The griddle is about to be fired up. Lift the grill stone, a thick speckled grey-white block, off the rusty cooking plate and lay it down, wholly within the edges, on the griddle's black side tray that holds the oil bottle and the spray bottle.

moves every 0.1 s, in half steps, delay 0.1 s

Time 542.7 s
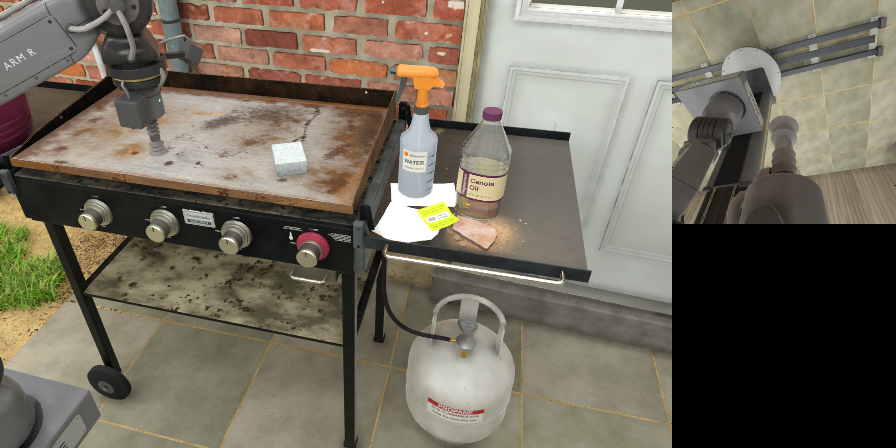C536 R439585412500600500596500471040e364578393

hold
B500497500
B500488500
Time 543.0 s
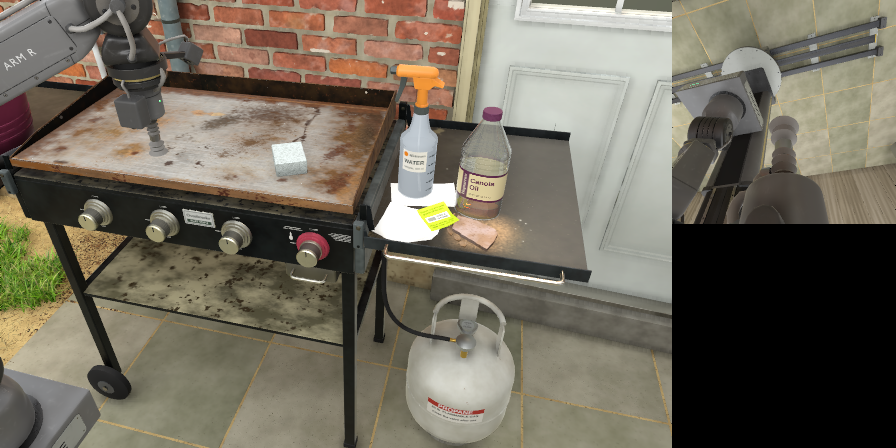C536 R439585412500600500596500471040e364578393

B500475500
B501463500
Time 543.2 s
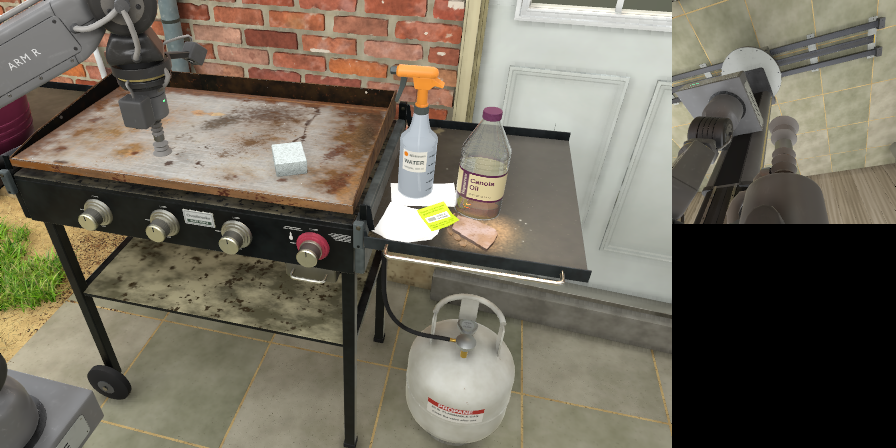C536 R442585411500600500596500471040e366578393

B501453500
B500446500
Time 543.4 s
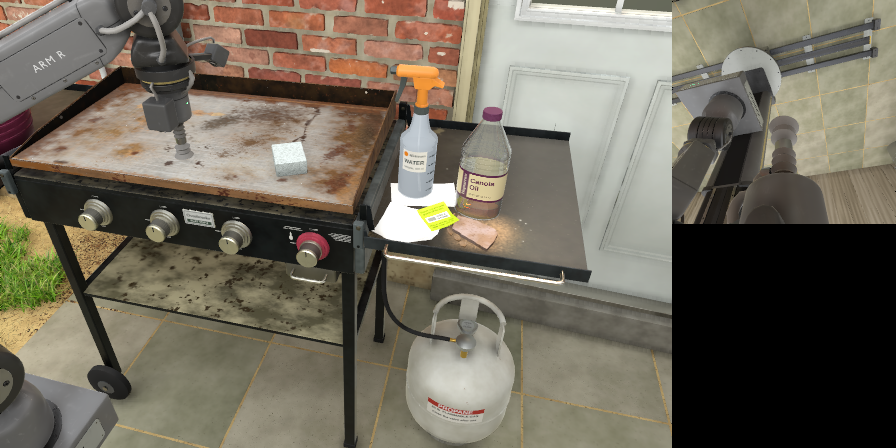C536 R450585409500600500596500471040e374578391

B500440500
B501437500
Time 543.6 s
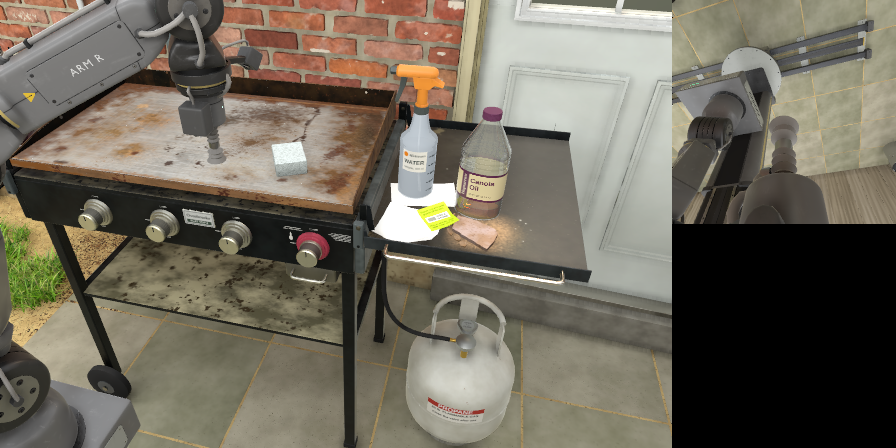C536 R462585405500600500596500471040e385578387

B501437500
B500439500
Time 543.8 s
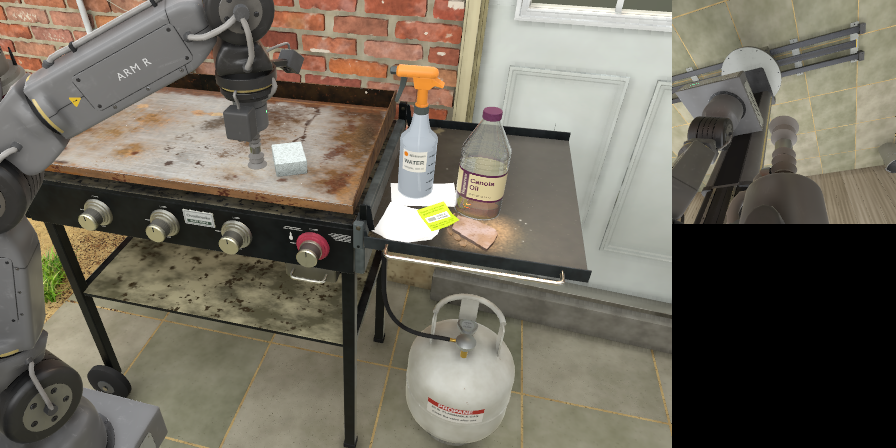C536 R476585401500600500596500471040e399578384

B500442500
B501449500
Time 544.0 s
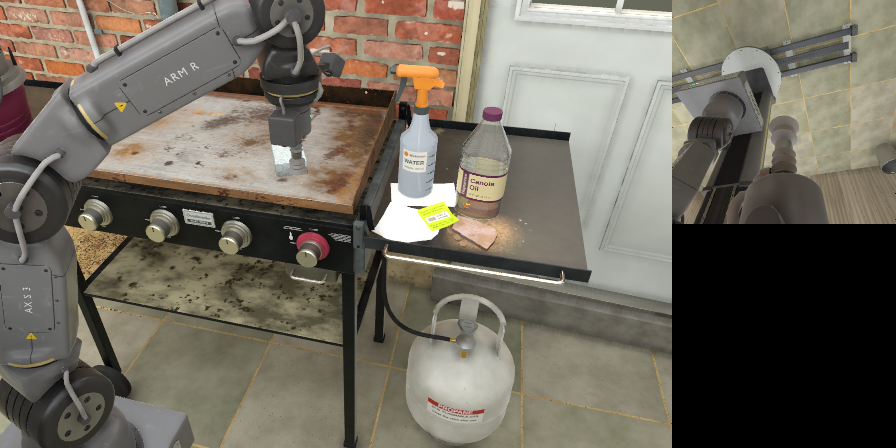C536 R489585397500600500596500471040e412578380

B501458500
B500468500
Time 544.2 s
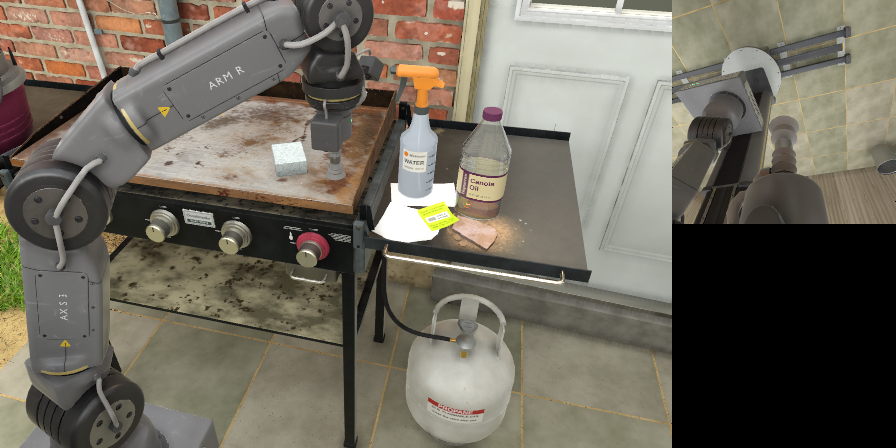C536 R500585394500600500596500471040e423578377

B500479500
B500491500
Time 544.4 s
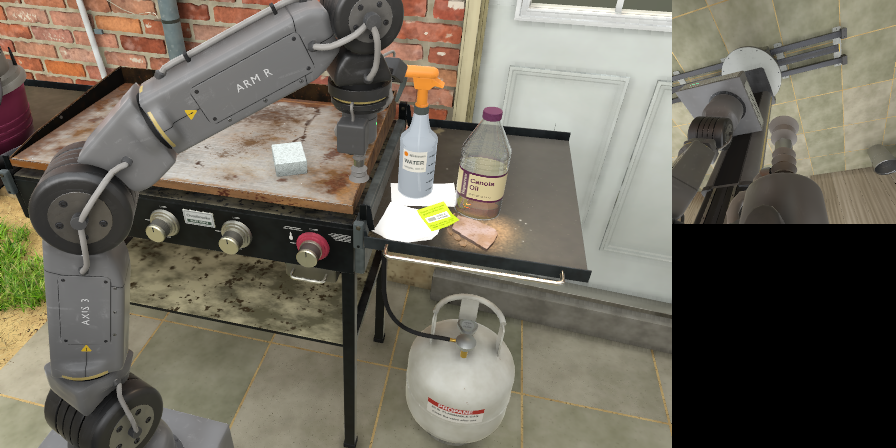C536 R506585392500600500596500471040e431578375

hold
hold
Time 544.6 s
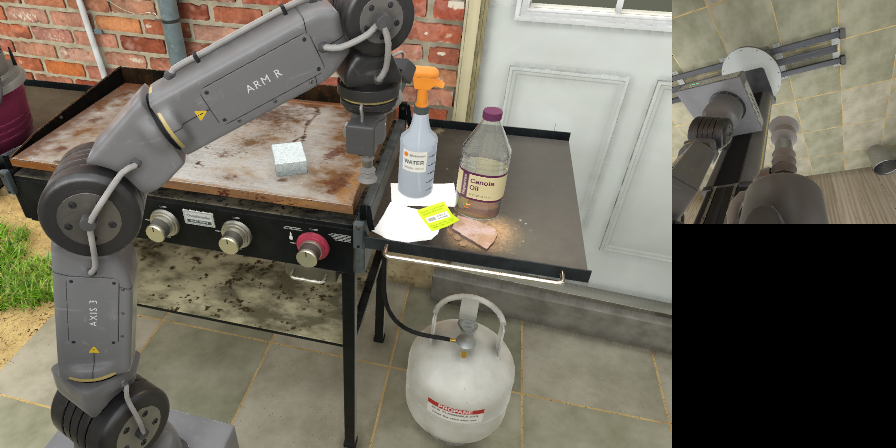C536 R507585392500600500596500471040e433578374

hold
hold
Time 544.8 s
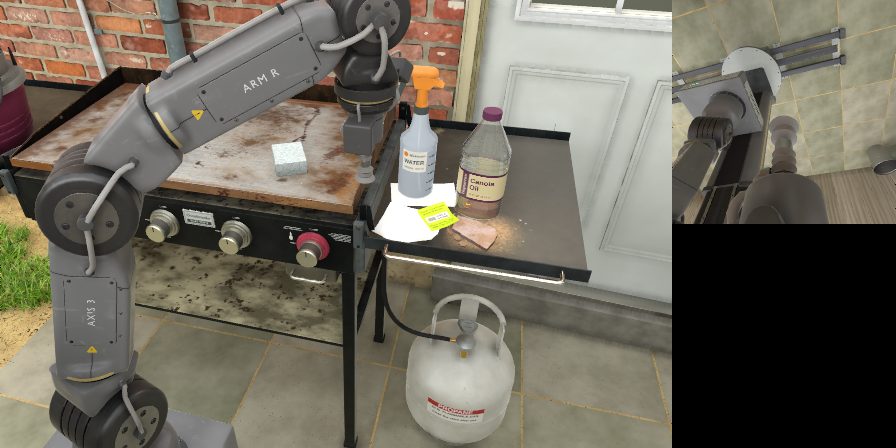C536 R507585392500600500596500471040e433578374

hold
R500502500
Re491484492
Re487470487
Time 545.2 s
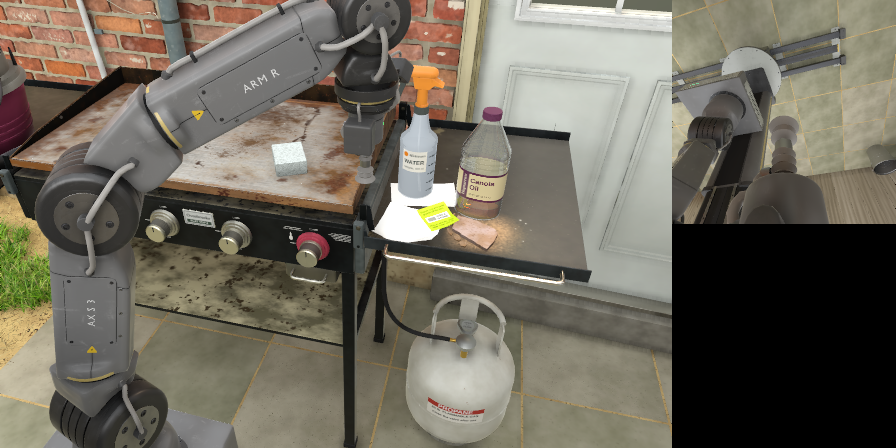C536 R507585392500600500596500471040e432578374

Re486464484
Re488466485
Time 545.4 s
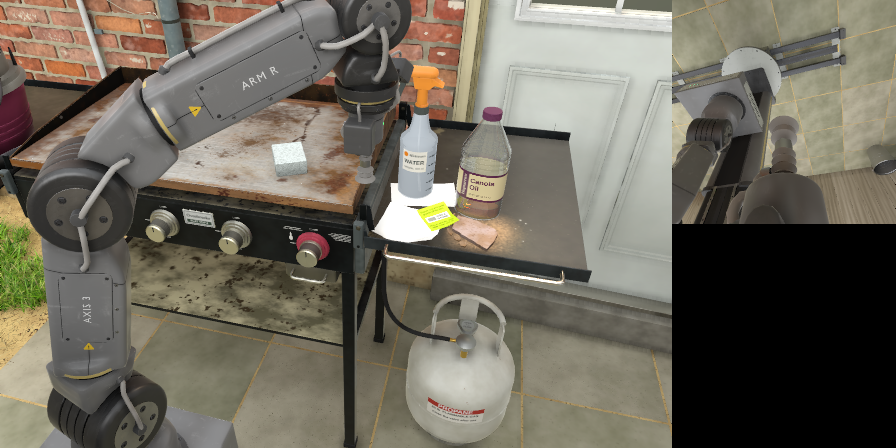C536 R507585392500600500596500471040e431575372

R500500500e489470488
R500498500e494478491
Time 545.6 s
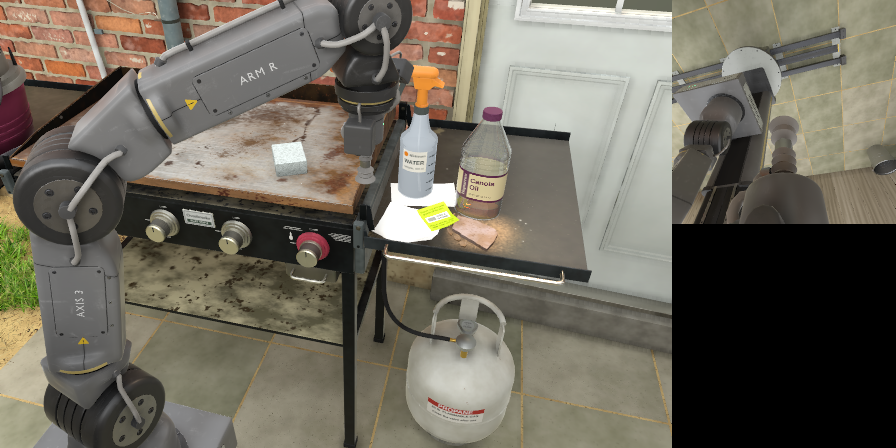C536 R507585392500600500596500472040e430571371

Re498490496
hold
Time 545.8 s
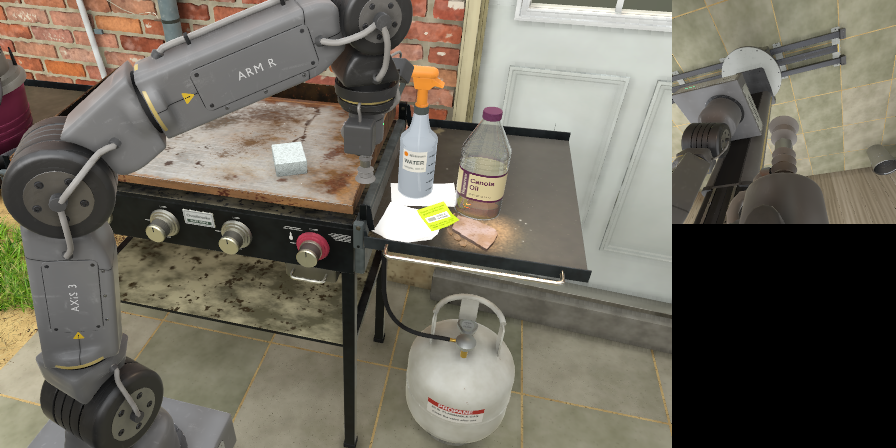C536 R507585392500600500596500471040e429568370

R500500500
hold
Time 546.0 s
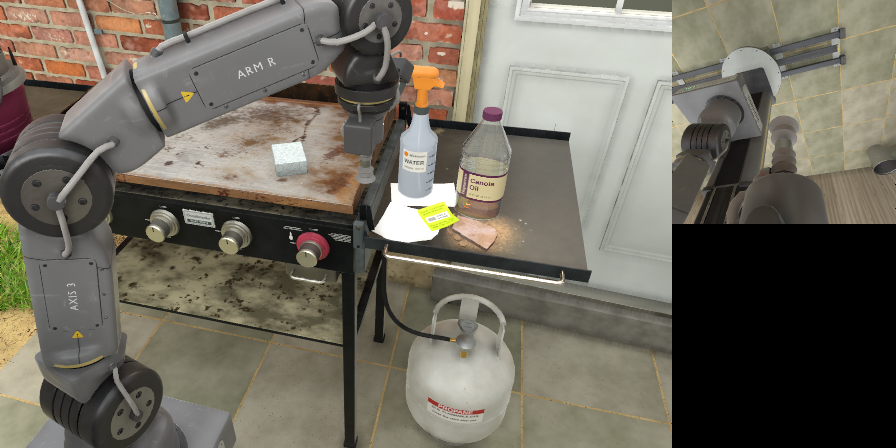C536 R507585392500600500596500471040e429568370

hold
R495506516
R488512533
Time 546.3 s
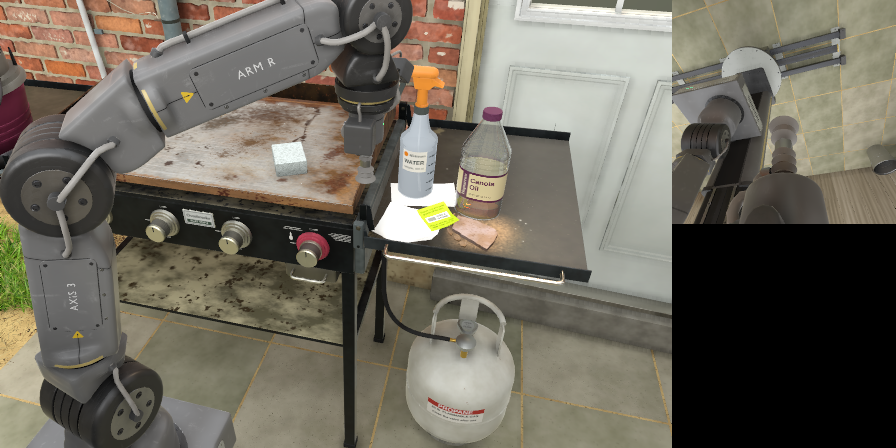C536 R507585392500600500596500471040e429568370

R482520555503500499500
R477528573
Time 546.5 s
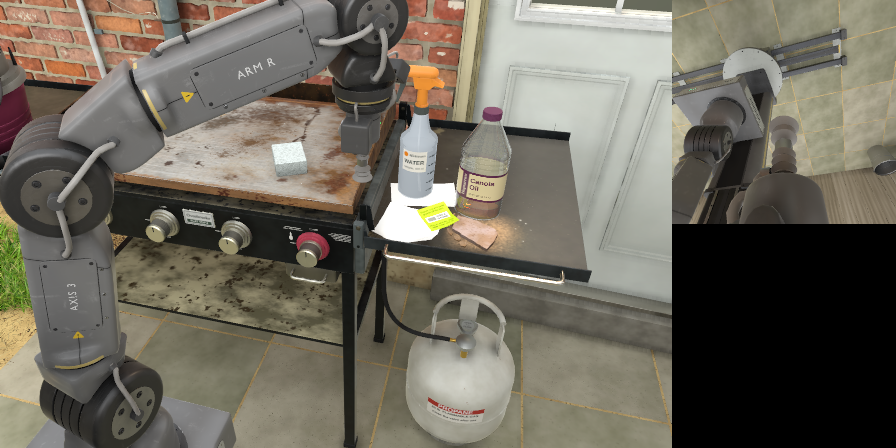C536 R506587396500600500596500471040e428568369

R473532587
R470536595
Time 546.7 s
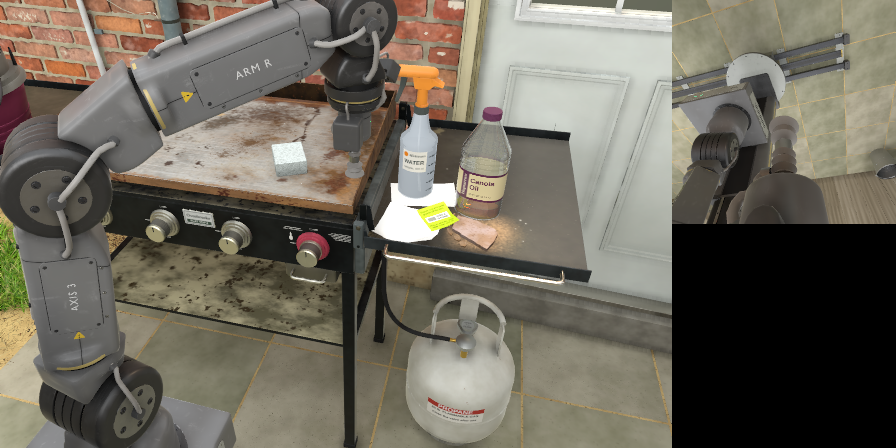C536 R503590403500600501596500471040e427568369

R470538595503500499500
R470536595
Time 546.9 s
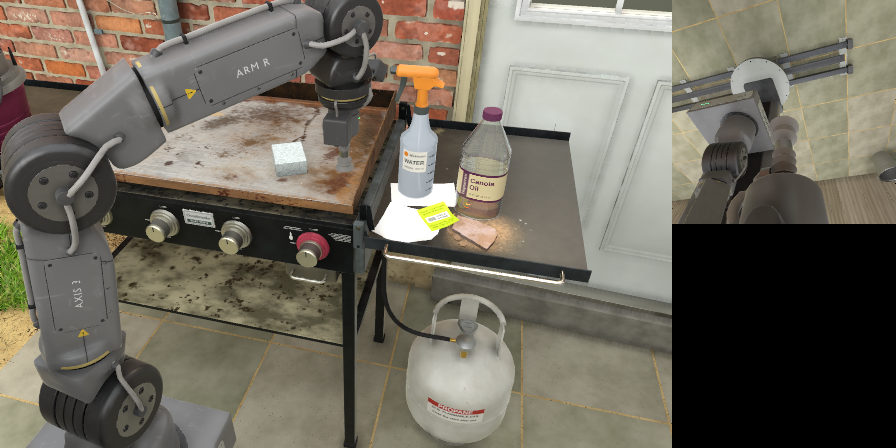C536 R500594414500600501596500471040e427568371

R469536597503500499500
R468538598503500499500
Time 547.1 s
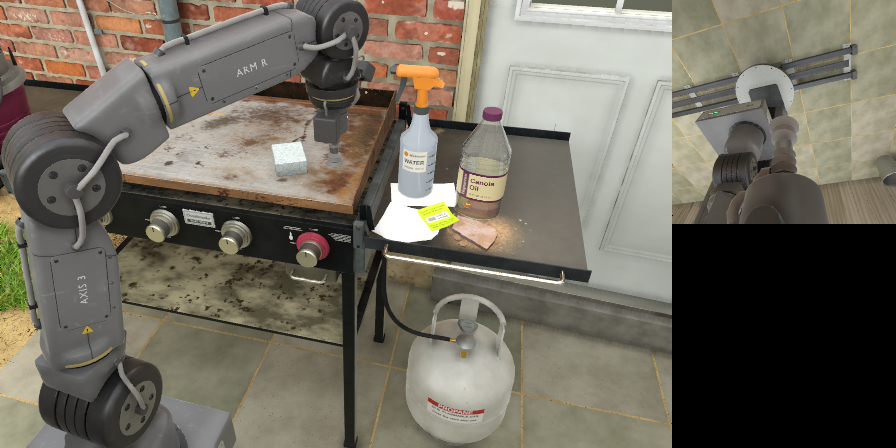C536 R497598424501600502596500471040e427569374

R469538597504500498500
R469536597
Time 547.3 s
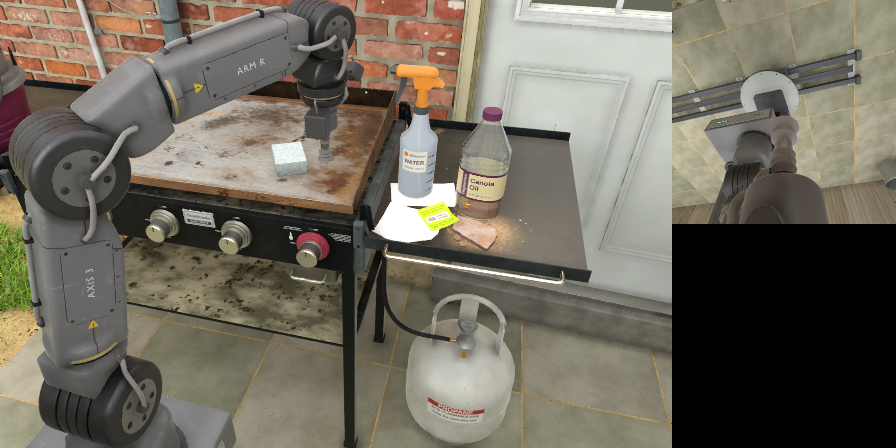C536 R493602435501600502596500471040e428569378

R470536595503500499500
R469538597504500500500
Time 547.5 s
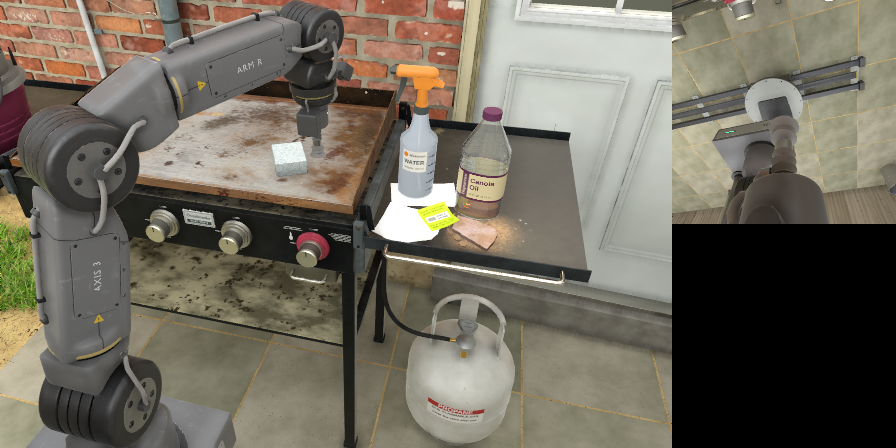C536 R490606446502600503596499471040e428570383

R469538597
R469536597503500499500
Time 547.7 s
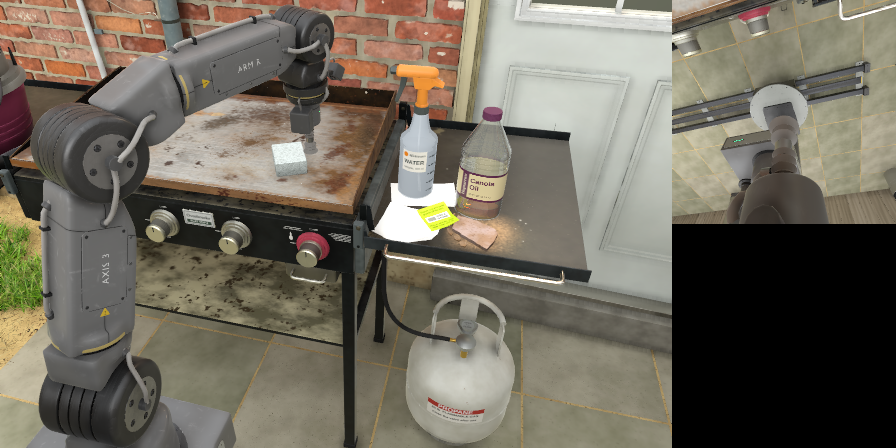C536 R486610456502600505596500471040e429572389

R469536597503500499500
R469538597504500498500
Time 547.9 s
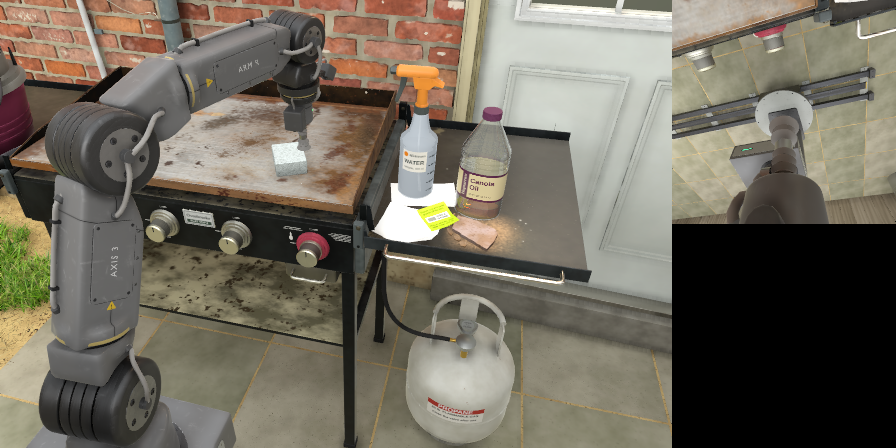C536 R483614467502600505596500471040e430574395

R470538595
R470536595503500499500
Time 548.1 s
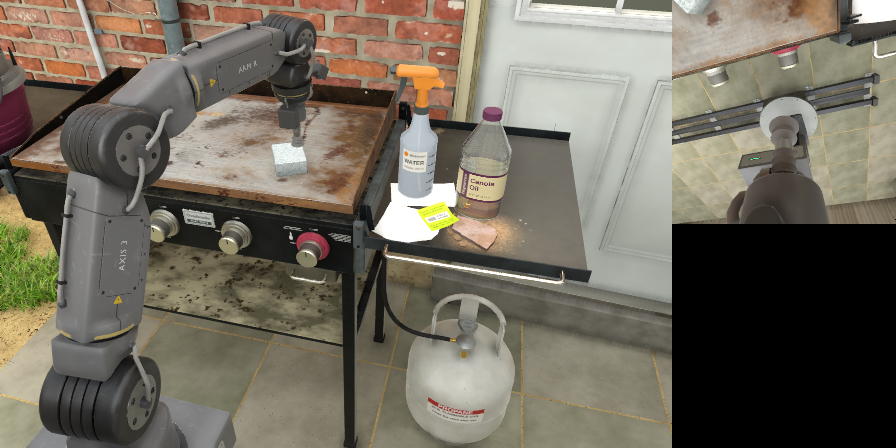C536 R480618478502600506596500471040e430578402

R470536595
R470536592503500499500
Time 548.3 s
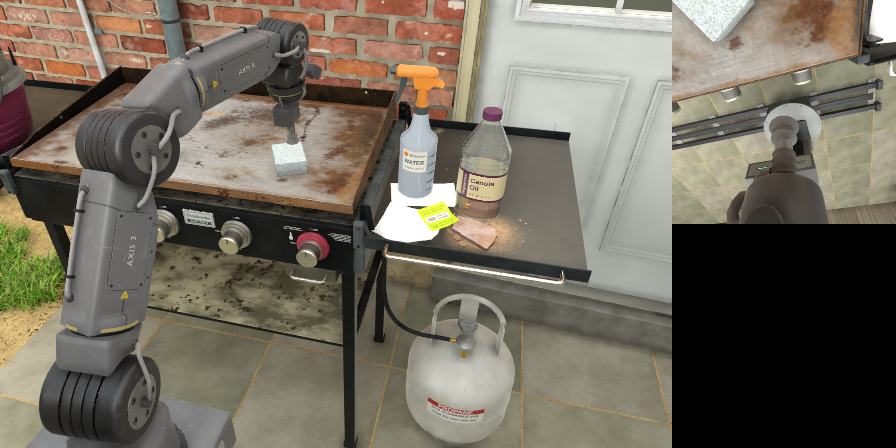C536 R476622488503600507596499471040e431583410

R473532583
R478528569503498499500
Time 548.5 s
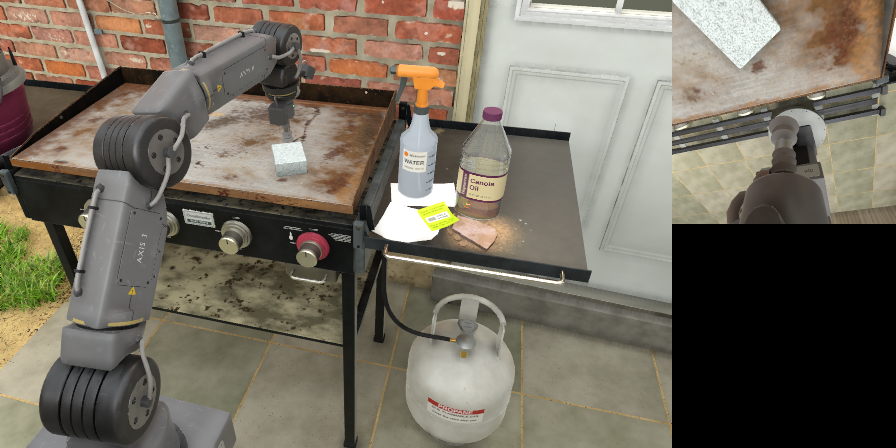C536 R473626499503600507596499471040e432589418

R484522551503498499500
R488514537503500499500
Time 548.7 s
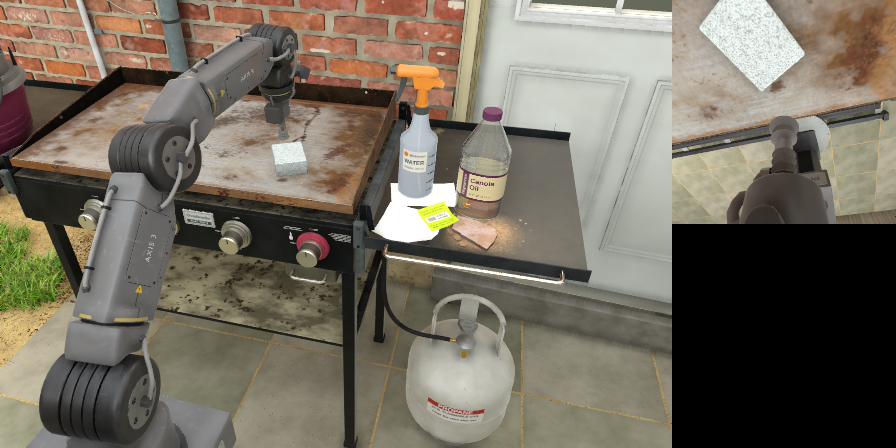C536 R470630507503600508596499472040e433595424

R494506520
hold
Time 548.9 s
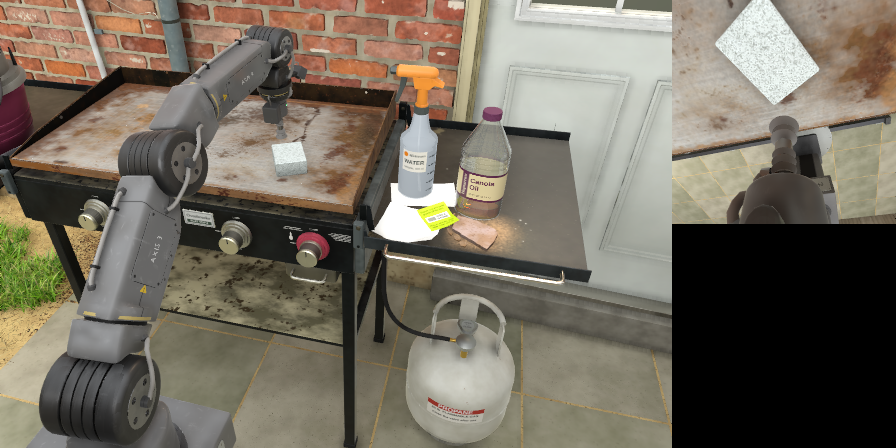C536 R469631511503600509596499472040e434599428

hold
hold
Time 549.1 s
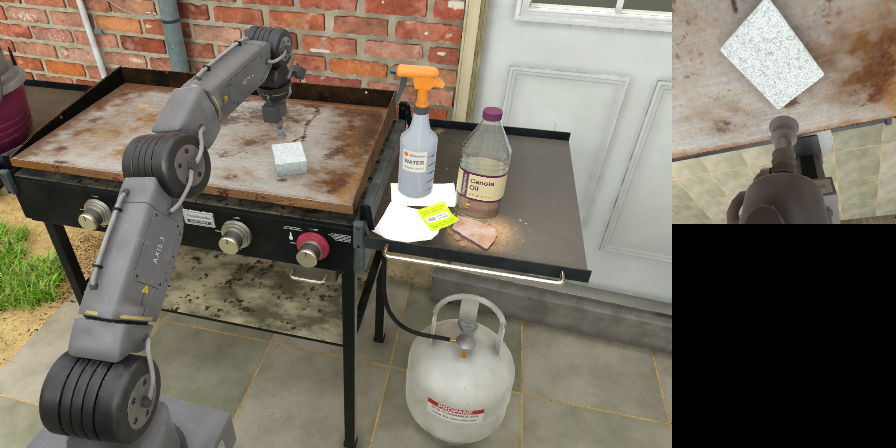C536 R469631512503600509596499472040e435600428

hold
R502514508500500500460
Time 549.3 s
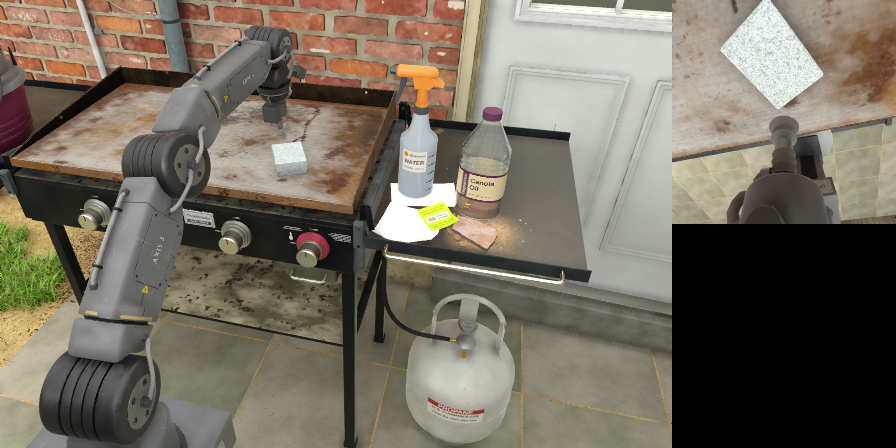C536 R469631512503600509596499472040e434600428

R503530518
R504546527
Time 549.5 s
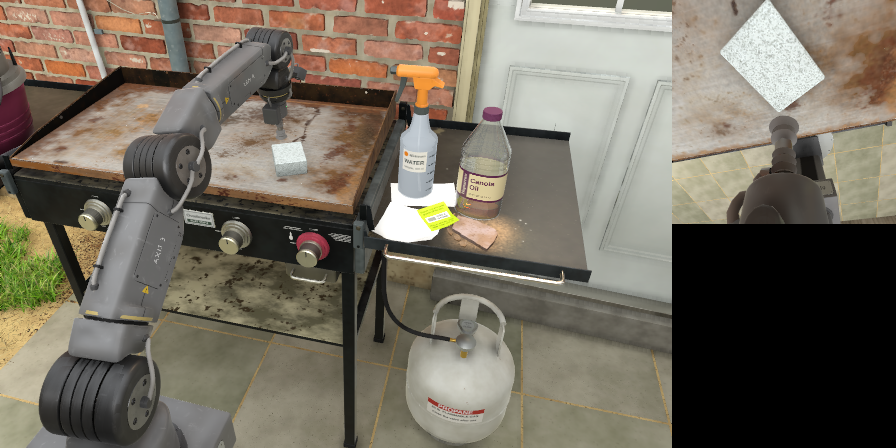C536 R469633513503600509596499472040e435601429

R506554528
R507554526
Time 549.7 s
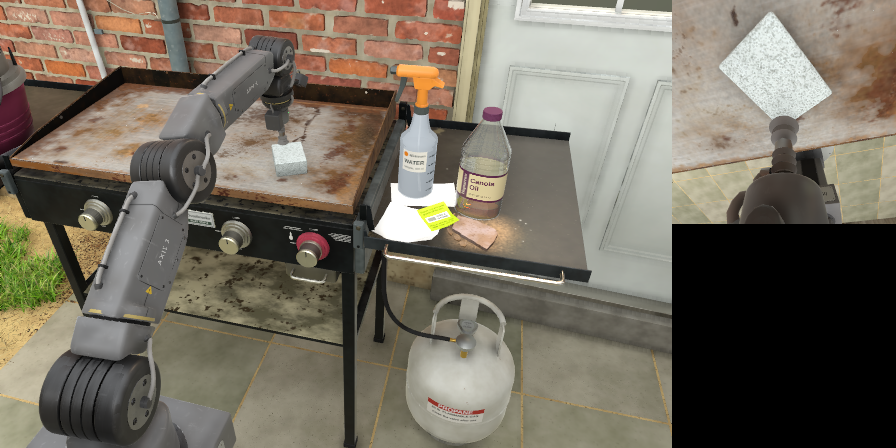C536 R469639516503600509596499472000e436605431

R506546520
R505534515
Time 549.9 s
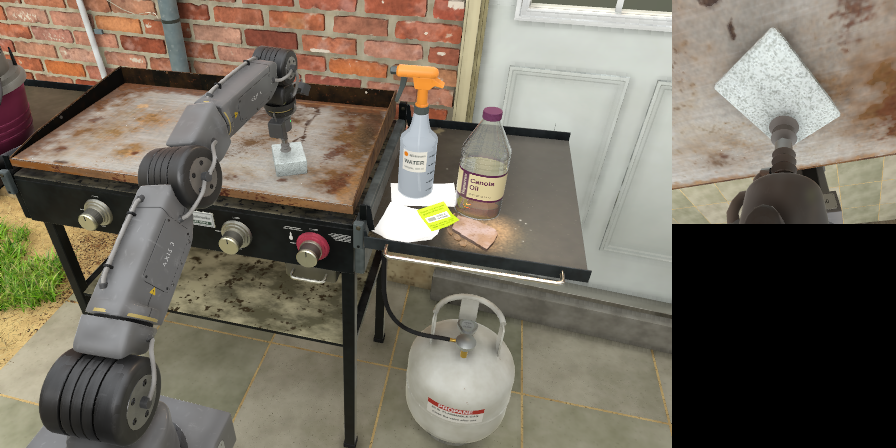C536 R470645519503600509596499472000e437609434

R504522509
R502512504
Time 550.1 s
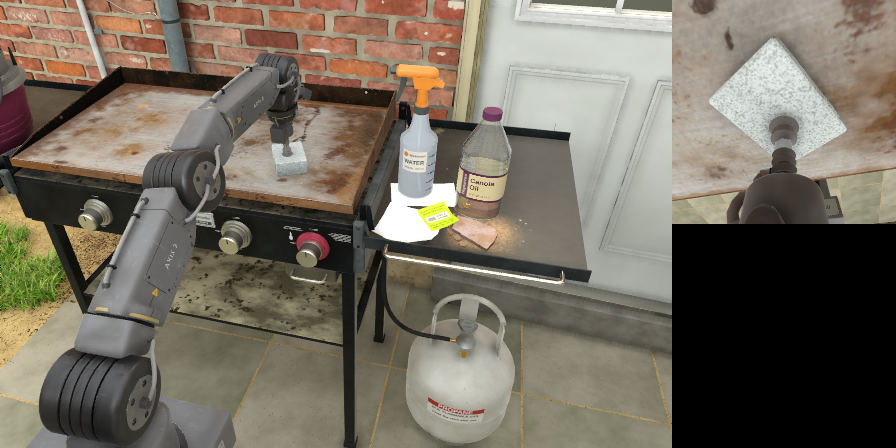C536 R471647520503600509596499472000e438612435

hold
hold
R499496497
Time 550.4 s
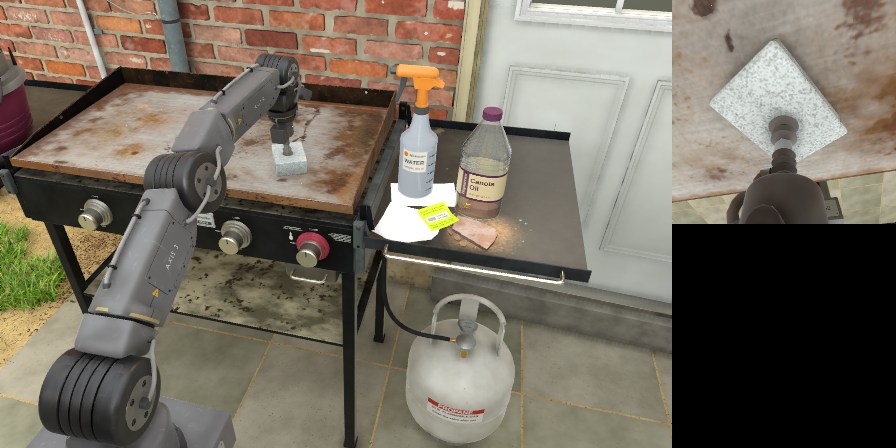C536 R471648520503600509596500472000e438612435

R499478487500502500500
R502452475502506501500
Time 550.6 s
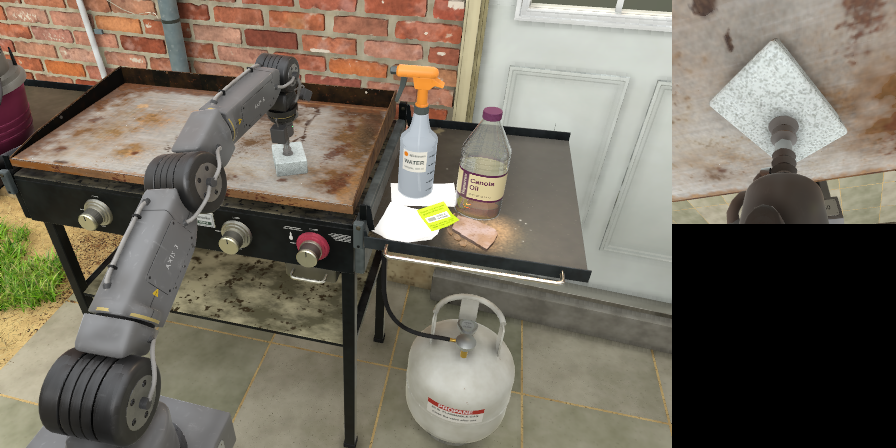C536 R471648520503600509596500472000e438612435

R510436462500512500500
R532442447500518500500
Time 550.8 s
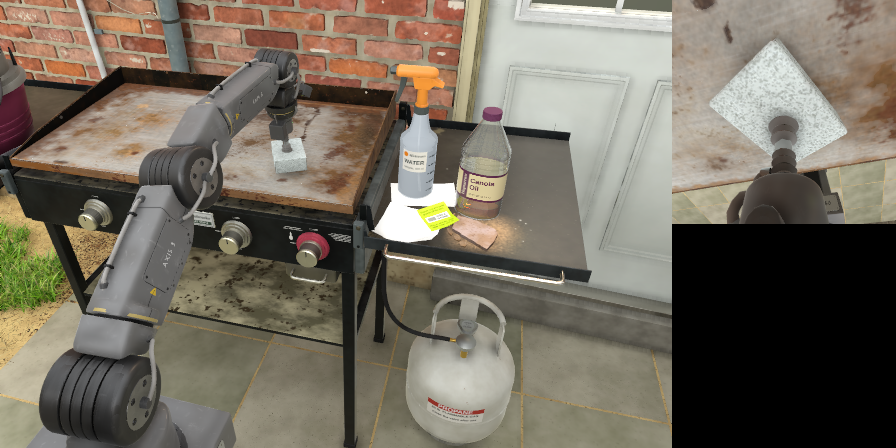C536 R471643517503600509595500470000e437608433

R551456435500520500500
R567472431500522500500e501454461
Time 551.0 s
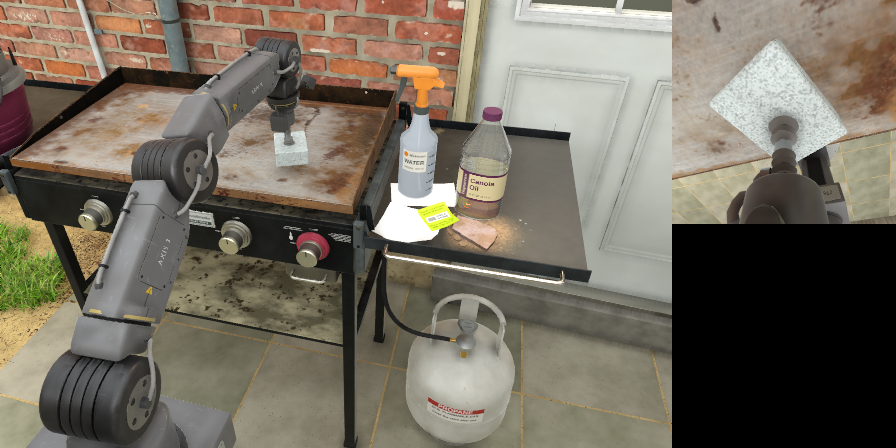C536 R474636512504600509593500463000e437602429

R576488432500526500500
R575494434500526500500
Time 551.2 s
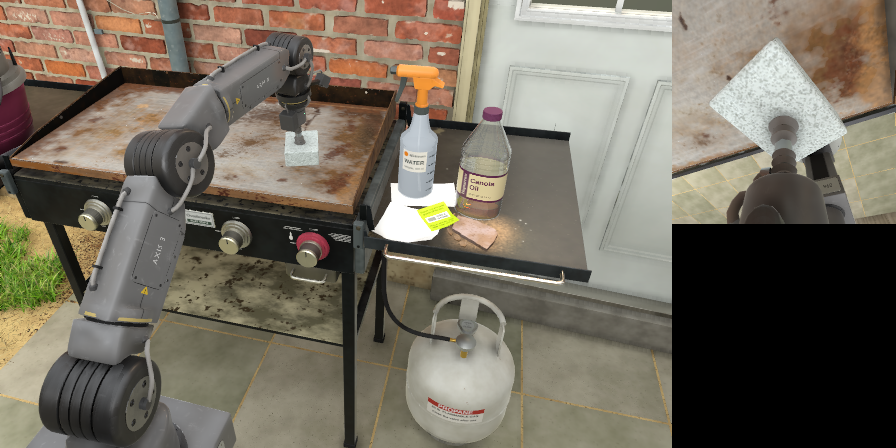C536 R481633504504600509590500456000e437596424

R574494436498526499500
R566494445498524499500
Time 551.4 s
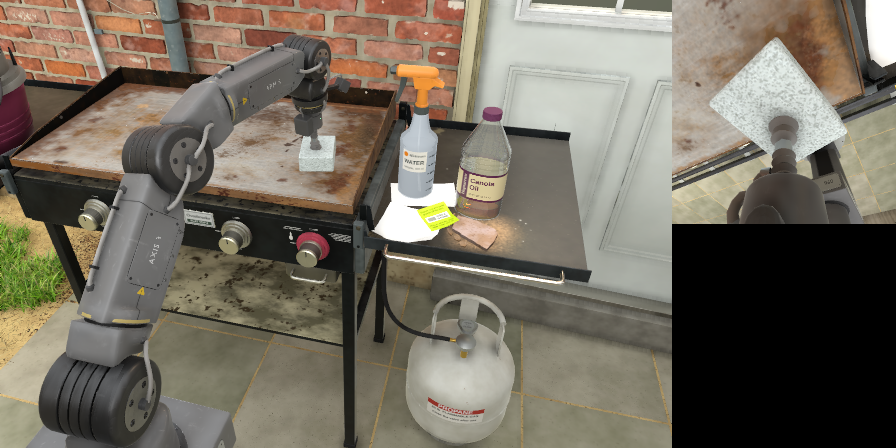C536 R489632497505600508585500447000e438593421

R555496454500522500500
R541496465501518498500
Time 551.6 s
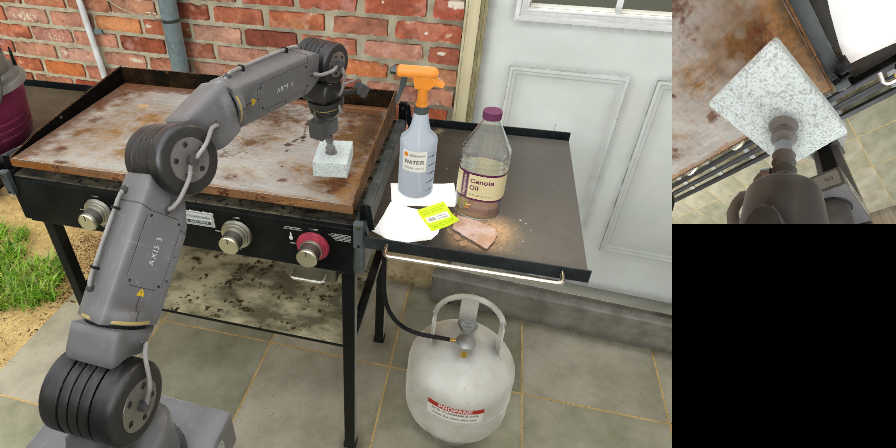C536 R497632491506600507579500439000e440592418

R528498475501514498500
R513500487500510500500
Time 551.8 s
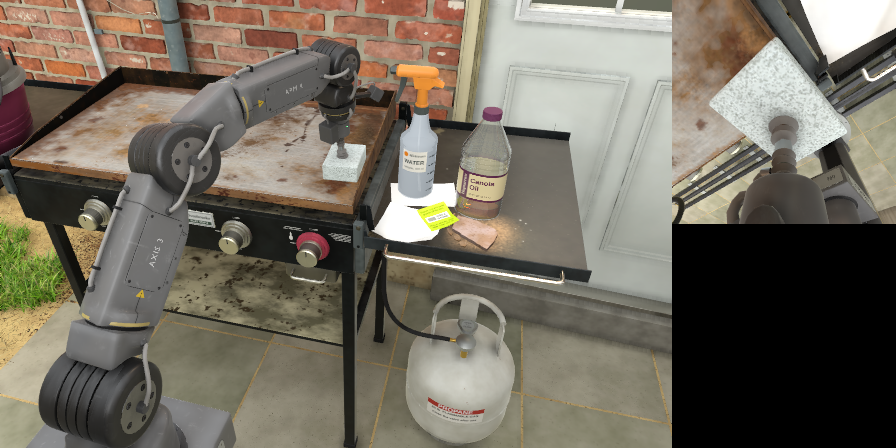C536 R502631486507600507575500434000e442591417

R505500496
hold
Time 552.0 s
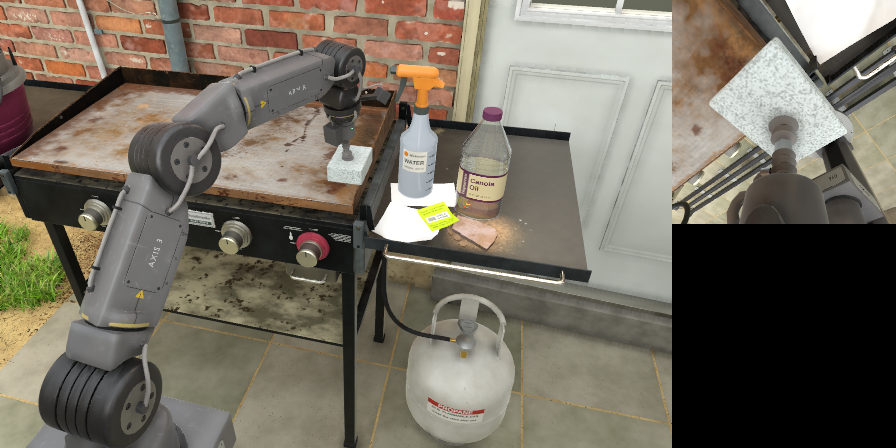C536 R504631485507600507572500431000e442590416

hold
hold
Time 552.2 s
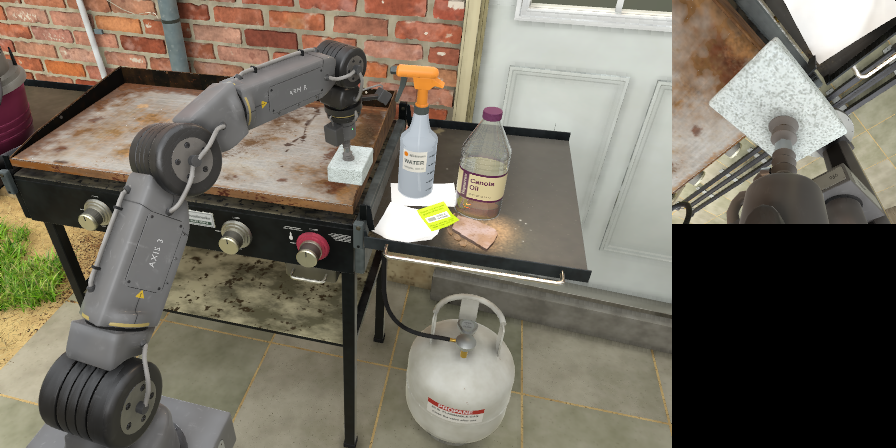C536 R504631485507600507572500430000e442591416

hold
R497500501
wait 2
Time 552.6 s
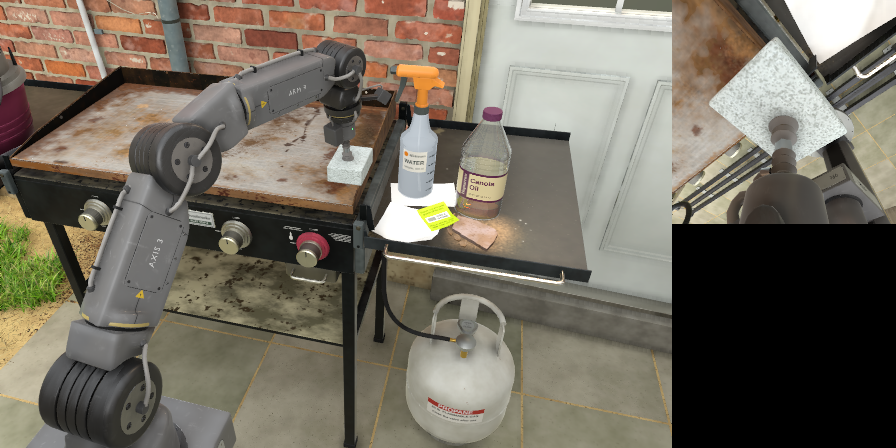C536 R503631485507600507572500430000e442590416

hold
B500498500
B500491500
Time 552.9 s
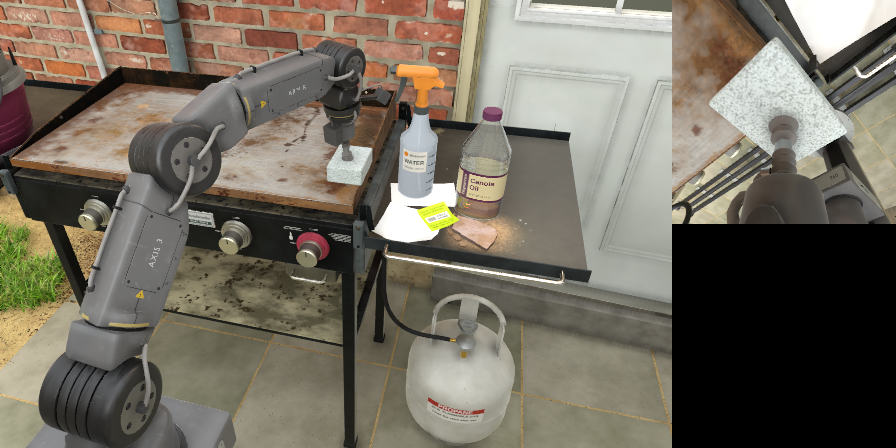C536 R503631485507600507572500430000e442590416

B500481500
B501471500
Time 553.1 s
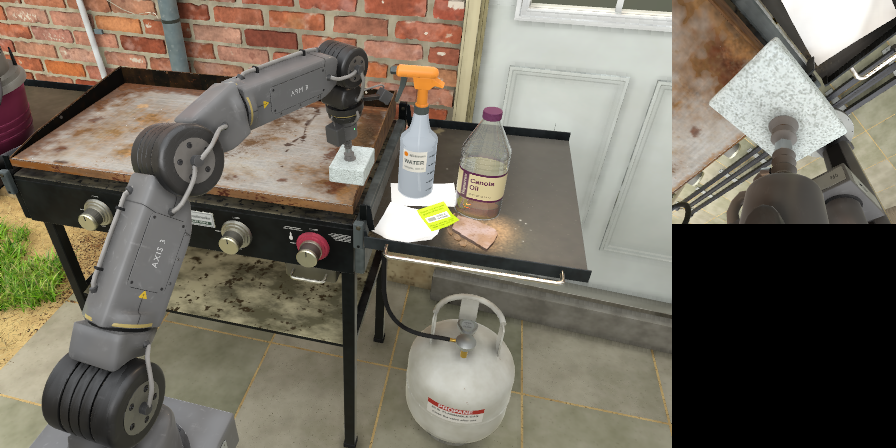C536 R506631484507600507572500430000e443590416

R502500501 B501462500
B500453500
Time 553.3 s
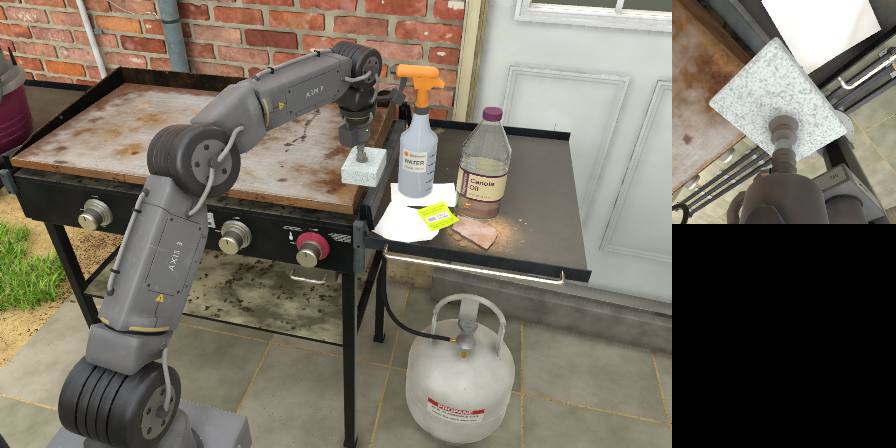C536 R512631482507600507572500430000e449590414

B500446500
B501441500
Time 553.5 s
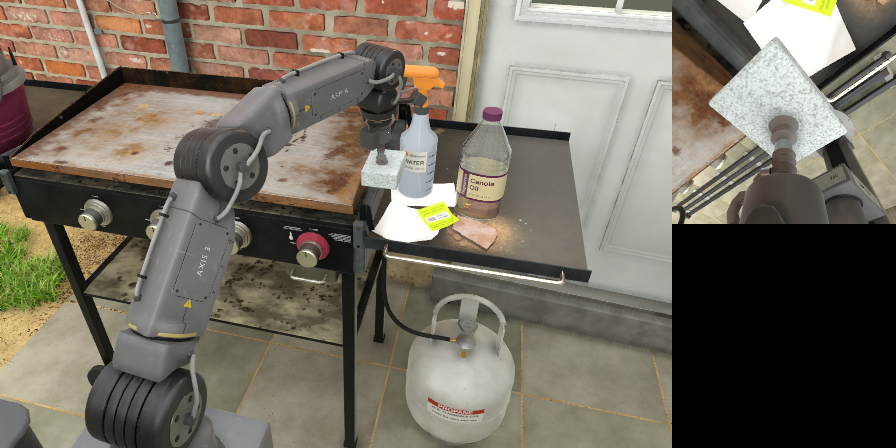C536 R523631479507600507572500430000e459591412

B501437500
B500434500
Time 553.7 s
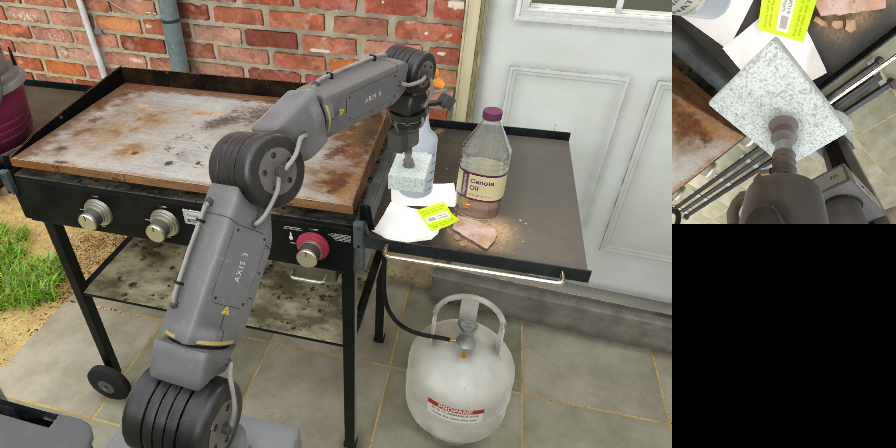C536 R536631476507600507572500430000e471591408

B501433500
B501433500
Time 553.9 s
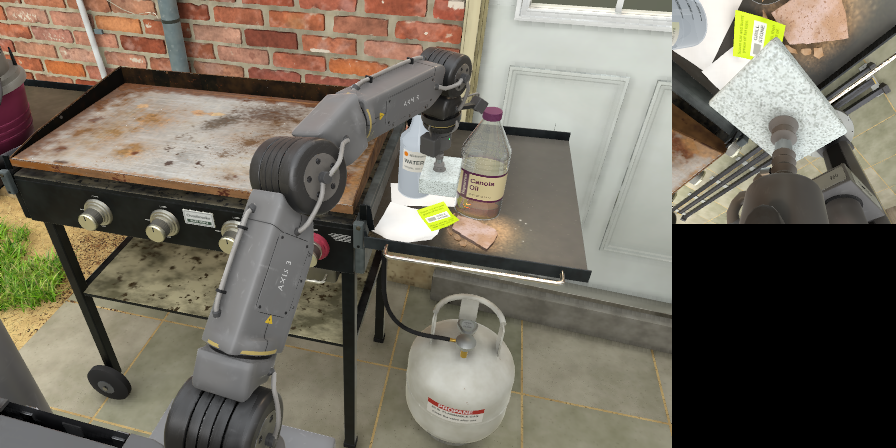C536 R550631471507600507572500430000e485591404

B500435500
B501439500
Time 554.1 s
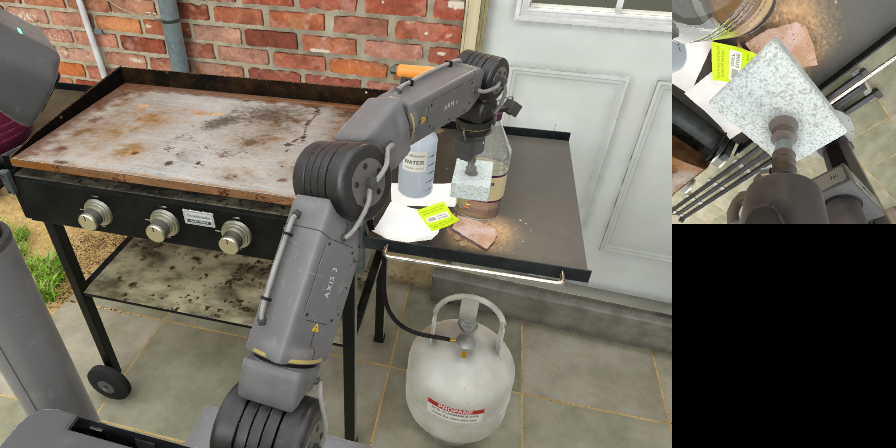C536 R565631467507600507572500430000e500591400

B501444500
B500450500
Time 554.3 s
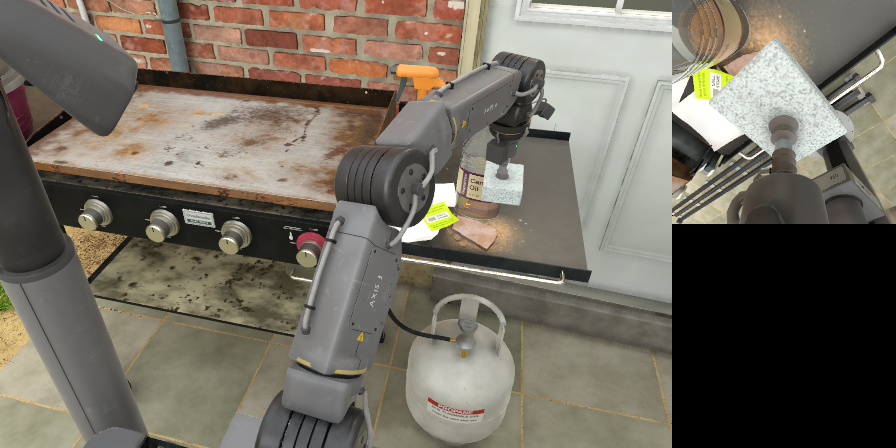C536 R577631464507600507572500430000e513591396

B500457500
B501466500
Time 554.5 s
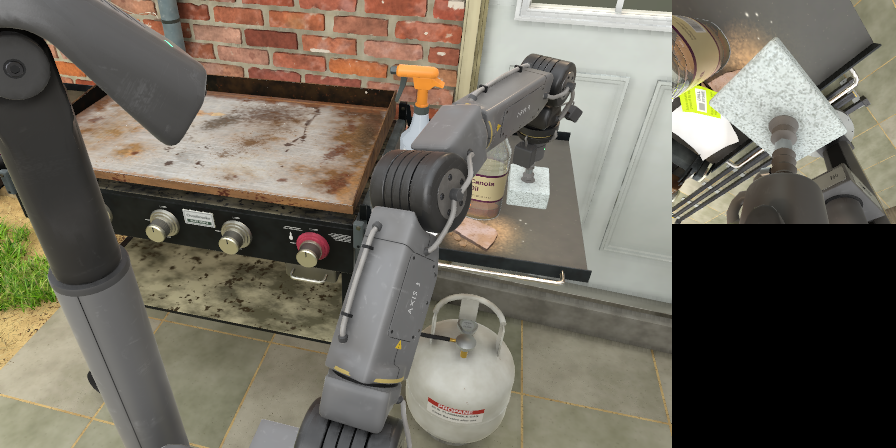C536 R588631461507600507572500430000e524591393

B501476500
B500485500
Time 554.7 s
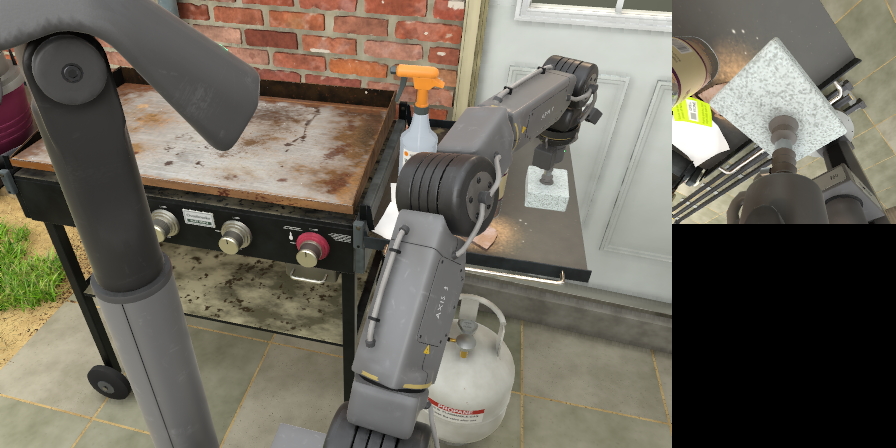C536 R595631459507600507572500430000e532591391

hold
hold
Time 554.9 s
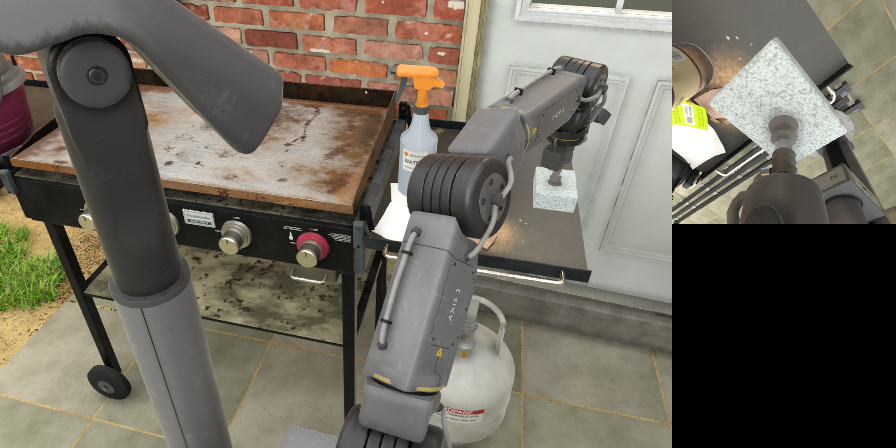C536 R597631458507600507572500430000e535591390

hold
hold
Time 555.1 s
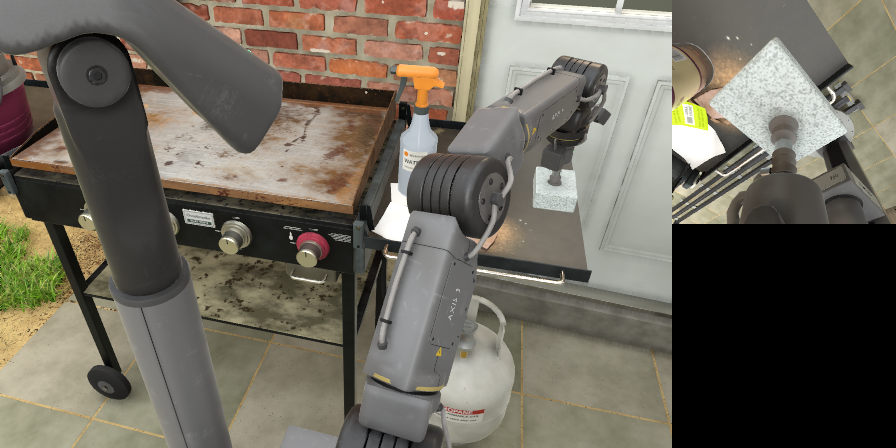C536 R596631458507600507572500430000e536591390

hold
hold
R504512509
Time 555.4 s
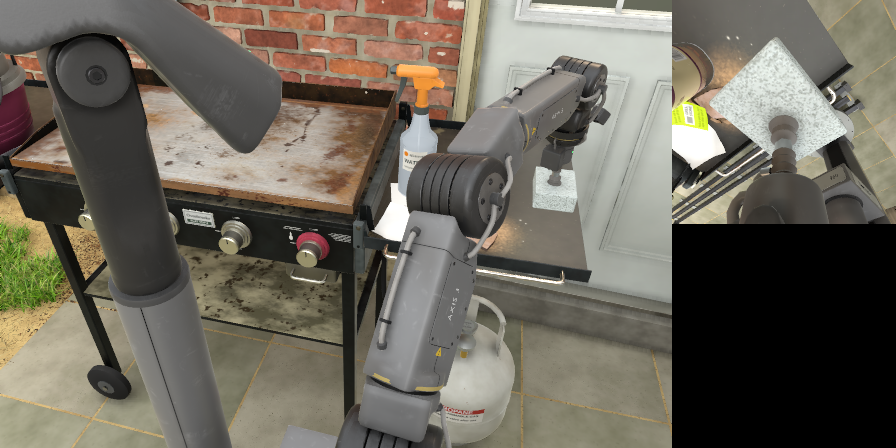C536 R597631458507600507572500430000e535591390

R508526524
R514546537
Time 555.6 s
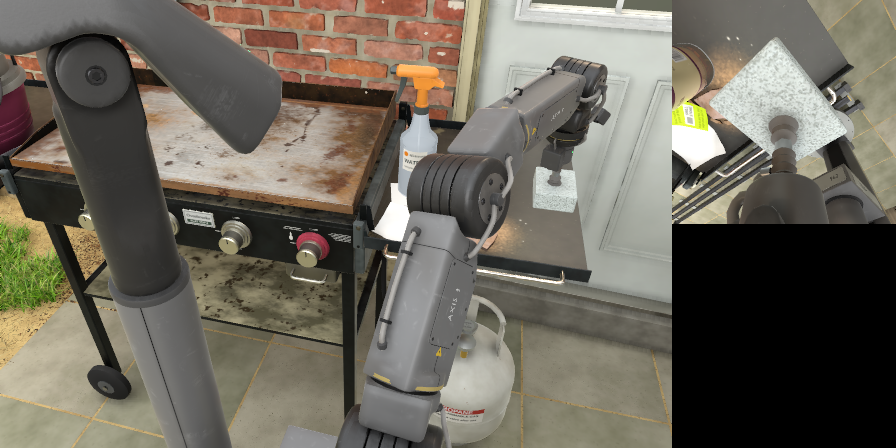C536 R597632459507600507572500430000e536591391

R515562543
R515574543
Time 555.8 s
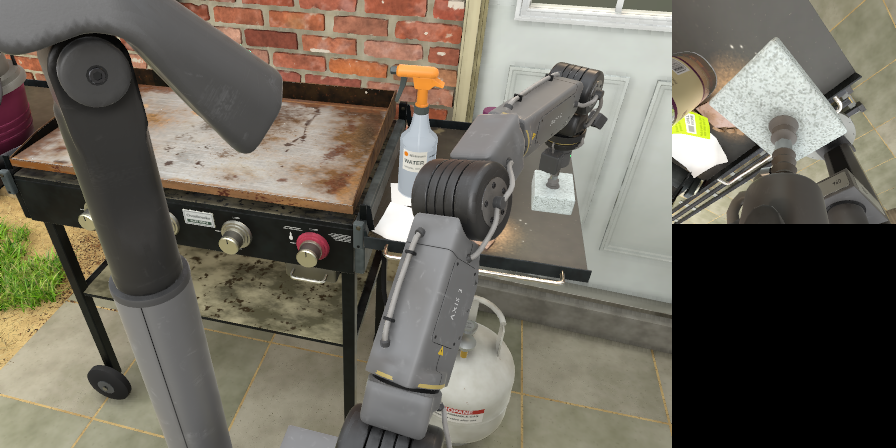C536 R598637463507600507572500430000e538595394

R512578536
R510574525
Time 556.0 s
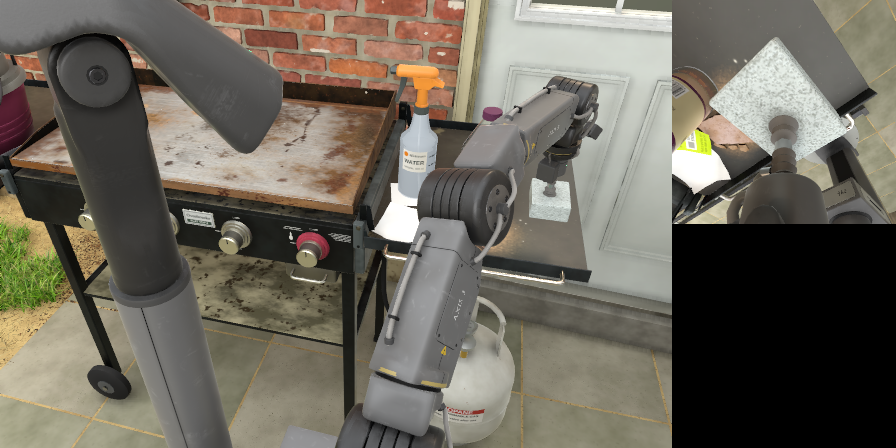C536 R600645468507600507572500430000e541601398

R508566514
R505554508
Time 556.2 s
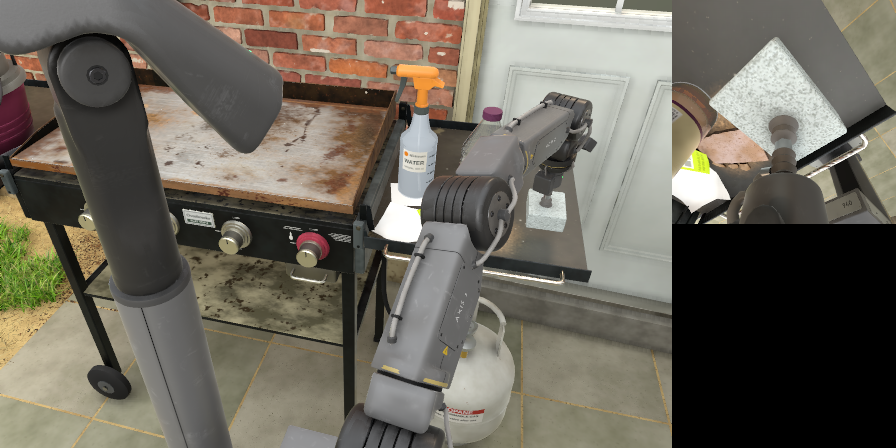C536 R601654471507600507572500430000e542605400

R502542504
R501530503
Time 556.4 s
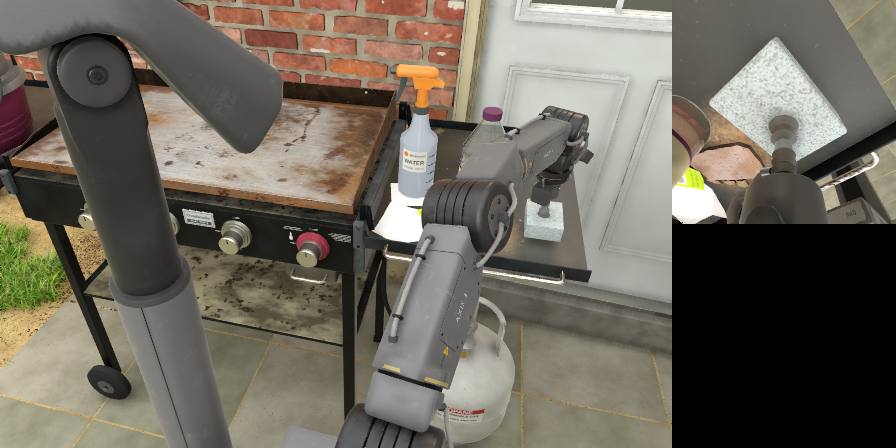C536 R602660472507600507572500430000e543607401

R499522502
hold
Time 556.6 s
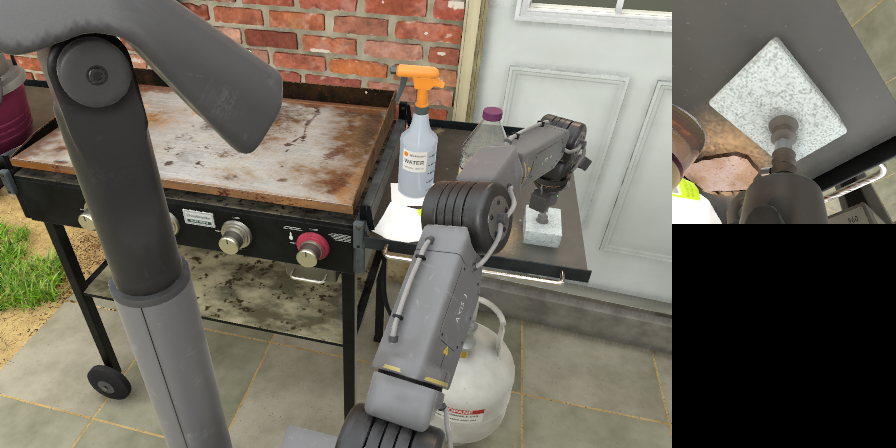C536 R602663472507600507572500430000e543608402

R500506500
hold
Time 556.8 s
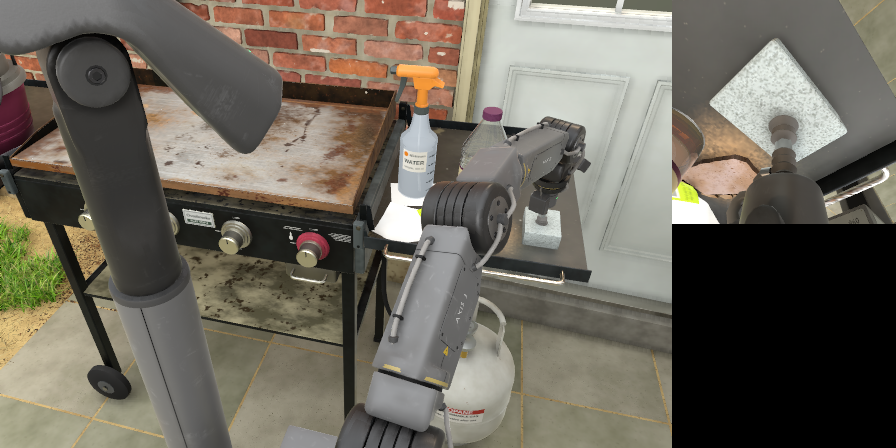C536 R602664472507600507572500430000e543608402

hold
R500506500500500500530
hold
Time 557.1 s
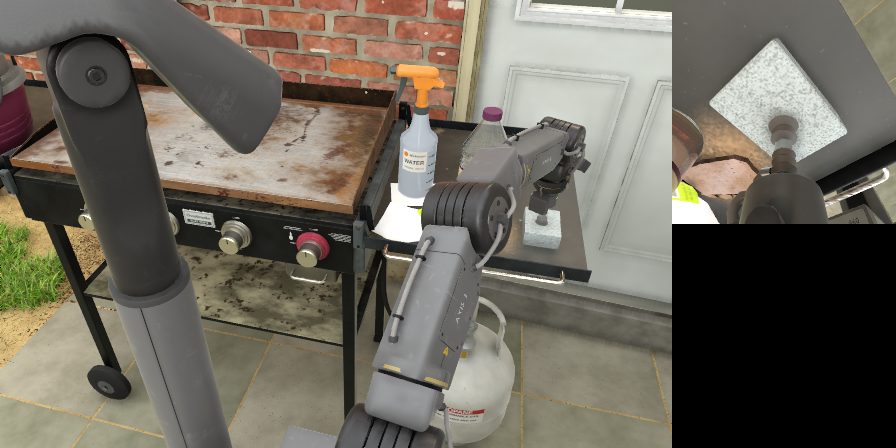C536 R602664472507600507572500430000e543608402

hold
hold
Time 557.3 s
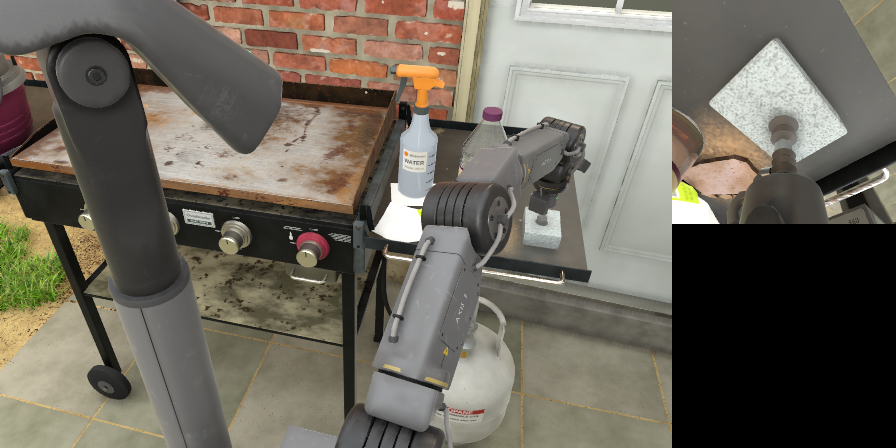C536 R602664472507600507572500430000e543608402

hold
hold
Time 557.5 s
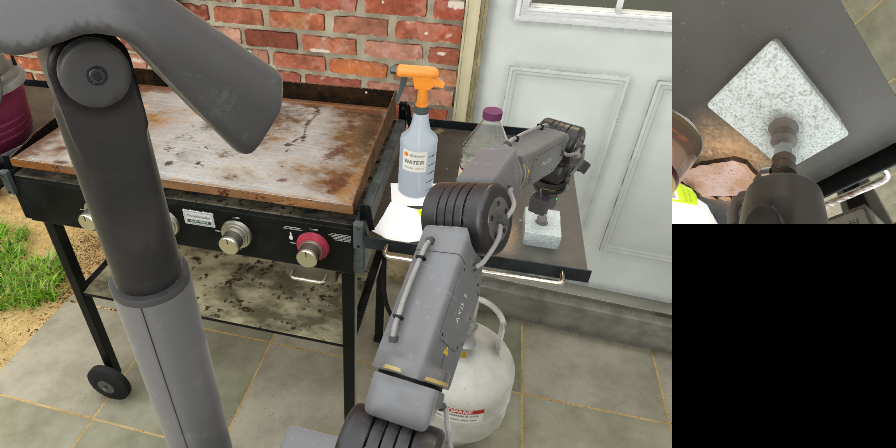C536 R602665472507600507572500430040e543608402

R500492500
R500476500
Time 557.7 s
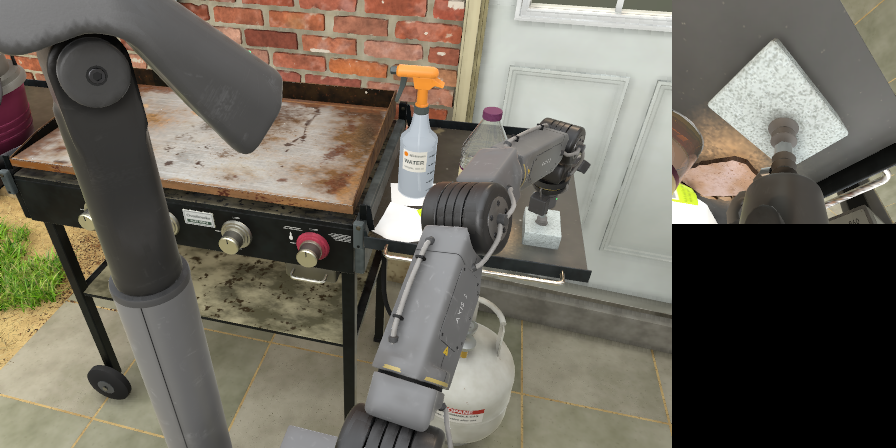C536 R602665472507600507572500430040e543608402

R498452496
R495428490
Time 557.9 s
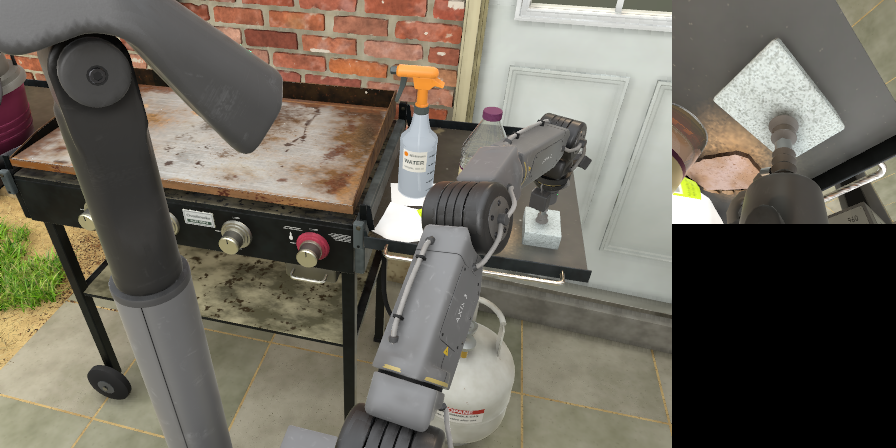C536 R602661472507600507572500430040e543608402

R492420479
R488426466
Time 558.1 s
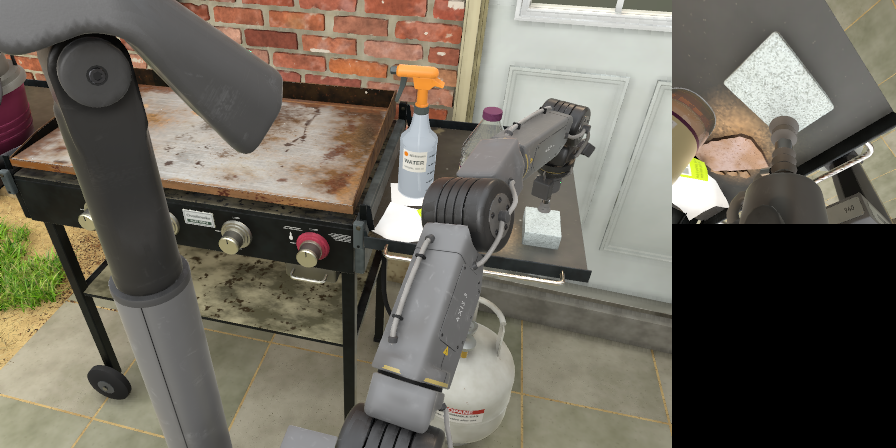C536 R601652471507600507572500430040e542605400

R486440463
R487456468
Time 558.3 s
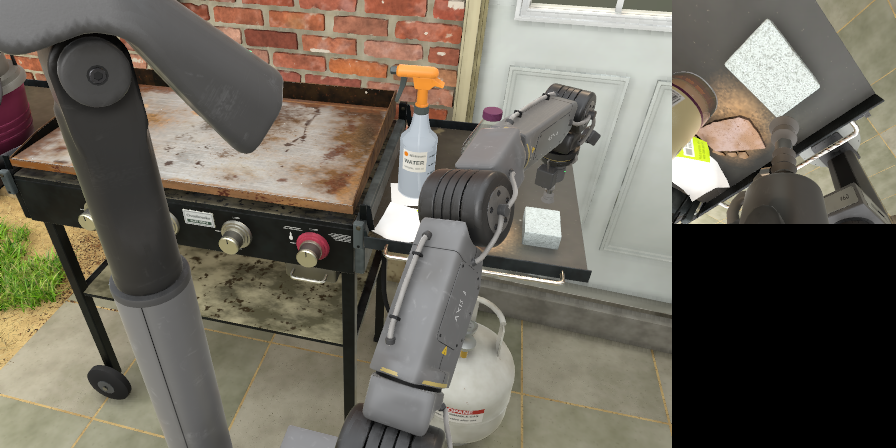C536 R600645467507599507572500430040e541600397

R491472480
R495488492
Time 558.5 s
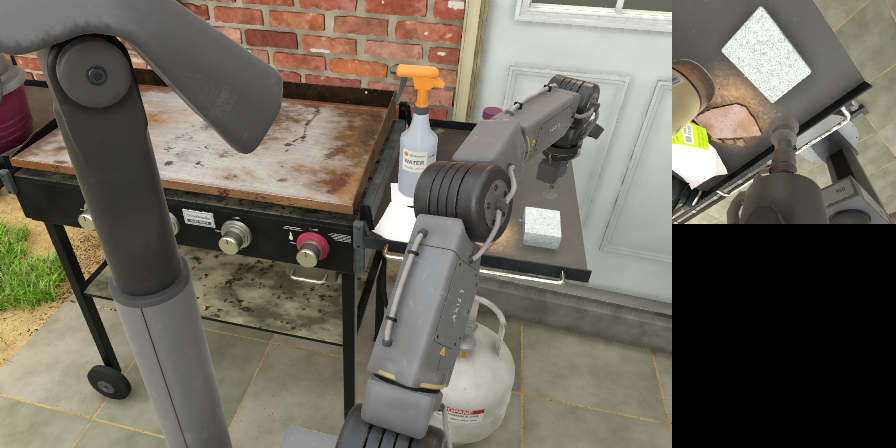C536 R598641463507599507572500430040e538596394

hold
R500502500
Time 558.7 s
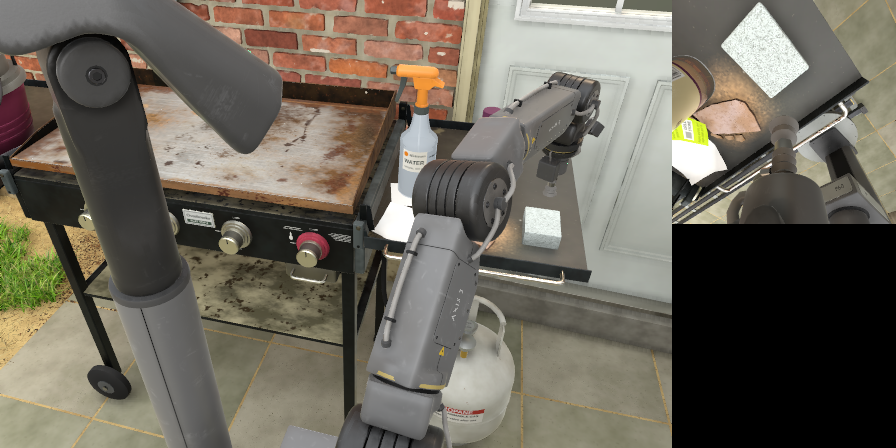C536 R598640463507600507572500430040e538595393

hold
hold
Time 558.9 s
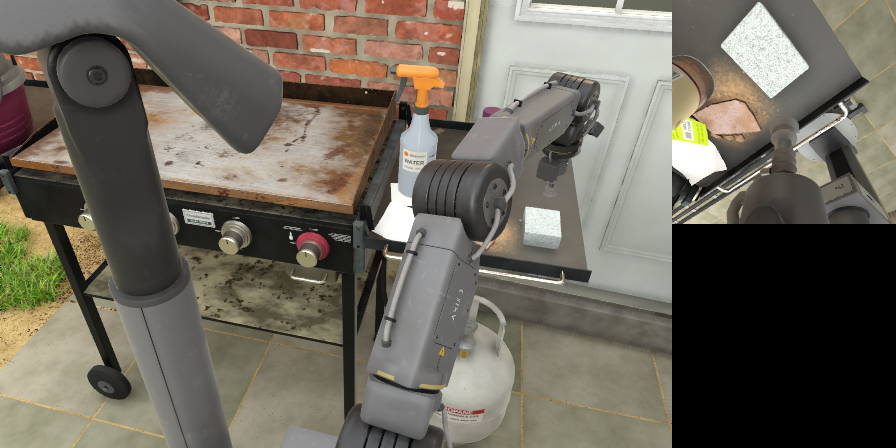C536 R598640463507600507572500430040e538595393

hold
hold
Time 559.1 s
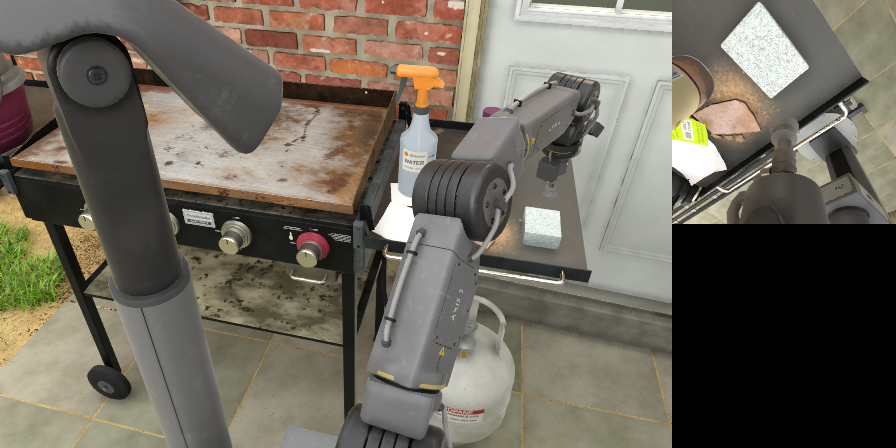C536 R598640463507600507572500430040e538595393

hold
hold
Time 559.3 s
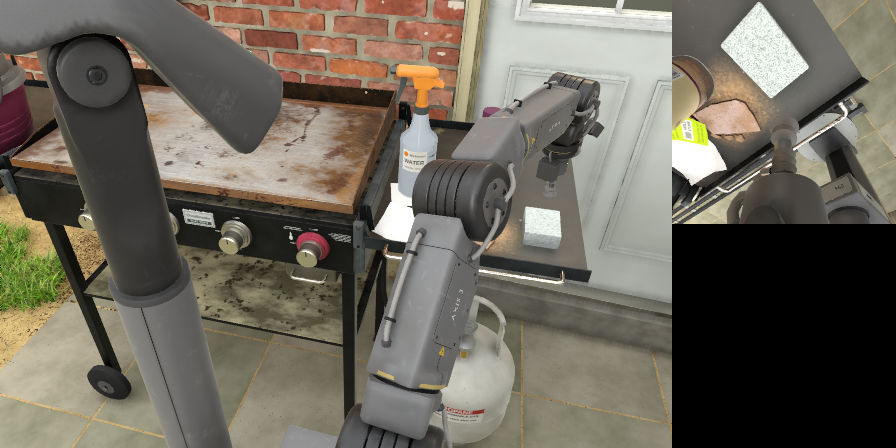C536 R598640463507600507572500430040e538595393

hold
hold
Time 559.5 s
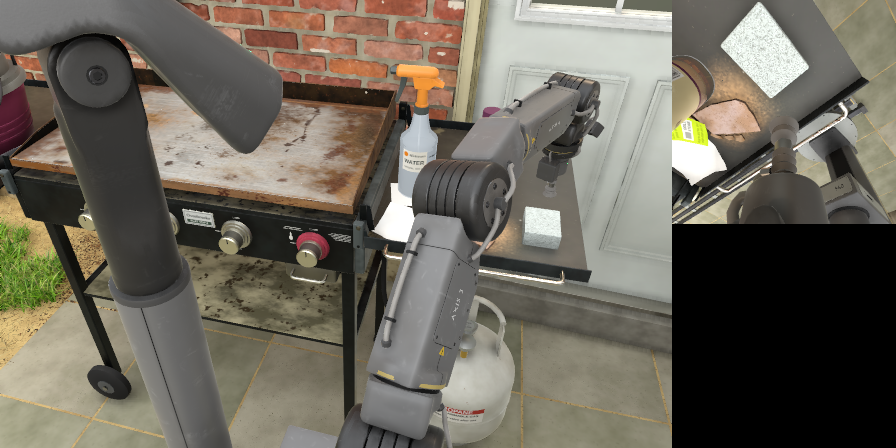C536 R598640463507600507572500430040e538595393

done
